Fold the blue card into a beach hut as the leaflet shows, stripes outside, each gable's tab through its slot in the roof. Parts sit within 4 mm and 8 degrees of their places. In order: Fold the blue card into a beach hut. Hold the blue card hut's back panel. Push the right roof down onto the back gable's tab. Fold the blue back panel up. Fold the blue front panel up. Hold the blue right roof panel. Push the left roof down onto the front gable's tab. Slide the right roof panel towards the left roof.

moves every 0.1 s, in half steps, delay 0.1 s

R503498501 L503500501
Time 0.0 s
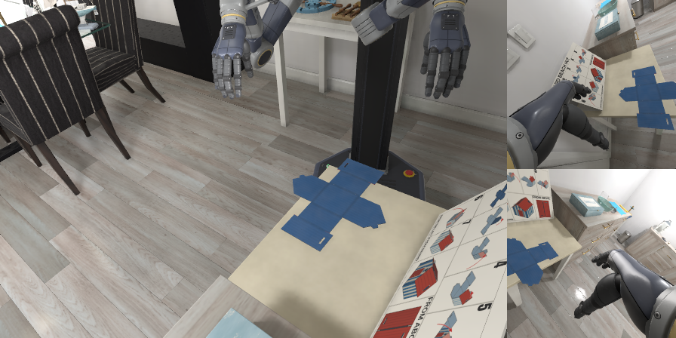C541 R483604455507599489473491404096t515488623i521606624m504606625r487607622l472604602e490616533 L587604434490599494521508597096t515512623i521394624m504394625r487393622l472396602e576601518

B500499501
B500495505
L502498503 B500489510
B500484515
R498500504 B501479520
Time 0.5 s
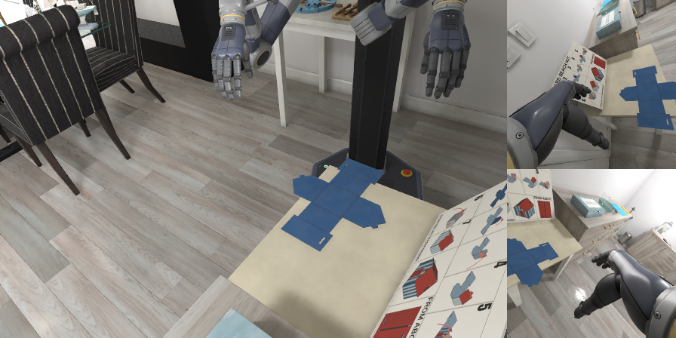C541 R483603453507599489475491404096t515488623i521606624m504606625r487607622l472604602e488616532 L587604435490599494519508598096t515512623i521394624m504394625r487393622l472396602e575601518

B501474525
B501469529
B501465533
B502460537
B502456541
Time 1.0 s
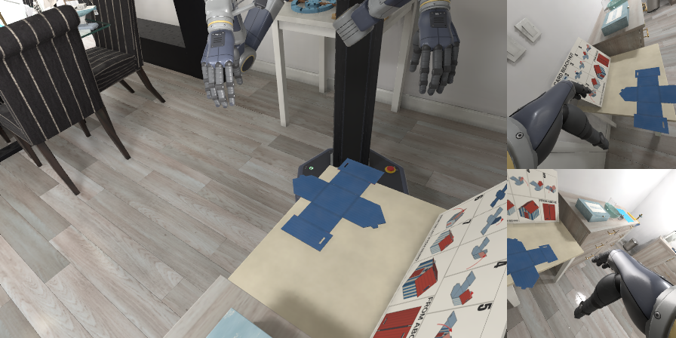C541 R477603445508599490485491401096t515488623i521606624m504606625r487607622l472604602e475616525 L583604439491599493508508599096t515512623i521394624m504394625r487393622l472396602e563601520

B503453545
B503449548
B503446551
B503443554
B504441556
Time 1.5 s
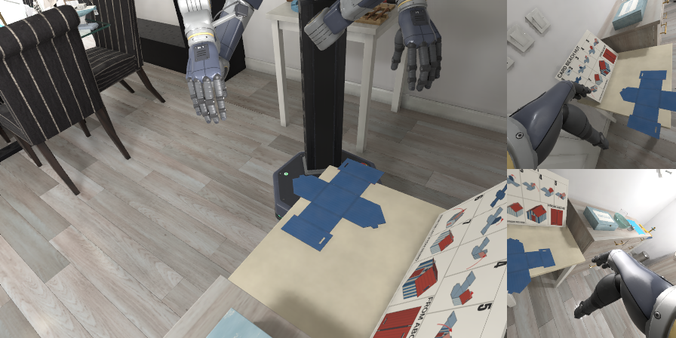C541 R471604431510599491504491400096t515488623i521606624m504606625r487607622l472604602e455616509 L576604443493599491490508599096t515512623i521394624m504394625r487393622l472396602e542601519

B504439558
B504438559
B504436560
B504435561
B505435562
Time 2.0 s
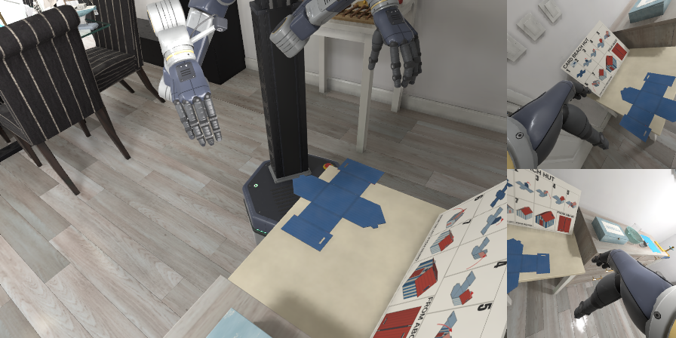C541 R467603411512599494526491404096t515488623i521606624m504606625r487607622l472604602e434616483 L566604447495599490467508594096t515512623i521394624m504394625r487393622l472396602e516601514

B505436562
L503500501 B504436561
B504437560
B504438558
B504440556
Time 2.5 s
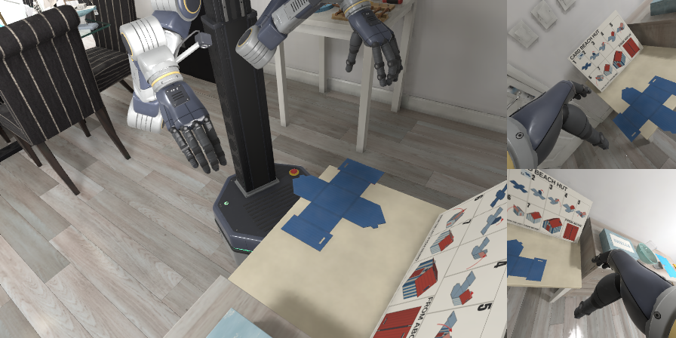C541 R468603390513599497548491413096t515488623i521606624m504606625r487607622l472604602e418616453 L556604449498599489446508584096t515512623i521394624m504394625r487393622l472396602e492601502

B504442555
B503445553
B503448550
B503451546
B502455542
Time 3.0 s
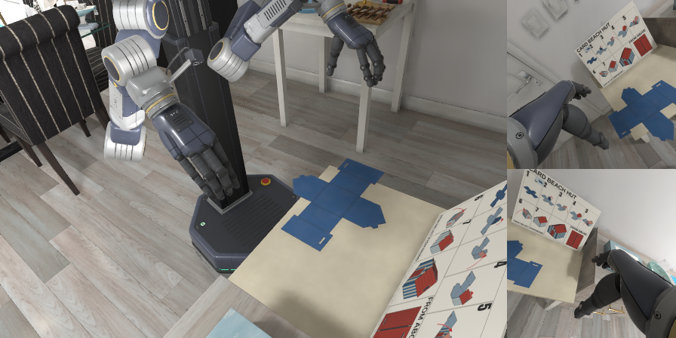C541 R472604373513599499565491425096t515488623i521606624m504606625r487607622l472604602e411616423 L547604448500599489430508571096t515512623i521394624m504394625r487393622l472396602e473601486

B501459539
B502463535
B502467531
B501472527
B500477522
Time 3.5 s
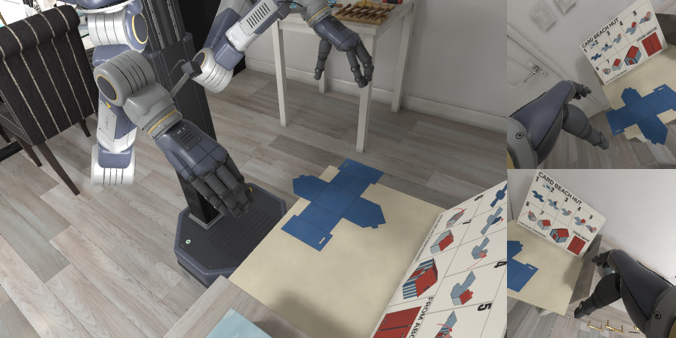C541 R477604361513599501575491434096t515488623i521606624m504606625r487607622l472604602e410616402 L540604447501599489421508561096t515512623i521394624m504394625r487393622l472396602e462601473

B500482517
B500487512
B500492508
hold
hold
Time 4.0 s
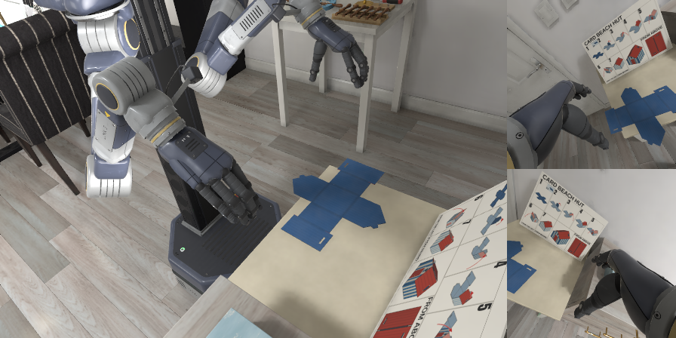C541 R479604358513599502578491438096t515488623i521606624m504606625r487607622l472604602e410616393 L538604446502599489418508557096t515512623i521394624m504394625r487393622l472396602e457601468

hold
hold
hold
hold
Lr500503501
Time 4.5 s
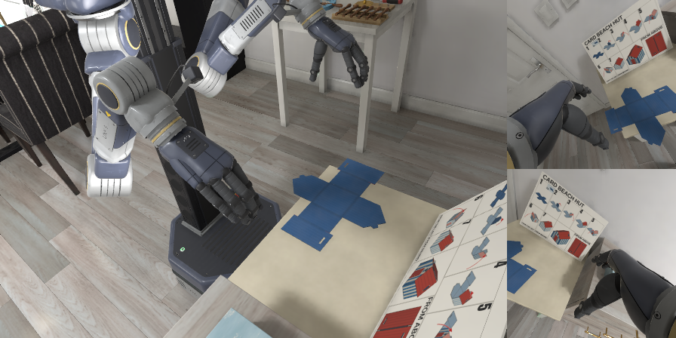C541 R479604358513599502578491438096t515488623i521606624m504606625r487607622l472604602e410616393 L538604446502599489418508557096t515512623i521394624m504394625r487393622l472396602e457601468

Li501500500m501500500r500525500l501510505
Li502500500m502500500r501555484l504540505
Li502500500r502559458l507562483
Lr502538446l506552457
Lr502513462l503525456
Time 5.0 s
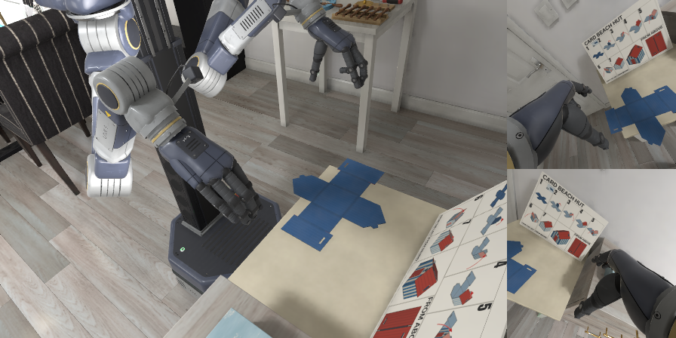C541 R479604358513599502578491438096t515488623i521606624m504606625r487607622l472604602e410616393 L538604446502599489418508557096t515512623i523395624m506394625r489455594l477450598e457601468

Ll500503473
Lr500500496l500500493
Rt501500500i500501500 Ll501500498
Rt520512503i501507497m500504500r500501500 Ll501500498
Rt550542495i502517492m500514497r499509497l499502499 Ll500499498
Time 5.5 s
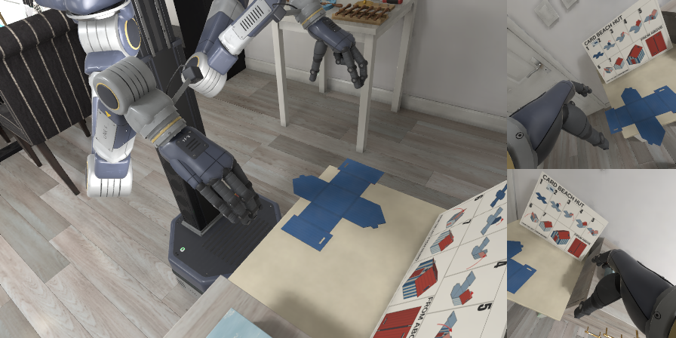C541 R479604358513599502578491438096t516488623i521606624m504606625r487607622l472604602e410616393 L538604446502599489418508557096t515512623i523394624m506394625r490460567l479462562e457601468

Rt559571477i504532479m500534488r498516493l495508495
Rt534588458i505530478m500534485r496530483l491514489
Rt494578456m501528482r496523485l490515486
Rt479549470r497519484l493509490
Rt483521486m500508493r499508492l497506493
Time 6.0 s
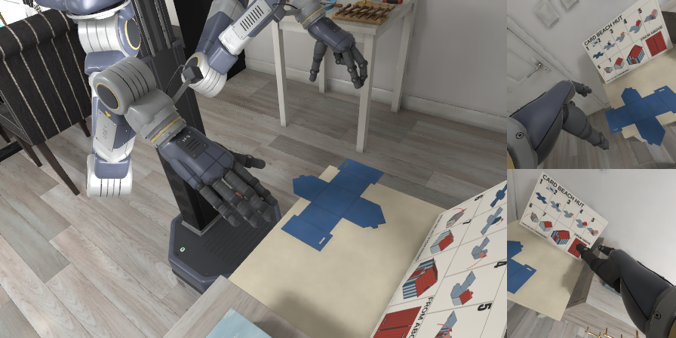C541 R479604358513599502578491438038t570591582i526639603m504647608r483637606l463618591e410616393 L538604446502599489418508557096t515512623i523394624m506394625r490460566l478461560e457601468

Rt493504500i501499501m500492507r500503497l499502497
Rt495492511i502488510m500445523r501475516l500491507
Rt489485517i502478516m501399500r505420515l507450516
Rt480480515i502480513m501405456r507399475l515422490
Rt480485508i501484508m499446438r506427441l515432459
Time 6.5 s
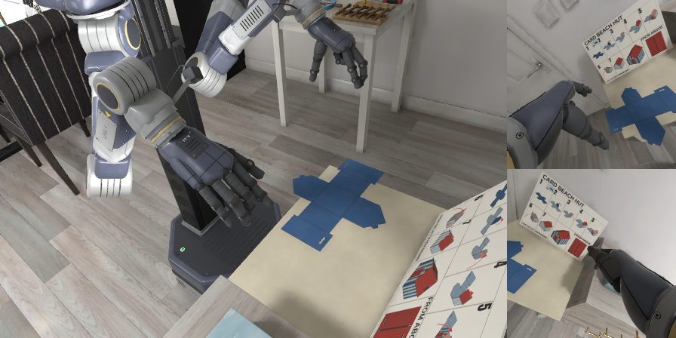C541 R479604358513599502578491438000t551592589i528621617m506570620r486588620l465588607e410616393 L538604446502599489418508557096t515512623i523394624m506394625r490460566l478461560e457601468

Rt486490504i500494502m500487458l513470452
Rt494496501i500498500l505496471
Rt498497501i500502498m500500496
R501500504i501503498l500500496 Lt500495501i501508501m500505500
R507504510t500499500i501504497r500500499 L499498503t500488501i501515501m500512500
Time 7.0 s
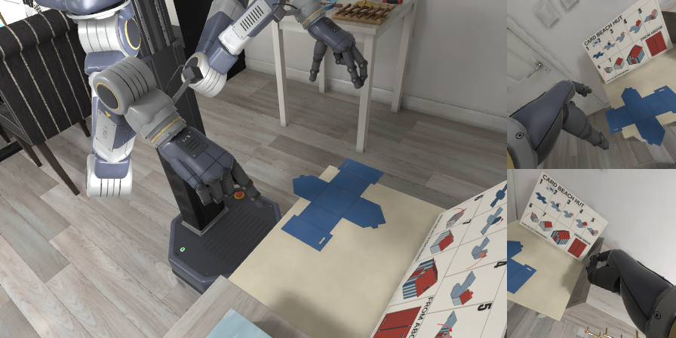C541 R479604358513599502578491438000t533579595i528606624m505540564r490538559l478537556e410616393 L538604446502599489418508557096t515512623i523395624m506394625r490460566l478461560e457601468

R515512519499500498500i501504497 L499496503i500514501m500512500
R524524530497500495500i500504497 L501496504t500487500i500511500m500512500
R535532539496500493500 Lt500487500i500511500m500512500
R544540548494500494500 Lt500486500i500511500m500512500
R548546555494498494500 Lt500487500i500511500m500512500
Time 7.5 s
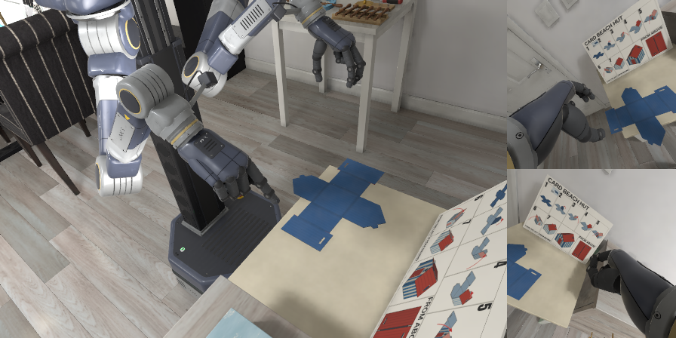C541 R486610365517599500578487438000t533578595i528606624m505540564r490538558l478537555e412621399 L538603446502599489418508557063t515493624i524416626m506413625r490460566l478461560e457601468

R553550559494498492500 Lt500490500i500505500m500511500
R554552560494500492500 Lt500497500i500504500m500505500
R555554562494500492500 Lt500498500i500502500m500503500
R557554561493500490500 Lt500499500i500503500m500501500l501500499
R557554561493500490500 Lt500491499i499506499m500505499r500500498l501500498
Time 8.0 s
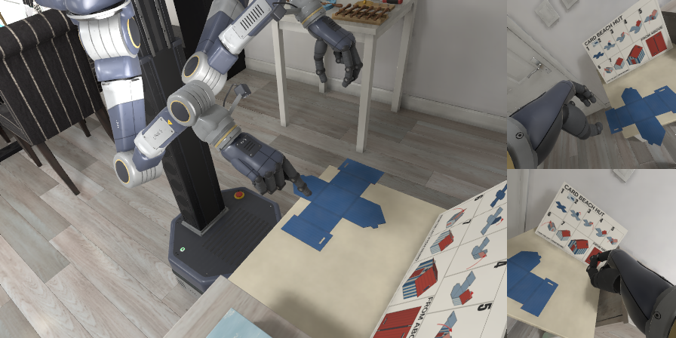C541 R502625380524597495577478440000t533578595i528606624m505540564r490538558l478537555e415631418 L538603447502599489418508557043t515482624i524425626m506425625r490460566l478461560e457601468

R554554560494500492500 Lt500498500i500502500m500502500r500500499l500500499
R553552559494500492500 Lt500501500i500499500m501500500
R551548555494498492500 Lr500500501l500500501
R544542548496498493500
R534534540496500493500 Li500499500m500499500
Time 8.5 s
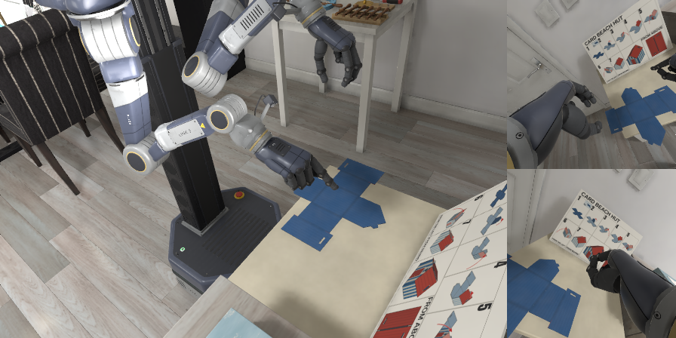C541 R517639395531595490575469442000t533578595i528606624m505540564r490538558l478537555e415635435 L538603447502599489418508557039t515481624i524426625m507426625r490460566l478461559e457601468

R524524530
R515516519498500497500
R507506510
hold
hold
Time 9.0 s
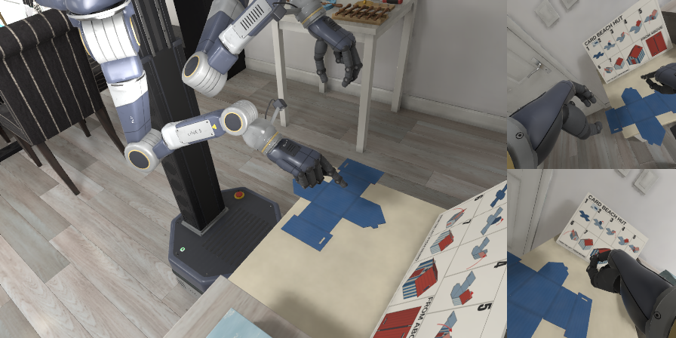C541 R522644401534593488574466442000t533578595i528606624m505540564r490538558l478537555e414635438 L538603447502599489418508557040t515481624i524426625m507425625r490460566l478461560e457601468

hold
hold
hold
R498498501 L498498504
hold
R498498501
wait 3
L503496501499500498500
L511490498497500495500
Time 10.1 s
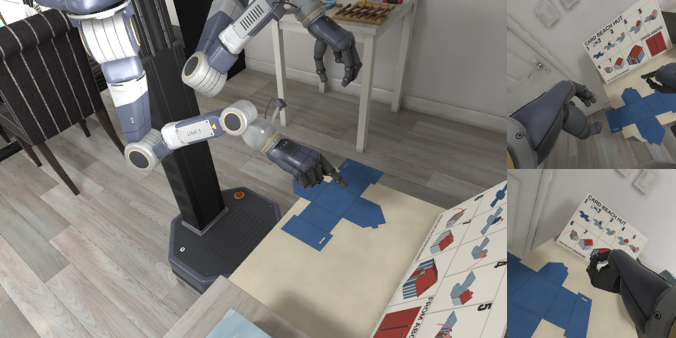C541 R522644400534593488574466442000t533578595i528606624m505540564r490538558l478537555e414635438 L538603447502599489418508557040t515481624i524426625m507425625r490460566l478461560e457601468

L519480492494498492500e522508497
L528472489492498488500e534514497
L536464486490498485500e539516498
L541456482488498482500e548520500
L544450480486498478500e555524504
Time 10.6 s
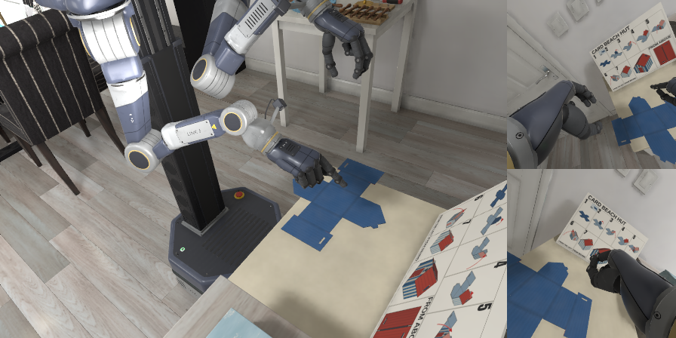C541 R522644400534593488574466442000t533578595i528606624m505540564r490538558l478537555e414635438 L545597443511598483419519555040t515481624i524426625m507425625r490460566l478461560e464603467

L546448479486500478500e563526509
L545448478487502477500e569528514
L543452474487504477500e573530519
L538458470487506477500e574532528
L532470469491508479500e574534535
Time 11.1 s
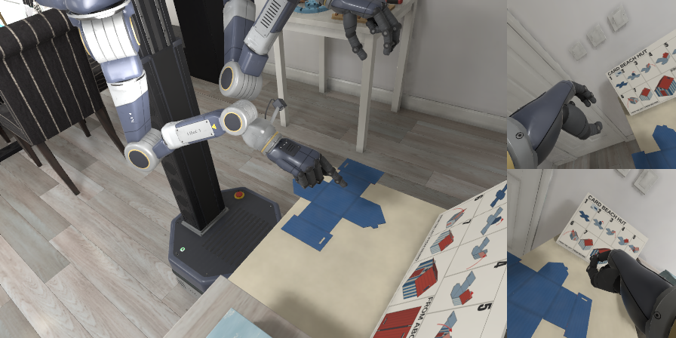C541 R522644400534593488574466442000t533578595i528606624m505540564r490538558l478537555e414635438 L559583436531591472425541552040t515481624i524426625m507425625r490460566l478461560e482610469

L526484471493510483500e572532544
L522502471497512488500e568532553
L518520469500514493500e564530561
L513538472502514499500e557528565
L509556477502514506500e547528567
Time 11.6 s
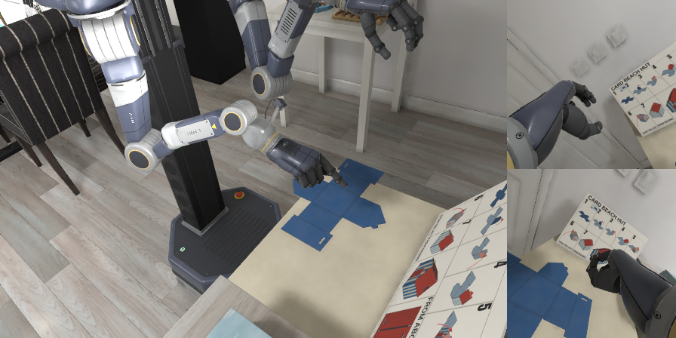C541 R522644401534593488574466442000t533578595i528606624m505540564r490538558l478537555e414635438 L566581426539585465437553557040t515481624i524426625m507425625r490460566l478461560e502619482

L505572482502514511500e539526570
L500584488504512517500e530524571
L494590494504510521500e521520568
L488594500504508524500e513518563
L484594505503506527500e508516559
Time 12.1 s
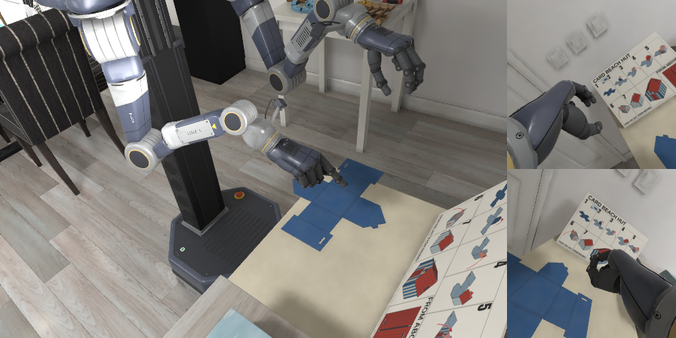C541 R522644401534593488574466442000t533578595i528606624m505540564r490538558l478537555e414635438 L567602422524590464439543566040t515481624i524426625m507425625r490460566l478461560e511625501

L482590509502504528500e503514555
L479582512500502529500e499512549
L477574513502502528500e496510541
L476564511501500523500e493508533
L478554510500500522500e493506529
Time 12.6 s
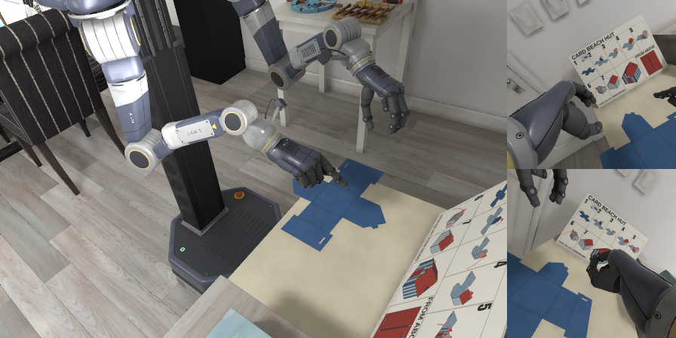C541 R522644401534593488574466442000t533578595i528606624m505540564r490538558l478537555e414636438 L561626424498594466432524569040t515481624i524426625m507425625r490460566l478461560e512629515

L482542509499500517500e495504522
L486530507500498514500e495502515
L489518505499498510500e498502508
L494508502
L497502502
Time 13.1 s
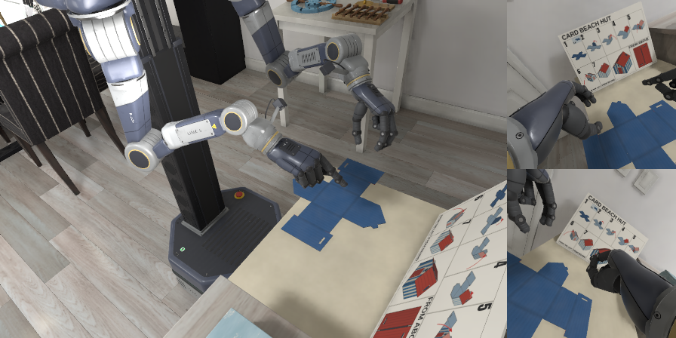C541 R522644401534593488574466442000t533578595i528606624m505540564r490538558l478537555e414635438 L556637426484592465428513568040t515481624i524426625m507425625r490460566l478461560e510631521

hold
hold
R498510501499500503500 L497508499504502502500
R499522503 L496520498508502502500
R501538502499502506500 L496536493514504503500
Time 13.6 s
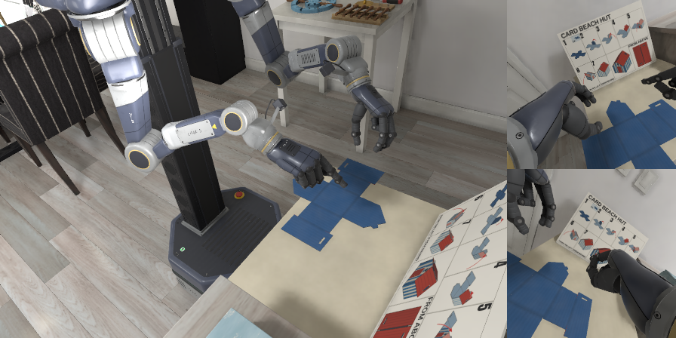C541 R522645401533594488574466442000t533578595i528606624m505540564r490538558l478537555e415636438 L555639426483593466429512569040t515481624i524426625m507425625r490460566l478461560e510631521

R499554503498502508500 L494552492518506505500
R501564504499502510500 L492564491520506506500
R501572504499502510500 L492570491522506505500
R501574504499502510500 L492572491521506503500
R501572504500502507500 L493570493518504502500
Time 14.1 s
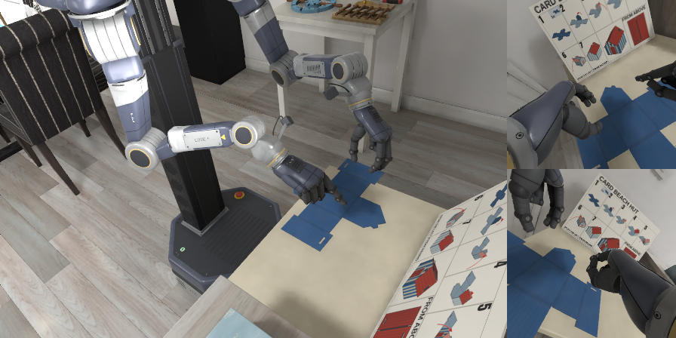C541 R522661401525596487576472441000t533578595i528606624m505540564r490538558l478537555e414636440 L554654424478596484432496573040t515481624i524426625m507425625r490460566l478461560e513629518

R499562503499502506500 L494562494514504503500
R498552501 L495552496509502503500
R498540501e500498488 L497538499
R498528501501500502500e500498488 L498528501502500499500
R497516499i501503497e501500494 L498516501
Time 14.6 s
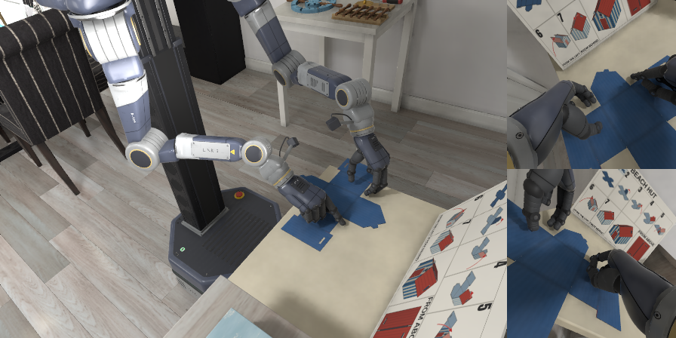C541 R523677402521597486577475441000t533578595i528607624m505540564r490538558l478537555e414636439 L553670423475597496434486574040t515481624i524426625m507425625r490460566l478461560e515628515

Re501500494
Ri501500498
hold
R497504502 L494506506m499498502
R487500509i500498500 L485502514501500502500m499497503
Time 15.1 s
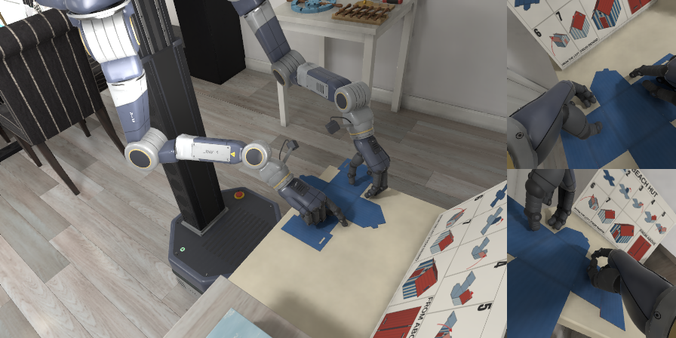C541 R523678402521597486576475441000t533578595i529612620m505540564r490538558l478537555e414635439 L553671423476597496434487574039t515481624i524426625m507428624r490460566l478461560e515628514

R476498518i500495501 L474500522m499497503
R467498529i500495502 L463500531
R460498534 L457502536m500500501
R460500534i500496502 L457504536
R464500529 L460504534m500501500
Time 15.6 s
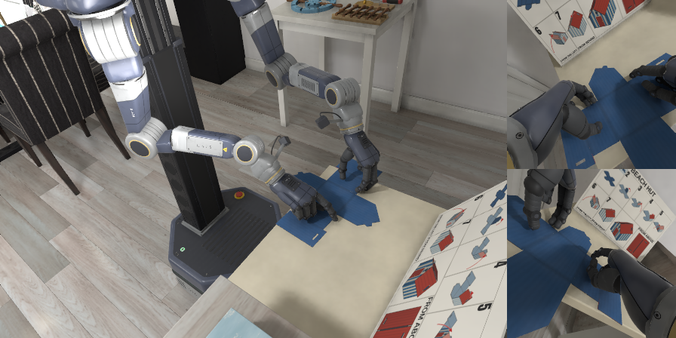C541 R516678407521597487576476440000t533578595i529611620m505540564r490538558l478537555e411635454 L547670428476597496434487574041t515481624i524426625m506424626r490460566l478461560e507631519

R470500524i500498501 L468504528m500502500
R476502518i499498501 L474504519
Ri499498501 L484504513m500502500
Ri499496502
Lm500501499
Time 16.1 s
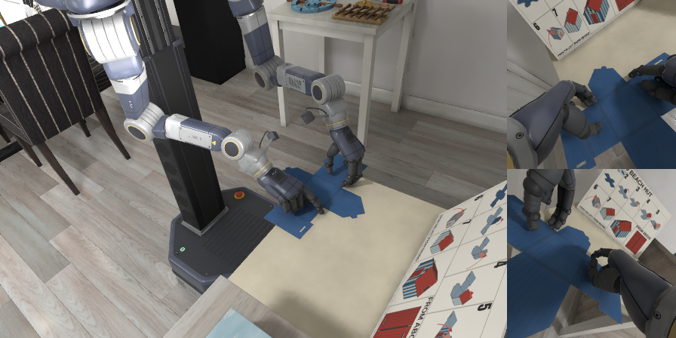C541 R510678413520597486577476440000t533578595i529612620m505540564r490538558l478537555e408631466 L540671434476597496434487574041t515481624i524426625m506425626r490460566l478461560e499634523

hold
R497500502i499495502 L497500502
R498490504 L498490501
R497480507i499495502 L502476496
R496478512502498499500e499496513 L509466489e535490491
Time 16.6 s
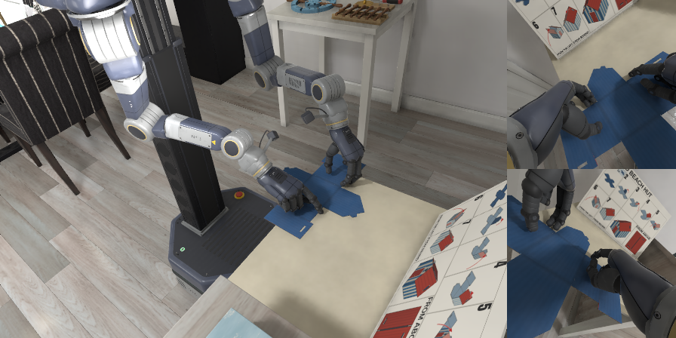C541 R510677413520597487577476440000t533578595i529609622m505540564r490538558l478537555e407631467 L539670435475597496434486574040t515481624i524426625m506426625r490460566l478461560e499634523

R494484523502494496500i500502499 L517462479502502503500e553484482
R483494547506488491500i501503499 L533460459504504507500e579470460
R469502569509480489500i501503499 L544460440507506510500
R461506579513474487500 L547462433509504513500
R458508578513474484500 L540468433509504513500
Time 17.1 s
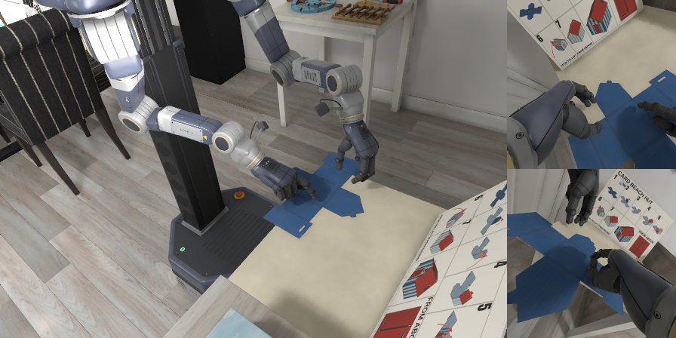C541 R506674424526596493581474447000t533578595i529609622m505540564r490538558l478537555e401627474 L546660425471596501437480576040t515481624i524426625m506426625r490460566l478461560e516627515

R466510561511480488500 L526480445508504512500
R477512541507486493500 L515490461509502511500
R489516527504492495500 L508500473510500508500
R495518515 L504504481509498506500
R499516506500498500500 L500510486508498504500
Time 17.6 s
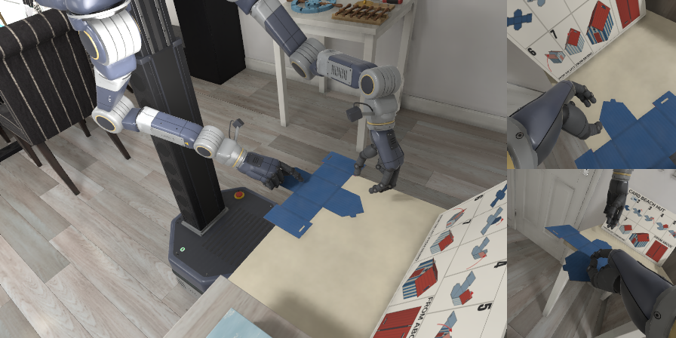C541 R499677439536593506586470459000t533578595i529609622m505540564r490538558l478537555e386623470 L553656412460591511443466574040t515481624i524426625m506426625r490460566l478461560e529613497

R499512503 L501514490508500504500
L503518493505500504500
R498504501 L502522496505500504500
L497524502
L491524508501500502500
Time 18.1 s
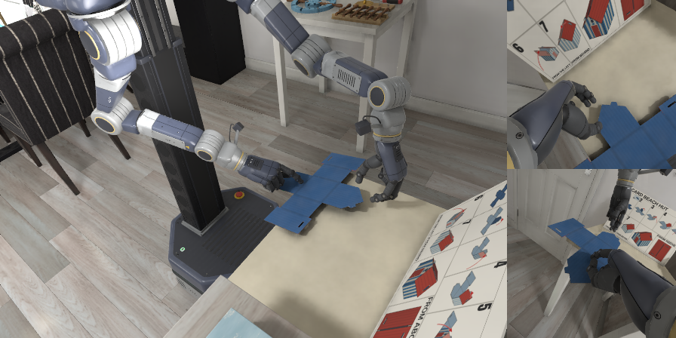C541 R499680439536593507586470459000t533578595i529609621m505540564r490538558l478537555e386624469 L553661409455588517444458571040t515481624i524426625m506426625r490460566l478461560e530608491

L482520517
L477512523
R501494502 L477510523
R503490501 L480508518
R503482498 L488506510
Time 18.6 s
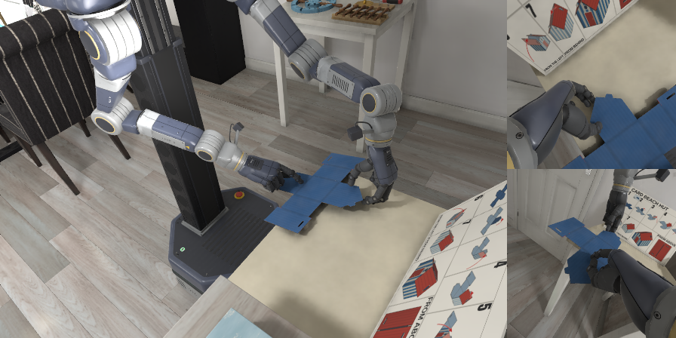C541 R500680440536593507586470459000t533578595i529609621m505540564r490538558l478537555e386624469 L549665413455587517445457571040t515481624i524426625m506426625r490460566l478461560e527613495

R507478493
R517480486 L498502501
R531484477
R546490465
R555496456
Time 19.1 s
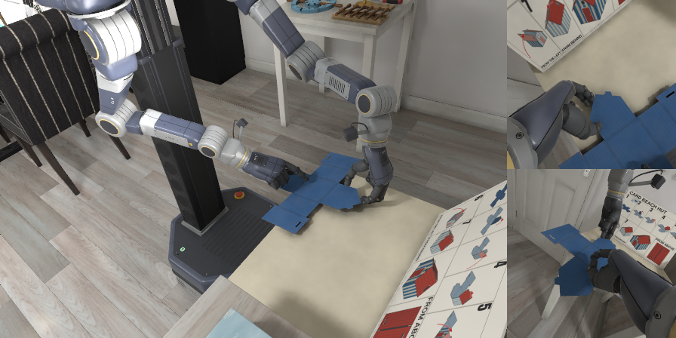C541 R504675436536593507586470459000t533578595i529609621m505540564r490538558l478537555e390626467 L548667415455587518445457571040t515481624i524426625m506426625r490460566l478461560e526615497

R542502465
R523510480
R509522492
R501528497
R500518500
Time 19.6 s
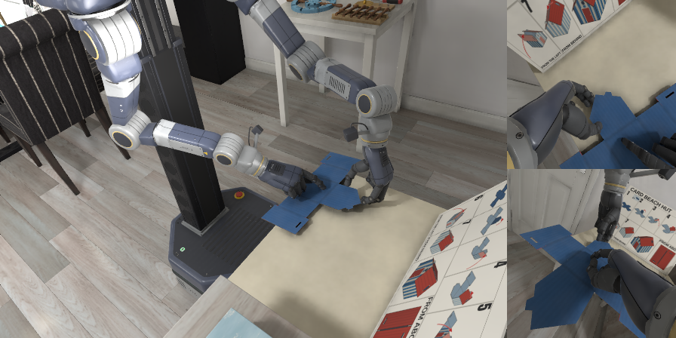C541 R514678428536593507586470459000t533578595i529610621m505540564r490538558l478537555e399632459 L548667414455587518445457571040t515481624i524426625m506426625r490460566l478461560e526615497

R498508501
R498506501i499498501
Ri498498501
Li500501500
Ri498497501
L497496502496500498500t500495500m500504500
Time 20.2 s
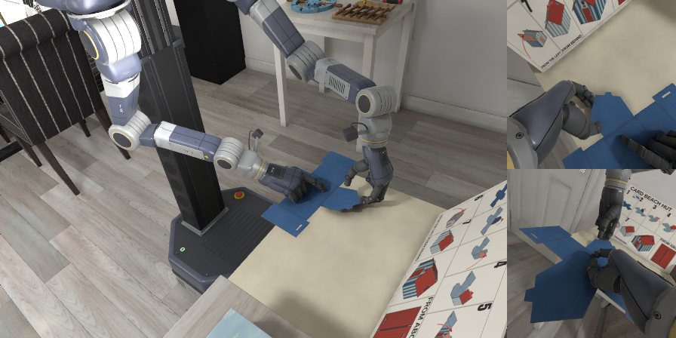C541 R514679428537593506586468459000t533578595i530611621m505540564r490538558l478537555e399632459 L548667415455587518445457571040t515481624i524425626m506426625r490460566l478461560e526615496

Ri498497501 L490492507489498495500
L482488512483494492500m500504500
Ri498497502 L478484514479494490500t500496500m500504500
L476480518476492489500m500504500
Ri498496502 L475476521473490492500t500497500m500504500
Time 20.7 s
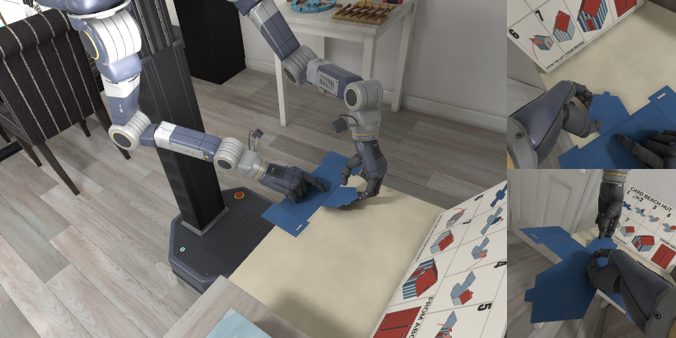C541 R514679428537593506586468459000t533578595i529611621m505540564r490538558l478537555e399632459 L545664416459591506440469574033t515476624i524425626m506431625r490460566l478461560e521622505

L475476524473490492500t500497500m500504500
Ri498497501 L475478524475488490500t500496500m500499500
L472482523475486488500
Ri498497501 L472488523475486488500t500496500
Ri498496501 L474490522479488490500
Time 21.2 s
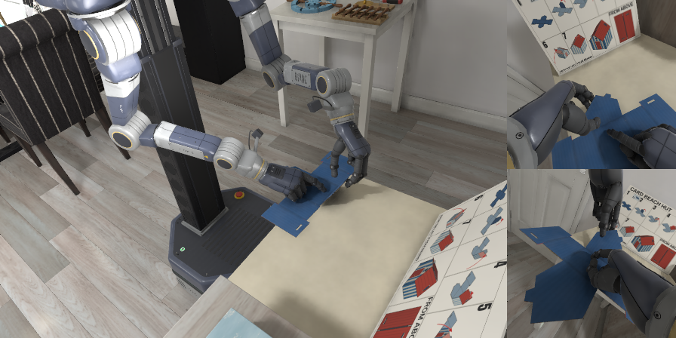C541 R514679428537592506586468459000t533578595i529611621m505540564r490538558l478537555e399632459 L538658421470593478430494571027t515471624i524426626m506432625r490460566l478461560e504632519

L476494518482488490500t500497500
L483496511488492493500t500497500
L492498506t500497500
Ri498495502 Lt499497500
L500500500500500500500t499497500
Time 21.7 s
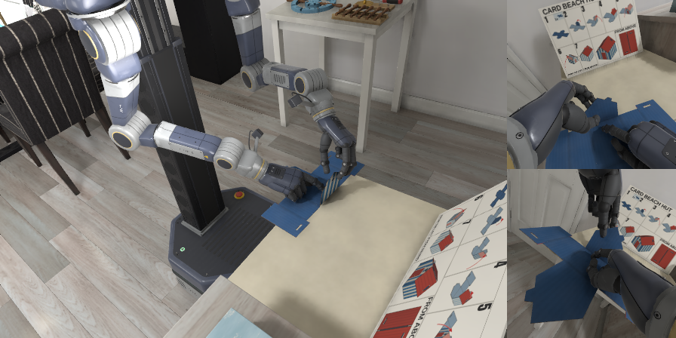C541 R514679428537593506586468459000t533578595i529611621m505540564r490538558l478537555e399632459 L534657425479590463424509564023t516466624i524426626m506431625r490460566l478461560e488635527

Lt500497500
L498500501t500497500
Lt500497500
Lt500497500
Lt500497500
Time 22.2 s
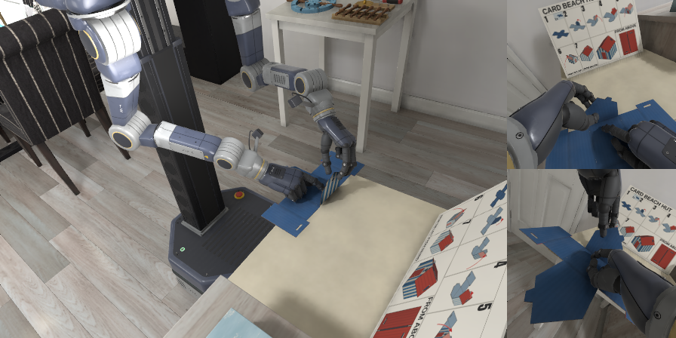C541 R514679428537593506586468459000t533578595i529610621m505540564r490538558l478537555e399632459 L534657425479590462424509564018t515462624i524426626m506431625r490460566l478461560e488635527

Ri498495502 Lt500497500
Lt500497500
Lt500497498i500503499m500503499
Lt502486493i499509498m500509497r500500498l501499498
Lt503474486i499516496m500515494r500500497l501500497
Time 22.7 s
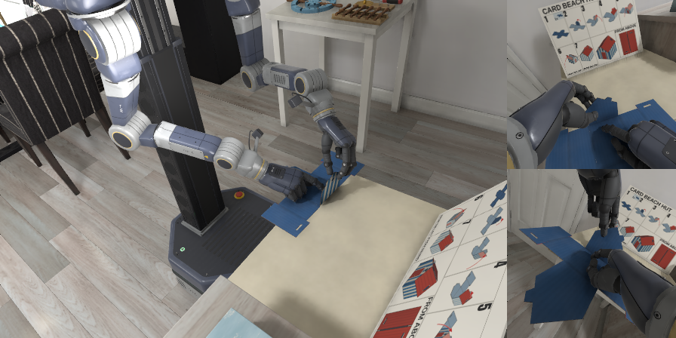C541 R514679428537592506586468459000t533578595i529610621m505540564r490538558l478537555e399632459 L534657425479590463424509564011t515456623i524428625m506433625r490460566l478461560e488635527

Lt504471483i498517496m499516493l501500497
Lt503479487r500500497l501500497
Ri498495502 L497500502t503479487m499515493r500500497
L496504505i499512496m500516493l500500498
L494508506r500500497l500500498
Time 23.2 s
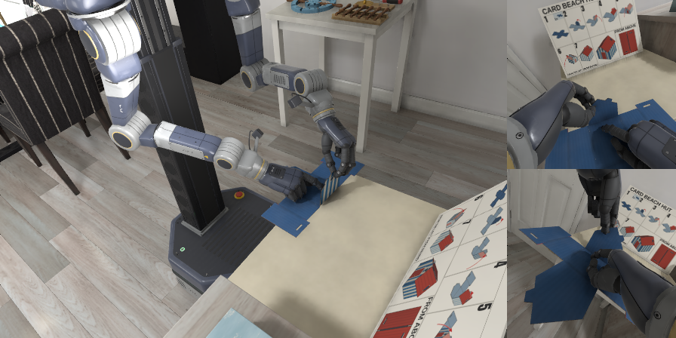C541 R514679428538592506586468459000t533578595i529610621m505540564r490538558l478537555e399632459 L534657425479590462424509564000t516446619i522436624m506437624r490460561l479461555e488635527

L494512506t503479487l500500498
R494500502502502503500 L494514506
R489488505501504502500i498494502 L493514504m498517493r500499498l500499498
R479480509499506498500
R469478511497506495500i499498501
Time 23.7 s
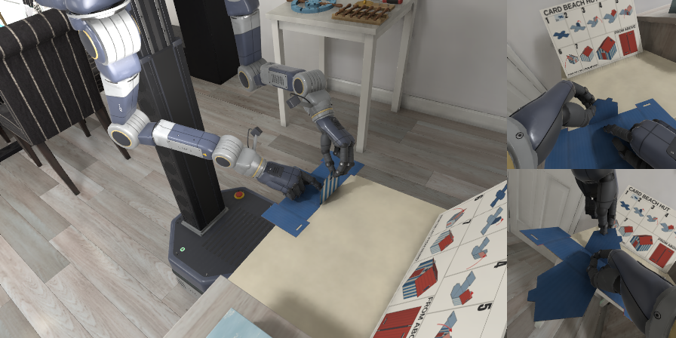C541 R512678429538592506585468458000t533578595i527606623m505540564r490538558l478537555e398631460 L533657425480590461424511564000t517446619i523436624m507437624r490460558l479460552e486636527

R453484509492508488500i501504499 L493514504t502480488r500499499l500499499
R433492508491510482500i502505498
R417500505489512476500
R410506497485512474500 Lr500499499
R411516489482512473500
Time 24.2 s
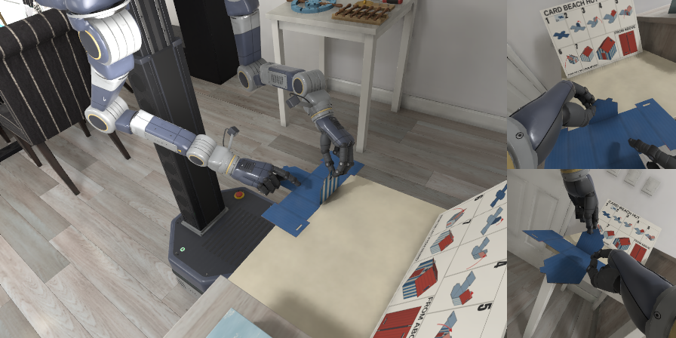C541 R496675430552585494574452454000t533578595i529609621m505540564r490538558l478537555e382622469 L533657425480590461424511564000t517446619i523436624m507437624r490459557l478459551e486636527

R420524481484512472500
R432538473484512472500
R445550467482514473500
R462556465483512475500
R481556464486510476500
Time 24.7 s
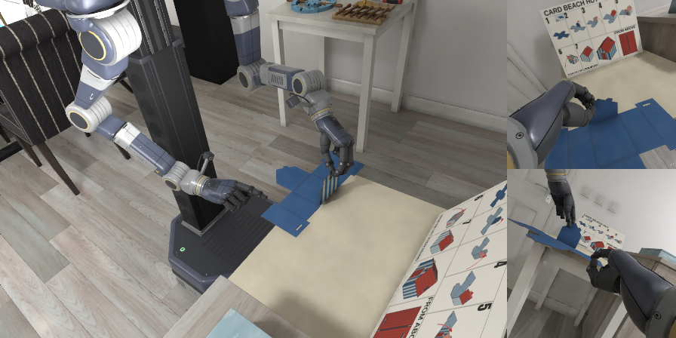C541 R477684423570567475553428456000t533578595i529610621m505540564r490538558l478537555e373617465 L533657425480590461424511564000t517446619i523436624m507437624r490458556l478459551e486636528

R500546464487508477500
R517534465489506483500
R527522468493504490500
R531510470
R525502479
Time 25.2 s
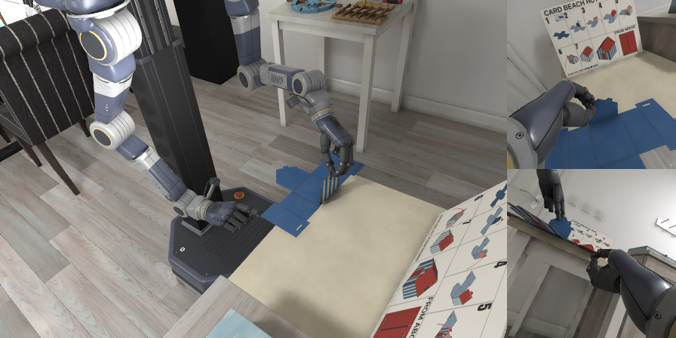C541 R480693413578552465538416461000t533578595i529610621m505540564r490538558l478537555e388628457 L533657425480590461424511564000t517446619i523436624m507437624r490458556l478459551e486636528

R511498491
R502498499
hold
Lt501481489m498517492r499499499l500499500
hold
R500498500
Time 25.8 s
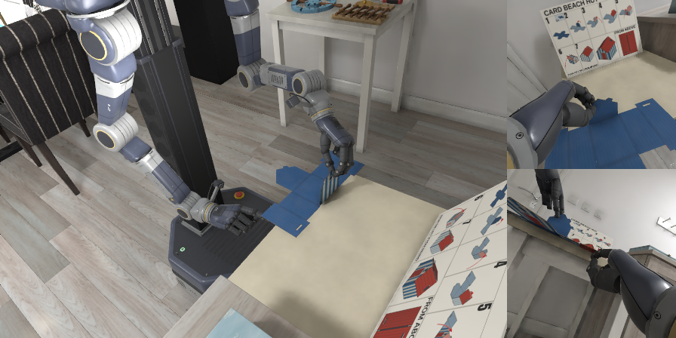C541 R482693411578552465538416461000t533578595i529610621m505540564r490538558l478537555e390629456 L533657425480590461424511564000t517446619i523436624m506437624r490458556l478458551e486636528

R500488500
R499474498 L496516505
R502458499500498500500 L494516506
R506448501501496502500
R511438505502492503500
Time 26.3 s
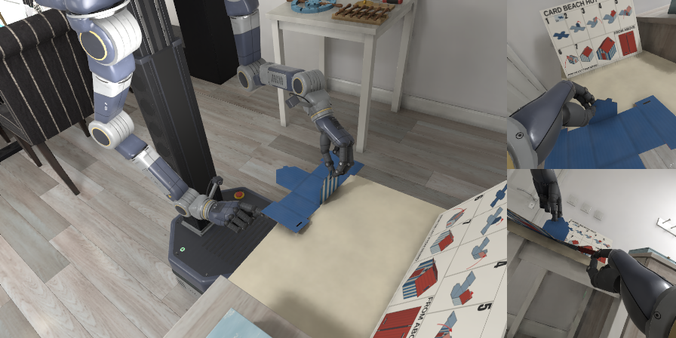C541 R482688410578552465539417461000t533578595i529610621m505540564r490538558l478537555e386627458 L533657425480590461424511564000t516446619i523436624m505437624r490457556l478458551e486636528

R515432509503486505500
R525430512504478509500
R534434516504472514500
R543444517505470516500
R547454517507470517500
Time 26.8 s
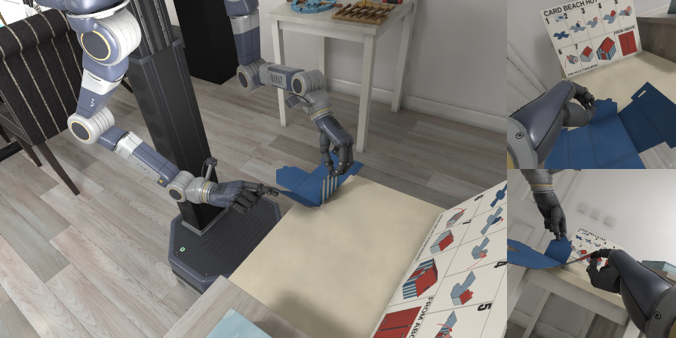C541 R488670414578560481552422465000t533578595i529610621m505540564r490538558l478537555e374621455 L533657426480590461424511564000t516446620i523436624m505437624r490457556l478458551e485636528

R549466516505472518500
R549476516504474517500
R544484512503476515500
R537492505500478512500
R527496501499482510500
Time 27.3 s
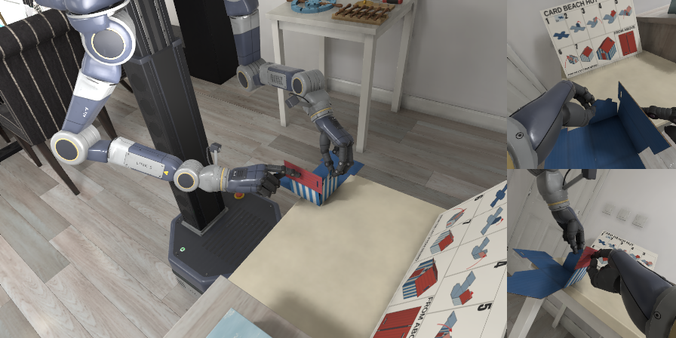C541 R501662418569572504571433478000t533578595i529610621m505540564r490538558l478537555e374621431 L533657425480590461424511564000t516446620i523436624m505437624r490457556l478458551e485636528

R521498498501486509500
R516498499500490507500 Lt501481489i499513495m501518491
R512500500499494506500
R508502502499496503500
R507504503
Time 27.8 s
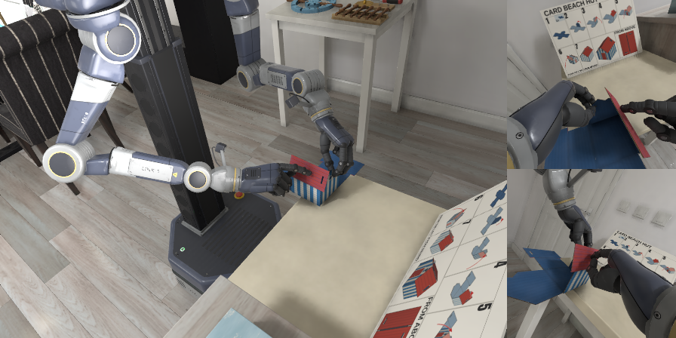C541 R506662418562578512578439487000t533578595i529610621m505540564r490538558l478537555e380618412 L533657426480590461424511564000t517447620i523436623m507437624r490457556l478458551e485636528

R505504504500498500500 Lm498517492
R506506506
R509508506
R511510509
R512510511498498501500
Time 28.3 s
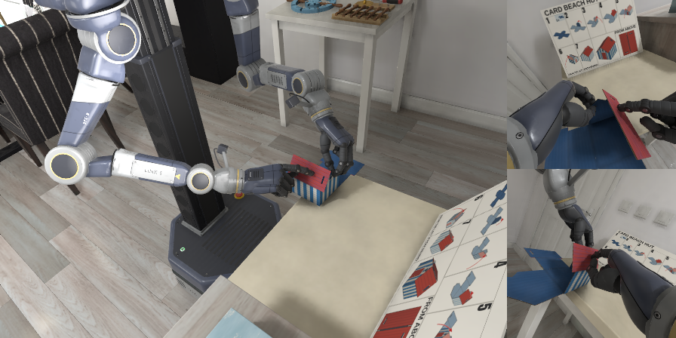C541 R508663418562577513578439488000t533578595i528611621m505540564r490538558l478537555e381618411 L533657426480590461424511564000t517447620i524436623m508437624r490457556l478458551e485636528

R509510511i502499501
Ri501499501
Ri501499501
Ri501499500
R501500502i501500500
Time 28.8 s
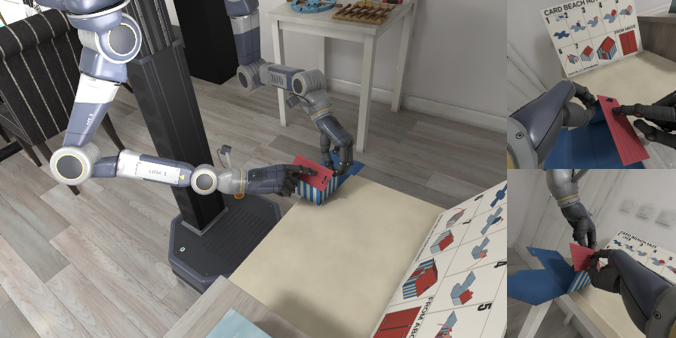C541 R509664419562577513578439489000t533578595i529610622m505540564r490538558l478537555e383620412 L533657426480590461424511564000t517447620i524437623m508437624r490457556l478458551e485636528

R500498500
R489486495i501499500
R480474492i501500500
R474476493500502500500i500499500
R474484500501502497500i499500500
R473496513503506491500
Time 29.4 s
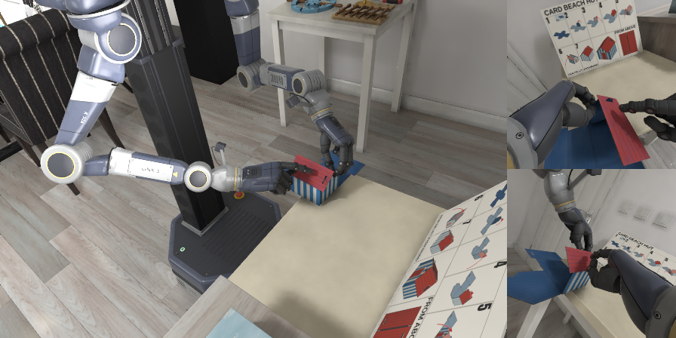C541 R506660418562577513578439488000t533578595i530610621m505540564r490538558l478537555e379616411 L533657426480590461424511564000t517447620i524437623m508437624r490457556l478458551e485636528

R472504526503510483500
R473506535505512478500
R476508540508514476500
R479512540508516473500
R481512541507516471500 Lt501481489i498512496
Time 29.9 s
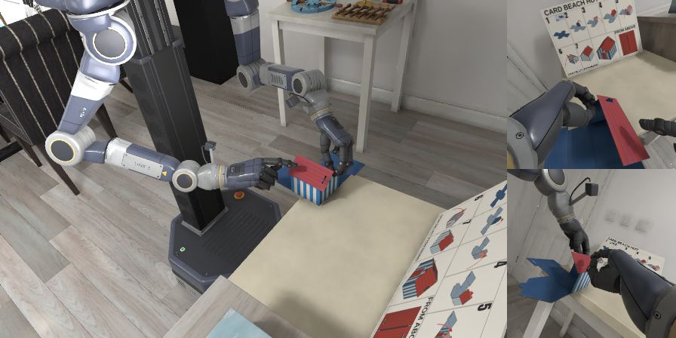C541 R498660425575565509566428478000t533578595i529610622m505540564r490538558l478537555e372620434 L533657426480590461424511564000t517447620i524437623m508437624r490457556l478458551e485636528

R483512540507516474500
R485510539508514476500
R488510529506512480500
R492508520505508485500
R496504512
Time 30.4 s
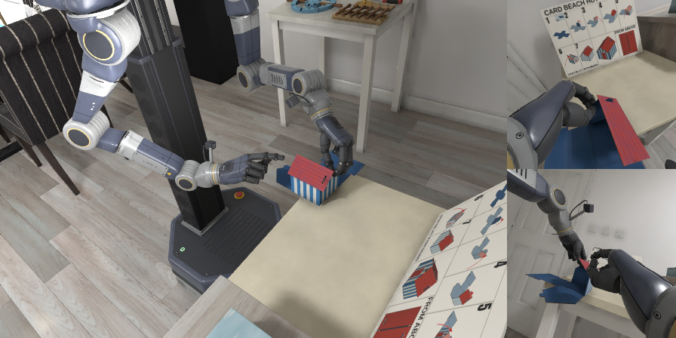C541 R495662435589545500542416465000t533578595i529610622m505540564r490538558l478537555e375622451 L533657426480590461424511564000t517447620i524437623m508437624r490457556l478458551e485636528

hold
R500500500500500500500
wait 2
Rt500492510i499504498m500500505r500500501
Rt498461529i497510494m500508528r499499515l501499505
Rt491420528i494516489m499539548r498519546l500503530
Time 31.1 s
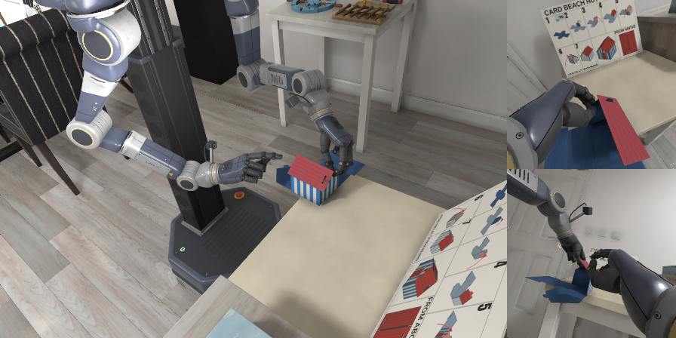C541 R494663436591542499539415464000t533574600i528612621m505540567r490538559l478537555e375622452 L533657426480590461424511564000t517447620i524437623m508437624r490457556l478458551e485636528

Rt485401504i494515489m499574542r496565553l495537550 Lt502481489m497518491
Rt486423486i496511491m499581516r498587531l490580530
Rt490457482i498505495l489581502
Rt496485489m500523492l497552480
Rt498495495m500507496r500515492l501514488
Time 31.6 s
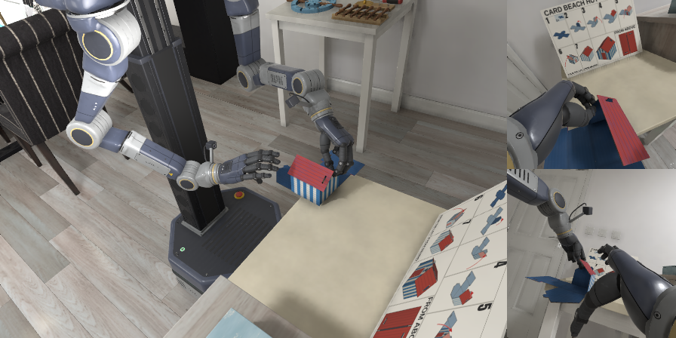C541 R494663436591542499539415464096t517466610i521629607m504626610r487620610l468615595e375622452 L533657426480590461424511564000t517447620i523436623m506437624r490457556l478458551e485636528

Rl502506492
hold
Rl500504496
Rt497501499l499503496
R513500501t500505504i500495504m500496504r500495505l501496505
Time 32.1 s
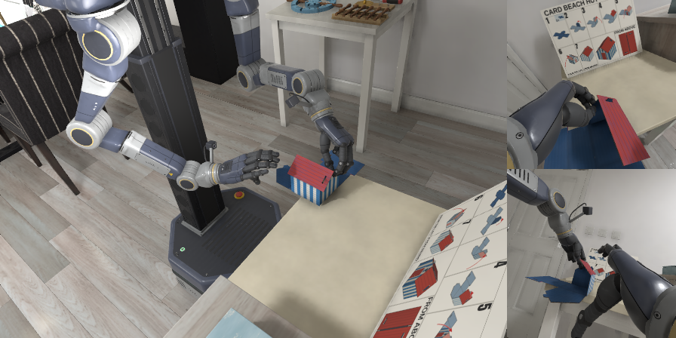C541 R494663436591542499539415464096t515463607i521629607m504630608r487631604l470623586e375622452 L533657426480590461424511564000t517447620i523436623m506437624r490457556l478458551e485636528

R537504502l501497504
R554508503t501504504i500496504m500496504r500495504
R560508504t500503503i500497503m500495504r500495504l501498502
R549498501501500502500i500497503
R527482501506500506500t500503503i500497503 Lt501482490
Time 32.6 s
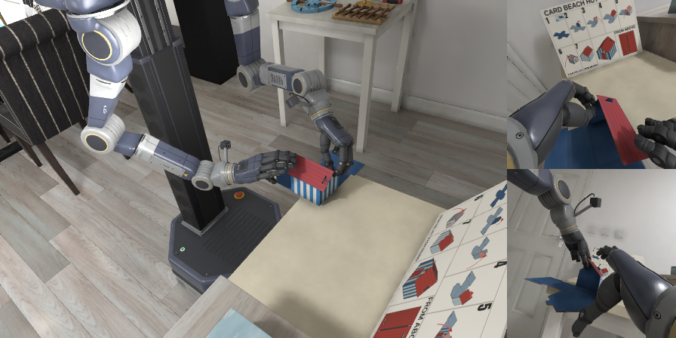C541 R506664437591542499539415464096t515469612i521624612m504624614r487624610l471620590e383627451 L533657426480590461424511564000t517447620i523436623m506437624r490457556l478458551e485636528

R513468498508500509500t500502501i500499500m500500499r500496503l501496503
R511462495509500511500t501504502i500499500m500500499
R514462488513500513500
R518464483515500516500t501505503i500498502m500498502r500497502l500498502
R523472480518500520500
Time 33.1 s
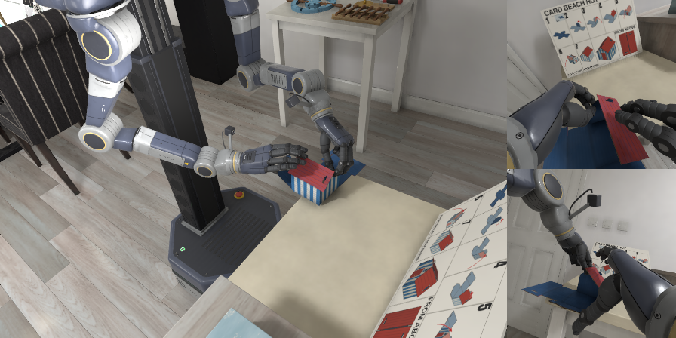C541 R510656435586551504548424456096t515471613i521621613m504622614r487619614l472615593e382626452 L533657426480590461424511564000t517447620i523437623m506437624r490457556l478458551e485636528

R527480475520502520500i500498501
R527488472523502523500t500503502i500498501m500498501r500498501l500499502
R525494476524500525500t500498499i500502499m500501500r500505496l500504497
R523500480523500528500i500502499l499505496
R520506482523500528500
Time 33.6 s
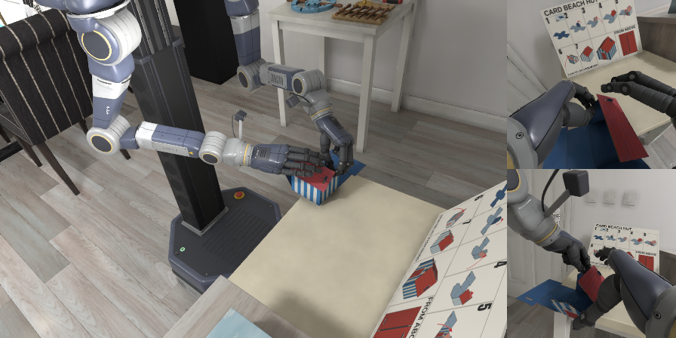C541 R517653429572567517562448442096t515473614i521620615m504621616r487619614l472616593e387629452 L533657426480590461424511564000t517447620i523437623m506437624r490457556l478458551e485636528

R518510483525500527500
R517514486525500527500t500499499
R511514488521500525500
R506512491519500521500t501500500
R504510495518500520500t501502501
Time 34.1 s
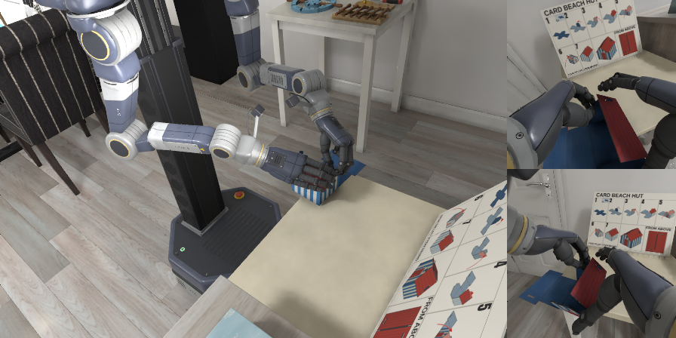C541 R521656426555577534572478434096t515470612i521621614m504622616r487622611l471619591e399633450 L533657426480590461424511564000t517447620i523437623m506437624r490457556l478458551e485636528

R505508497514502517500
R503506498512502514500
R502504499508500509500
R500502500503500505500t501500500
R500500500
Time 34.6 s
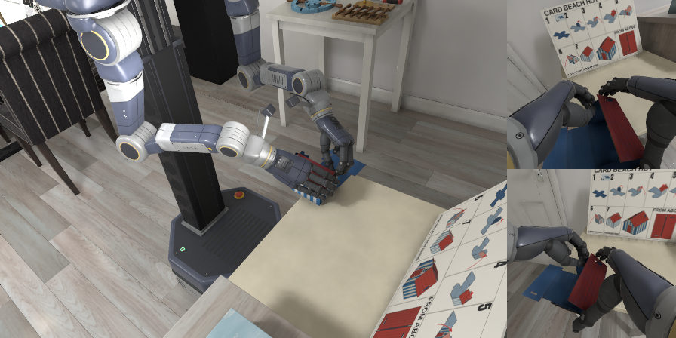C541 R521658425545579543573495432096t515472614i521621614m504622616r487622611l471619591e406635448 L533657426480590461424511564000t517447620i523437623m506437624r490457556l478458551e485636528

hold
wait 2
Ri500496503m500495504r500496503l501495504
R498502501
R499502503i500496503m500495504r500496503l500495504
R501502502i500496503m500494503r500496503l500496504
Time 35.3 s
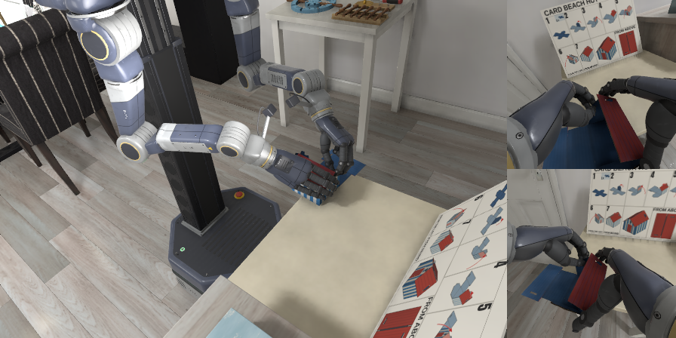C541 R521658425544579542573496432096t515472614i521618616m504618619r487620614l472614594e407635447 L533657426480590461424511564000t517447620i523437623m506437624r490457556l478458551e485636528

R501502502i500496503m500494503r500496503l500496504
R501502502i500495503m500494503r500495503l500495504
Rm500495503r500495503
Ri500499500m500496503r500495503l500493505
Rm500495502r500496503
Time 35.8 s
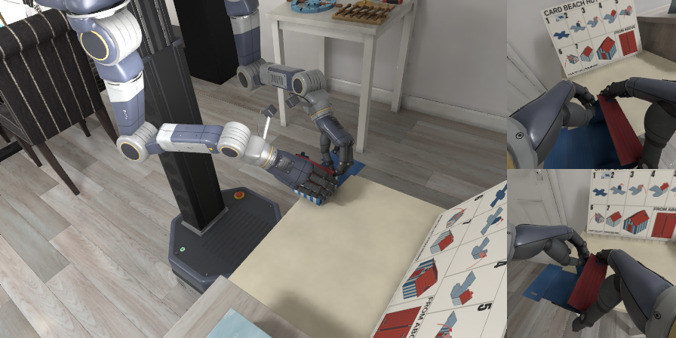C541 R521659425545579542573496431096t515473614i521614620m504610623r487613618l472608600e407635447 L533657426480590461424511564000t517447620i523437623m506437624r490457556l478458551e485636528

Rm500495501r500495503
Ri500501500m500495500r500495502
Rm500495500r500494501l500499501
Rm500495500r500499500 L494512502t501491495i499506498m500510496
Rm500499500l500498501 L494506502t500499500i500500501m500501500
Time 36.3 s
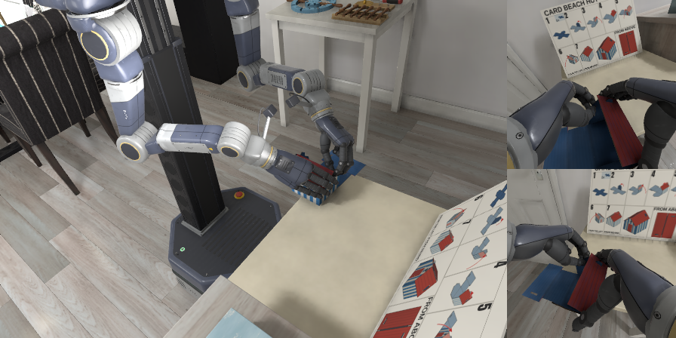C541 R521659425545579542573496432096t515473614i521615619m504603625r487606621l472602603e407635447 L533657426480590461424511564000t517447620i523437623m506437624r490457556l478458551e485636528

R498500501t500507503i500495502m500498500r500498500l501500500 L494502502t500501500i500498500m500499500
Rt500514507i500491504m500496501r500497501l500501499 L494500502t500503500i500497500m499498500
Rt500519508i500488504m500494501r500496501 L498486504t500504500i500497500m500497500
Rt500515506m500493501r500495501 L504464507t499513502i500494501m500495500r500501502l500501501
R500502500501500502500t498511503i499489503 L512450511t499518503i500493501m500495500r501503503l501502504
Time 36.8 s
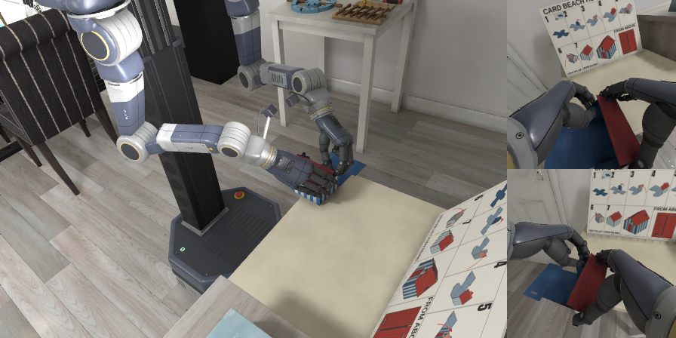C541 R521659425544579543573496432096t517479618i521612621m504601625r487606621l473599605e407635447 L533656426479590463424509564003t516450620i523433624m506432625r490457556l478458551e486636527

R500504500t495509502i500489504m500491501r500493502 L516448521t499518503i500494501m500497501r500502506l500501503
R498504501500500500500i500488504 L506462539497500495500t499512502i500499501m500501501r500501504l501502505
Rt494507502 L487484564492500484500t500507501i500503500m500504500l500500503
L468500579486500476500i500505500m500505500r500500502l500500503
L458506578483502471500i500506500m500503500r500500502l500500502e326462533
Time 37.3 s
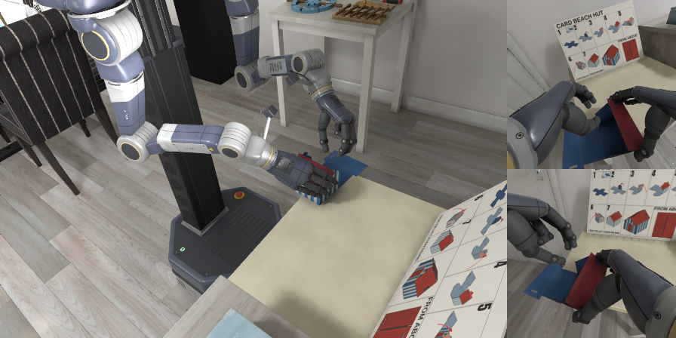C541 R522659425545579543573496432096t517482619i521611621m504600625r487605622l473598605e407635447 L534646435484590460425515564027t515471624i523427625m506430625r490460561l478460556e479635529

L452508570482502469500r500500502e339442536
Rt495507501r501494501 L452512558481500467500t500501500r500500502e377434560
L458516545483500471500r500500502l501500501e429442578
L470518527488498479500r500500502
L479516512491500487500
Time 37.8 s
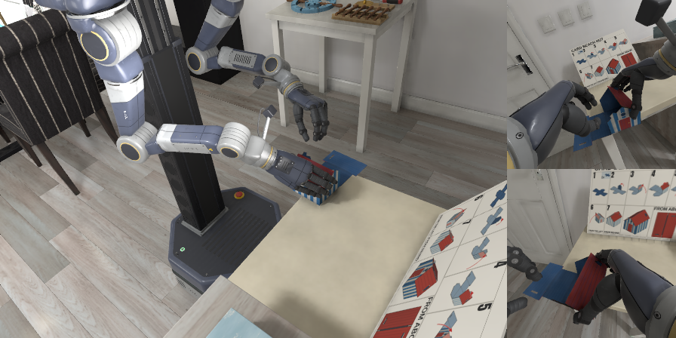C541 R521659425545579543573496432096t515481619i521610621m504600625r488604622l473598605e407635447 L523648452509583444434546559025t515473624i523433625m506433625r490460564l478460558e443621544

L480516506492500488500r500500501l500501501e521486561
L480516506492500488500e546488577
Rt497506502r500494501 L481518508493498490500
L484520505494498492500e607496585
L487520502493498490500e624498572
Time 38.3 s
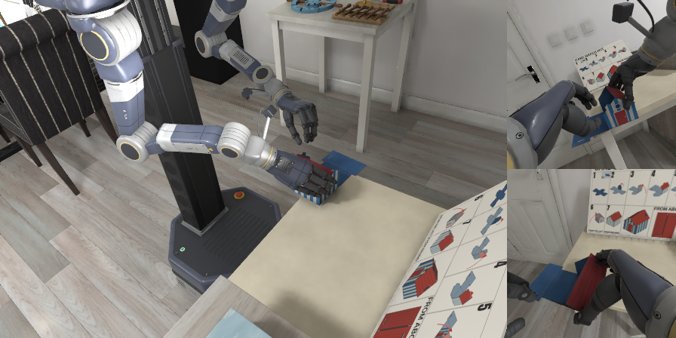C541 R521659425545579543573496432096t514480619i521610621m504599625r488604622l473598605e407635447 L518652454519577438440558554025t515473624i523433625m506433625r490460566l478461560e452617564

L488520500494498492500e597498539
Rt498507502i500491503m500494501r500494501 L487516499493500493500e559500516
L484516498493500490500
L484518498493498490500
L483522499492498491500
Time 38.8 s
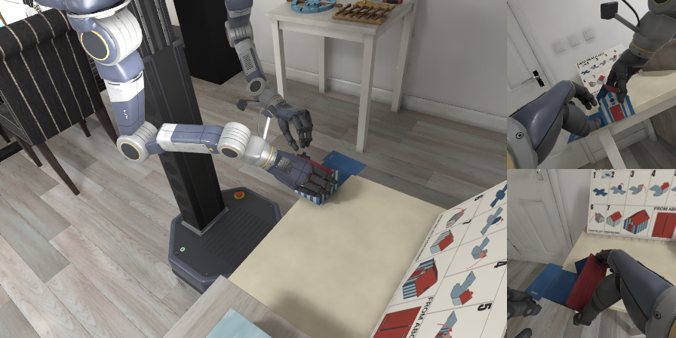C541 R521659425545579543573496432096t515480618i521609621m504599626r488603621l473599605e407635447 L515657455525571434445566550025t515473624i523433625m506433625r490460566l478461560e475617575

L473546499486498483500
L462568496482496476500
L465564494483496478500
Rt499507502i499491503r500493502 L476546497487498484500
L487524499493500493500
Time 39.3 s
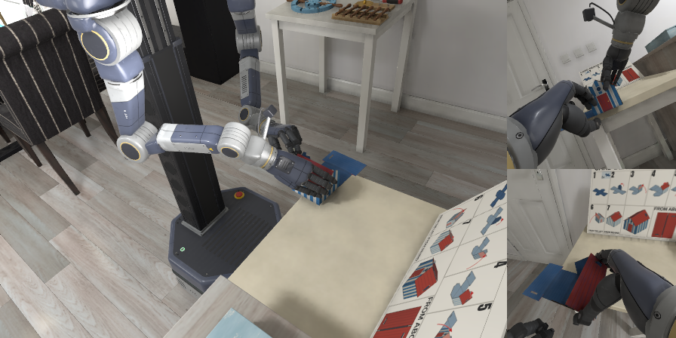C541 R522659425544579543573496432096t515480618i521609621m504599626r488603621l473599605e407635447 L508670454538556427455581539025t515473624i523433625m506433625r490460566l478461560e483623567

hold
R499502503
Rt497507502r500494501 L500500500
Lt500500501i500499500
Lt515496501i501490501m500495502r500500501
Lt539476492i503467499m500476505r500500517l500500504
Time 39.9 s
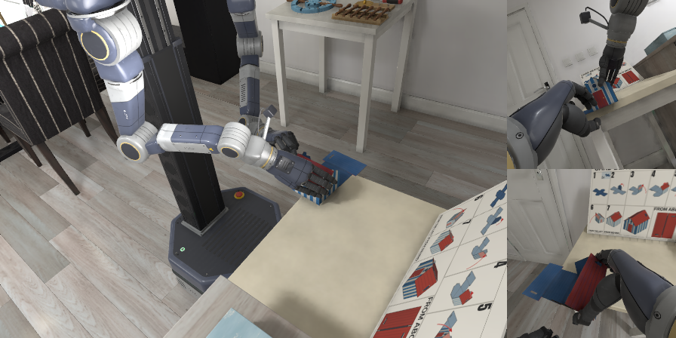C541 R522659425545579542573496432096t516480618i521609621m504599626r488602622l473599605e407635447 L507673453540553425458583536025t515473624i523433625m506433625r490460566l478461560e483625564

Lt549457477i503443487m500444498r497473548l497492530
Lt535443461i502441476m498432484r493422546l487457544
Lt503442455i500459475m498442474r493402516l480422523
Lt490462470i500479482r496423485l484430499
Lt493486488i500494494m499492493r500474487l494466489
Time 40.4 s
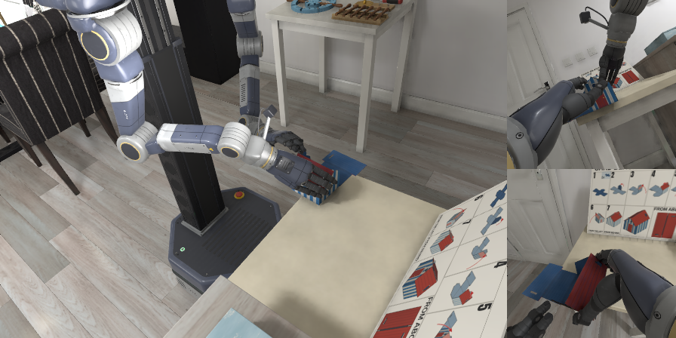C541 R522659425545579542573496432096t516480618i521609621m504599626r488602622l473599605e407635447 L507673453540553425458583536036t570414587i527365606m505361615r484391619l465422606e483625565

Lt498500502i500503503m500509507r500496497l499491493
Lt497509511i502511510m500549522r501528515l500506504
Lt487514516i502522517m501594500r504578507l507539512
Lt477519516i502525517m501595454r507597467l516573491
Lt478515509m500557438r506568441l517567461
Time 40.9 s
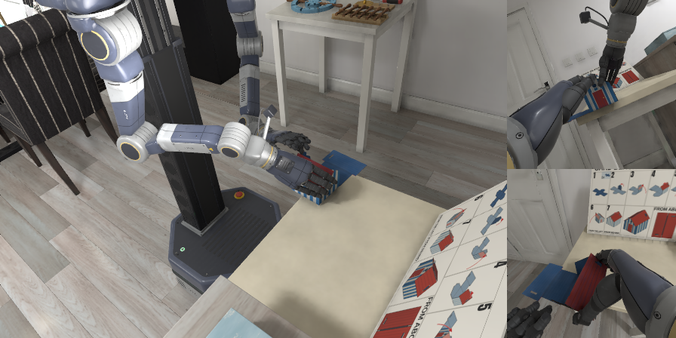C541 R522659425545579542573496432096t516480618i521609621m504599626r488602622l472600605e407635447 L507673453540553425458583536005t556406586i528370610m505403627r484395620l461397600e483625565

Lt484507503i500511505r503524451l517534454
Rt496508502i501491503 Lt494504501l506504471
Lt499502500m500500496r500500496l499500489
L500500500t500503500r500500498l499500497
L508500497t500502500r500498496l500500497
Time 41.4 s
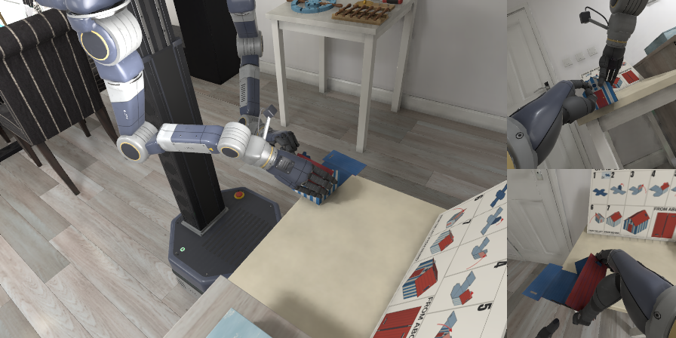C541 R522659425545579542573496432096t516480618i522609621m504599626r488602622l472600605e407635447 L507673453540553425458583536000t533420594i529390621m505460565r490464562l478462557e483625565

L516502492499502498500t500501500
L518502488t499500500r500499498
L520500487500502500500
L516500487
L511500491
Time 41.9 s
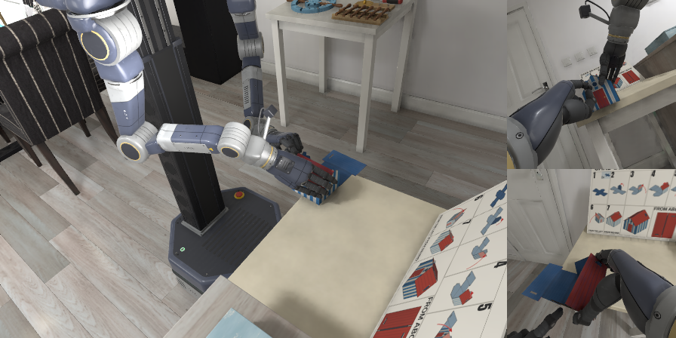C541 R522659425545579542573496432096t516480618i522609621m504599626r488602622l472600605e407635447 L511673451539552424459583536000t533422594i529390621m505460564r490462559l478462554e484626563

L506500494
L502498496
hold
L500500500i500500501
L500500500
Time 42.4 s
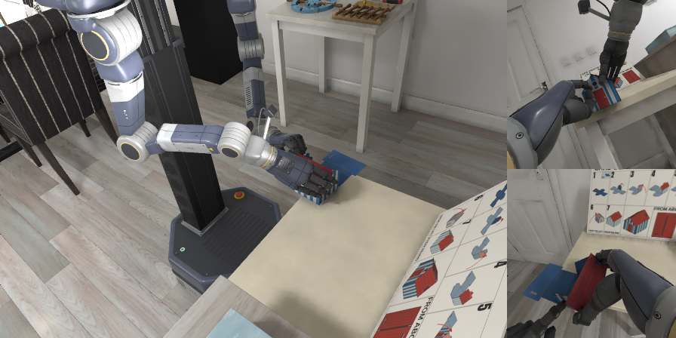C541 R522659425545579542573496432096t516480618i522609621m504599626r487602622l472600605e407635447 L513673449539552424459583536000t532422595i529391621m505460564r490462559l478462554e484626562

hold
Li500499499
Li500501500
Li500499499
L499500498
hold
Li501499500
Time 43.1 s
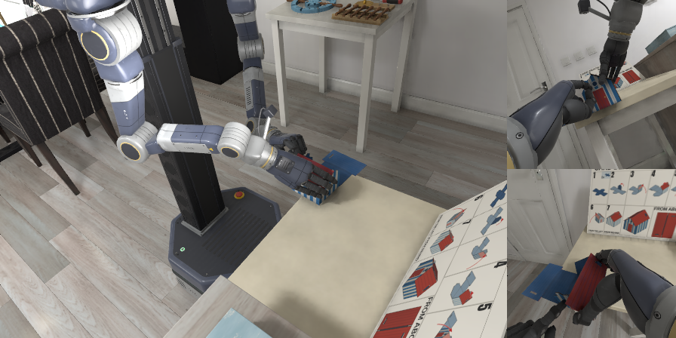C541 R522659425545579542573496432096t516480618i522609621m504599626r487602622l472600605e407635447 L513673449539552424459584536000t532422595i528390621m505460564r490462559l478462554e484627561

hold
hold
L493500514
L488504529
L494510542
L508514552i499500500
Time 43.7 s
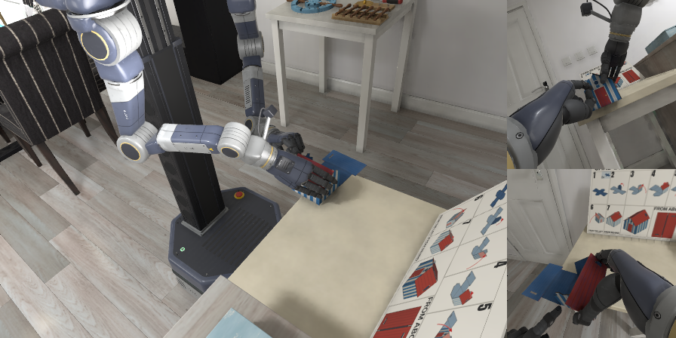C541 R522659425545579543573496432096t516480618i522609621m504599626r487602622l472600605e407635447 L512674453539552424459583536000t532422595i529390621m505460564r490462559l478462554e484625563

Ri499491503m501494501 L526528564e517484522
L541542573e524488518
L551550574e523494506
L556552566e521502496
L550548544e518510483
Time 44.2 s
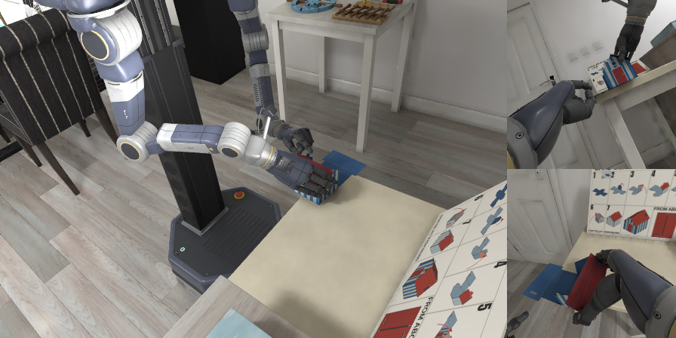C541 R522659425545579542573496432096t516480618i521610621m505599626r487603622l472600605e407635447 L522684472539552424459583537000t532422595i528390621m505460564r490462559l478462554e488622569

L543540522e515516476
L539532508e513516472
L537524497e512516471
L535512484e512514475
L531500475
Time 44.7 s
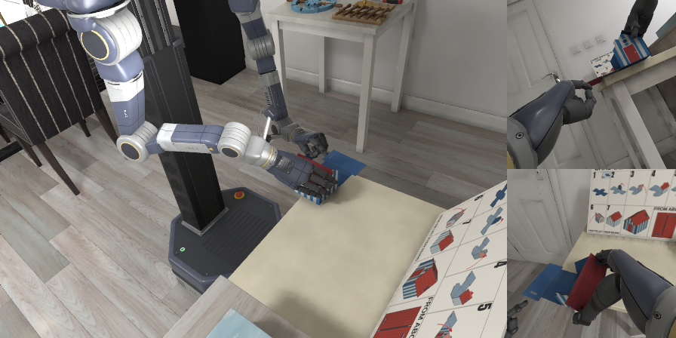C541 R522659425545579542573496432096t516480618i521610621m505599626r487603622l472600605e407635447 L534694475538552424459584536000t532422595i528390621m505460564r490462559l478462554e493625562

L522494478
L513486487
L507474496
L502458499
L497446495501500502500
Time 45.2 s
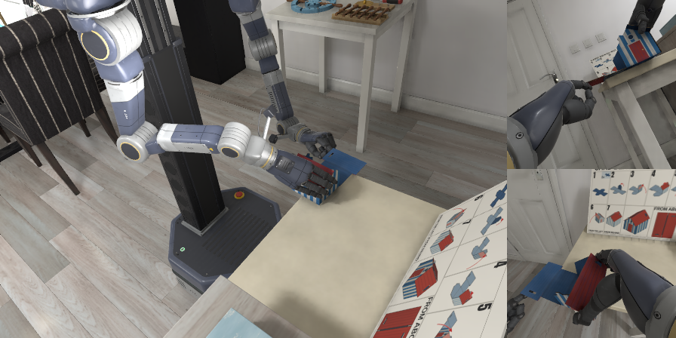C541 R522659425545579542573496432096t516480618i521610621m505599626r487603622l472600605e407635447 L539690471539552424459583537000t532422595i528390622m505460564r490462559l478462554e494625562

L494436487503502505500
L486432478504506507500e501468545
L480432473507506507500e499470539
L471436467508506509500
L461442463508506509500
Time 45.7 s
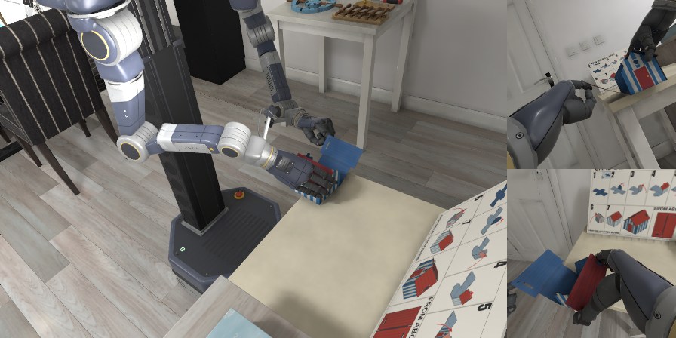C541 R522659425545579542573496432096t516480618i521610621m505599626r487603622l472600605e407635447 L535672466533559426455579542000t532422595i528390622m505460564r490462559l478462554e493618573

L459454460508508509500
Rm499493501r501494501 L460466457508508509500
L465478461511508509500
L472486468511508509500
L477492477511508509500
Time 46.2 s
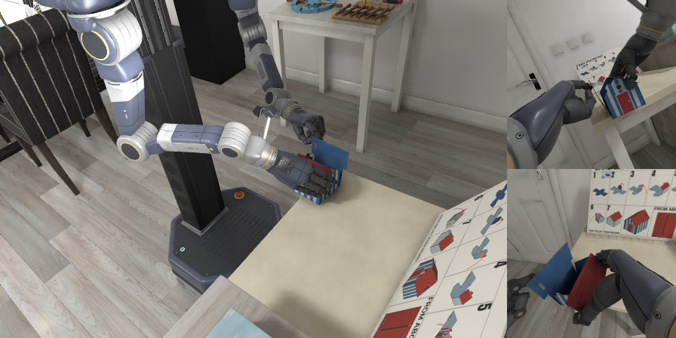C541 R522659425545579543573496432096t516480618i521610621m504599626r488603622l472600605e407635447 L525663455522568430452570553000t532422595i528390622m505460564r490462559l478462554e486617575

L483494482511508509500
L490496488509508511500
L494498494508506509500i501500500
L495498496505504504500
L496500493501502502500
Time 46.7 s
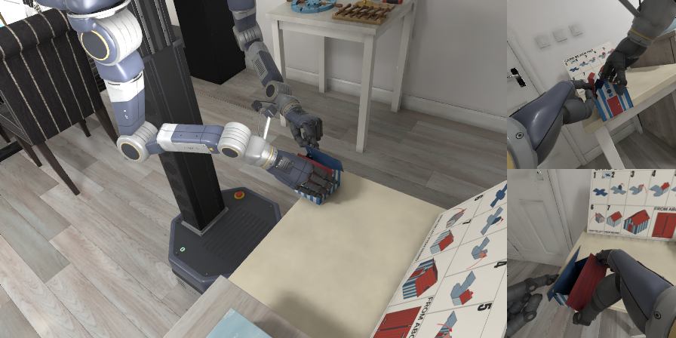C541 R522659425545579543573496432096t516480618i521610621m504599626r488602622l472600605e407635447 L521662452511576436450560562000t532422595i528389621m505460564r490462559l478462554e482619573

L494504492501502502500
L493508493
L493508493i501500499
L493508493
L494506494i500501500
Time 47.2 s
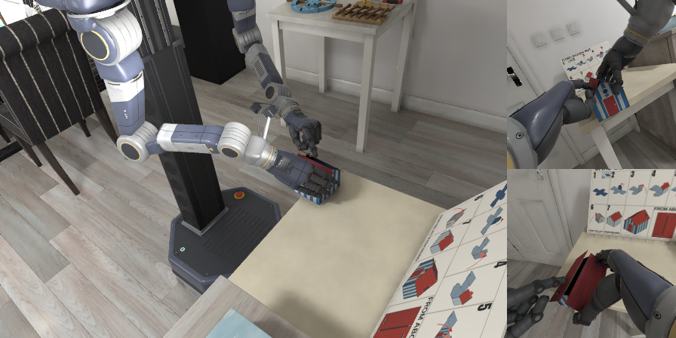C541 R522659425545579543573496432096t516480618i521610621m504599626r488602622l472600605e407635447 L520664450510576436450560563000t532422595i529390621m505460564r490462559l478462554e481620571

L495504496
Li500502501
L497502499
hold
hold
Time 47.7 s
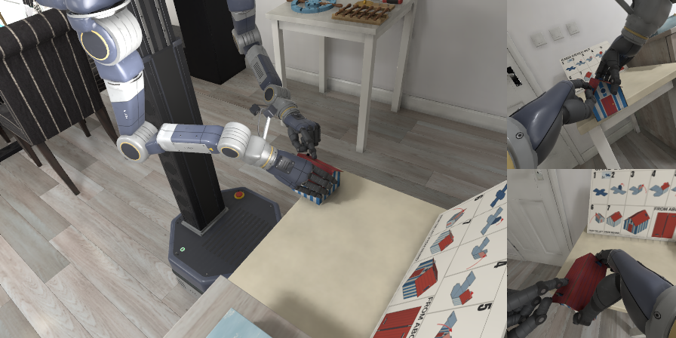C541 R522659425545579543573496432096t516480618i521610621m504599626r488603621l472600605e407635447 L519664449510576436450560562000t532422595i529390621m505460564r490462559l478462554e481621570

R500500500 L504486509
L509472521
R502498496 L516464528
R507498493 L523462531502500499500i500499500
R516500485 L531460530506500501500
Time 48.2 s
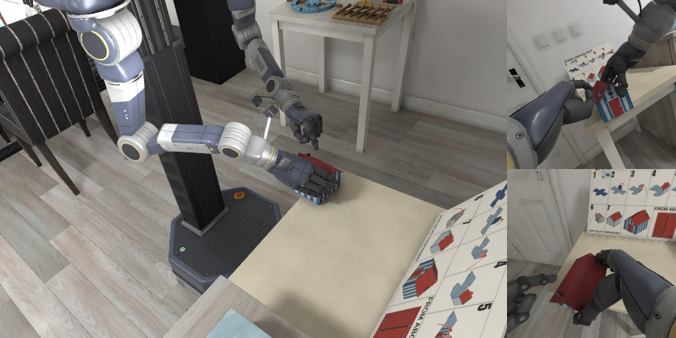C541 R522659425544579543573496432096t516480618i521609621m504599626r488602622l472600605e407635447 L522659454510576436450559563000t532422595i529391621m505460564r490462559l478462554e481618574

R523500477 L539460527509500503500
R526500471 L545462525514498503500e477504494
R528500470 L547464524517498503500e475516480
R524500475 L548466521517500503500e489520476
R518500481 L544470519515500505500
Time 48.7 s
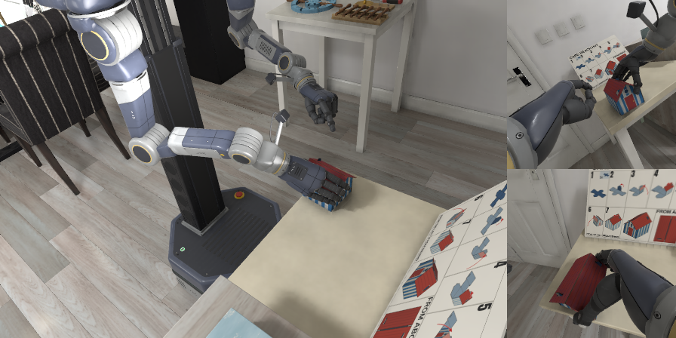C541 R529659418544579543573496432096t516480618i521609621m504599626r488602622l472600605e416636444 L534649461508584446448550569000t532422595i529390621m505460564r490462559l478462554e478617575

R511500488 L532480515512500504500
R506500494 L520486508508500502500
R501500497 L509492503
hold
Rt497507502i501491503r499494502
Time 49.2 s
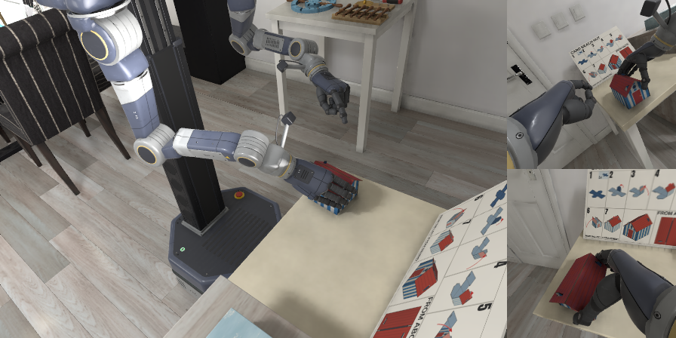C541 R532659415544579543573496432096t516480618i521609621m504599626r488603622l472600605e420636443 L541645464506588453447543573000t532422595i529390621m505460564r490462559l478462554e479621570

hold
Rt497507503i500493502m500495500r500495501
Rt498502501i500498501m500498500r501498500l500501500
Rt499500500i499501500m500501500r501501500
Rt501499499i500502499m500502501r501502500l500502499
Rt500498499i500503498m500503501r500503500l500503499
Rt504496498i500504497m500504500r500504499l500503498
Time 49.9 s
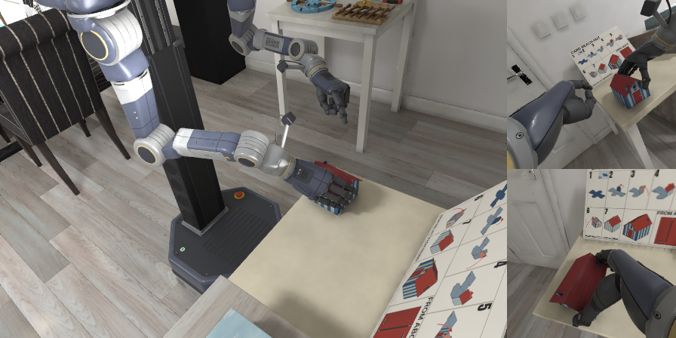C541 R532659415544579543573496432096t516477617i521612621m504601626r488605622l472601604e420636443 L541645464506588453447543573000t532422595i529390621m505460564r490462559l478462554e479621570

Rt500490493i500512492m500519490r500515491l500513490
Rt498490491i500509494m500518489r500518489l500514490
Rt496496495i500505496m500516489r500513491
Rt498503501m500506495
Rt499504503l499505496
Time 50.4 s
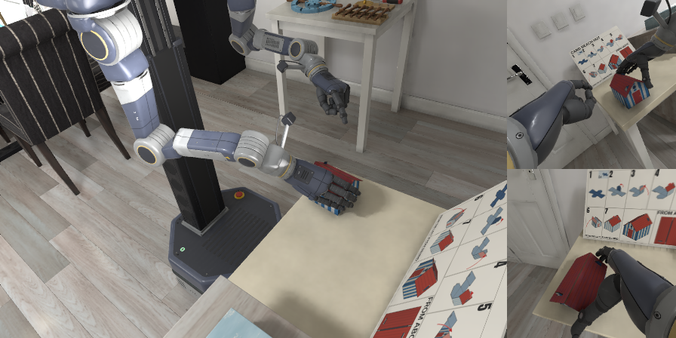C541 R532659415544579543573496432096t516466609i522622613m504620616r488623612l473614595e420636443 L541645464506588453447543573000t532422595i529390621m505460564r490462559l478462554e479621570

R496492493l499504496
R491484489
R485476484
R481470482t500500501
R478464488
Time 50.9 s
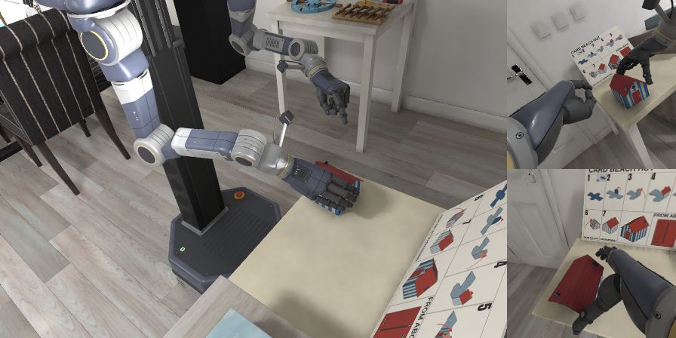C541 R530656413544579543573496432096t515471612i522622613m504623614r488623611l472618592e420636443 L541645464506588453447543573000t532422595i529390621m505460564r490462559l478462554e479621570

R473462496497500499500
R463462505489498498500i500501500
R452458517481498496500
R441458527473496496500
R437458532469496496500
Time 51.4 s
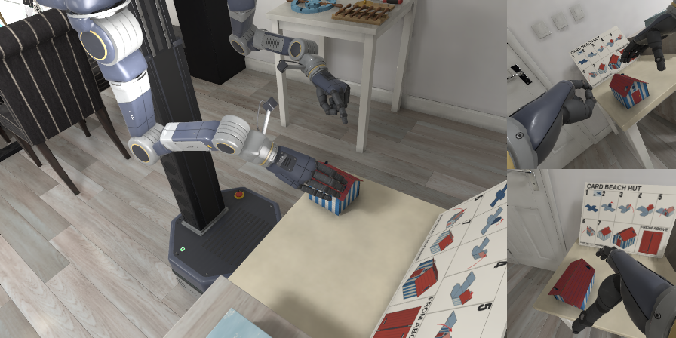C541 R521646413545581536573490433096t515471613i522623613m504623614r488623611l472618591e414636446 L541645464506588453447543573000t532422595i529390621m505460564r490462559l478462554e479621570

R437462532468496495500
R440466530468496495500
R450472526473496496500
R461480521482498498500
R479490512490498499500
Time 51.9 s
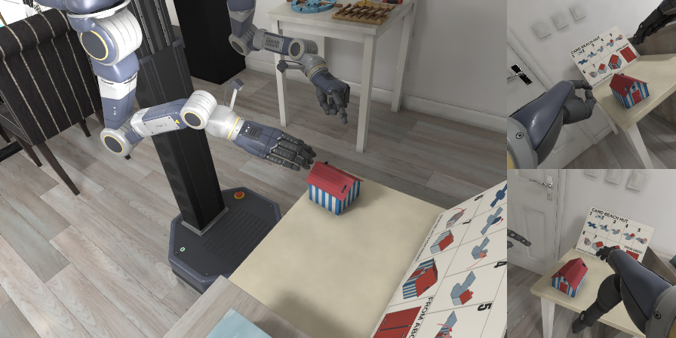C541 R505636420548587513574468441096t515471613i522623613m504623614r488623611l472618591e393631453 L540645464506588453447543573000t532422595i529390621m505460564r490462559l478462554e479621570

hold
R500500500500500500500
hold
hold
hold
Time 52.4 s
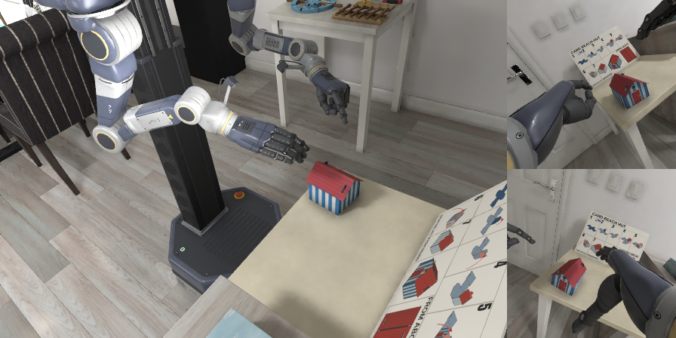C541 R503635421548587509575465443096t515471613i522623613m504623614r488623611l472618591e390629454 L541645464506588453447543573000t532422595i529390621m505460564r490462559l478462554e479621570

hold
hold
hold
hold
hold
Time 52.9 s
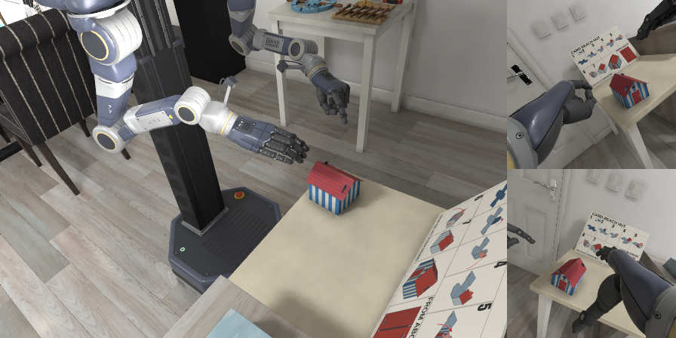C541 R503635421548587509575465443096t515471613i522623613m504623614r488623611l472618591e390629454 L541645464506588453447543573000t532422595i529390621m505460564r490462559l478462554e479621570

hold
hold
hold
hold
hold
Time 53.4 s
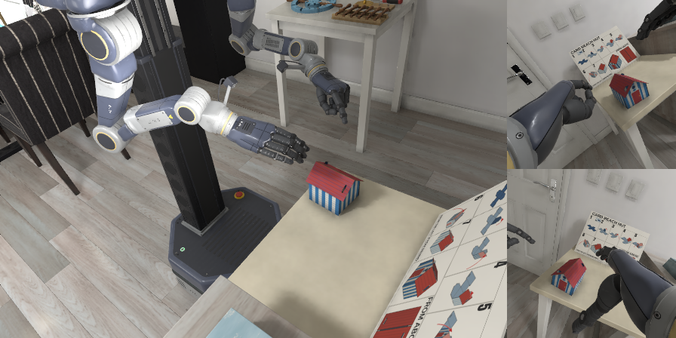C541 R503635421548587509575465443096t515471613i522623613m504623614r488623611l472618591e390629454 L541645464506588453447543573000t532422595i529390621m505460564r490462559l478462554e479621570

done
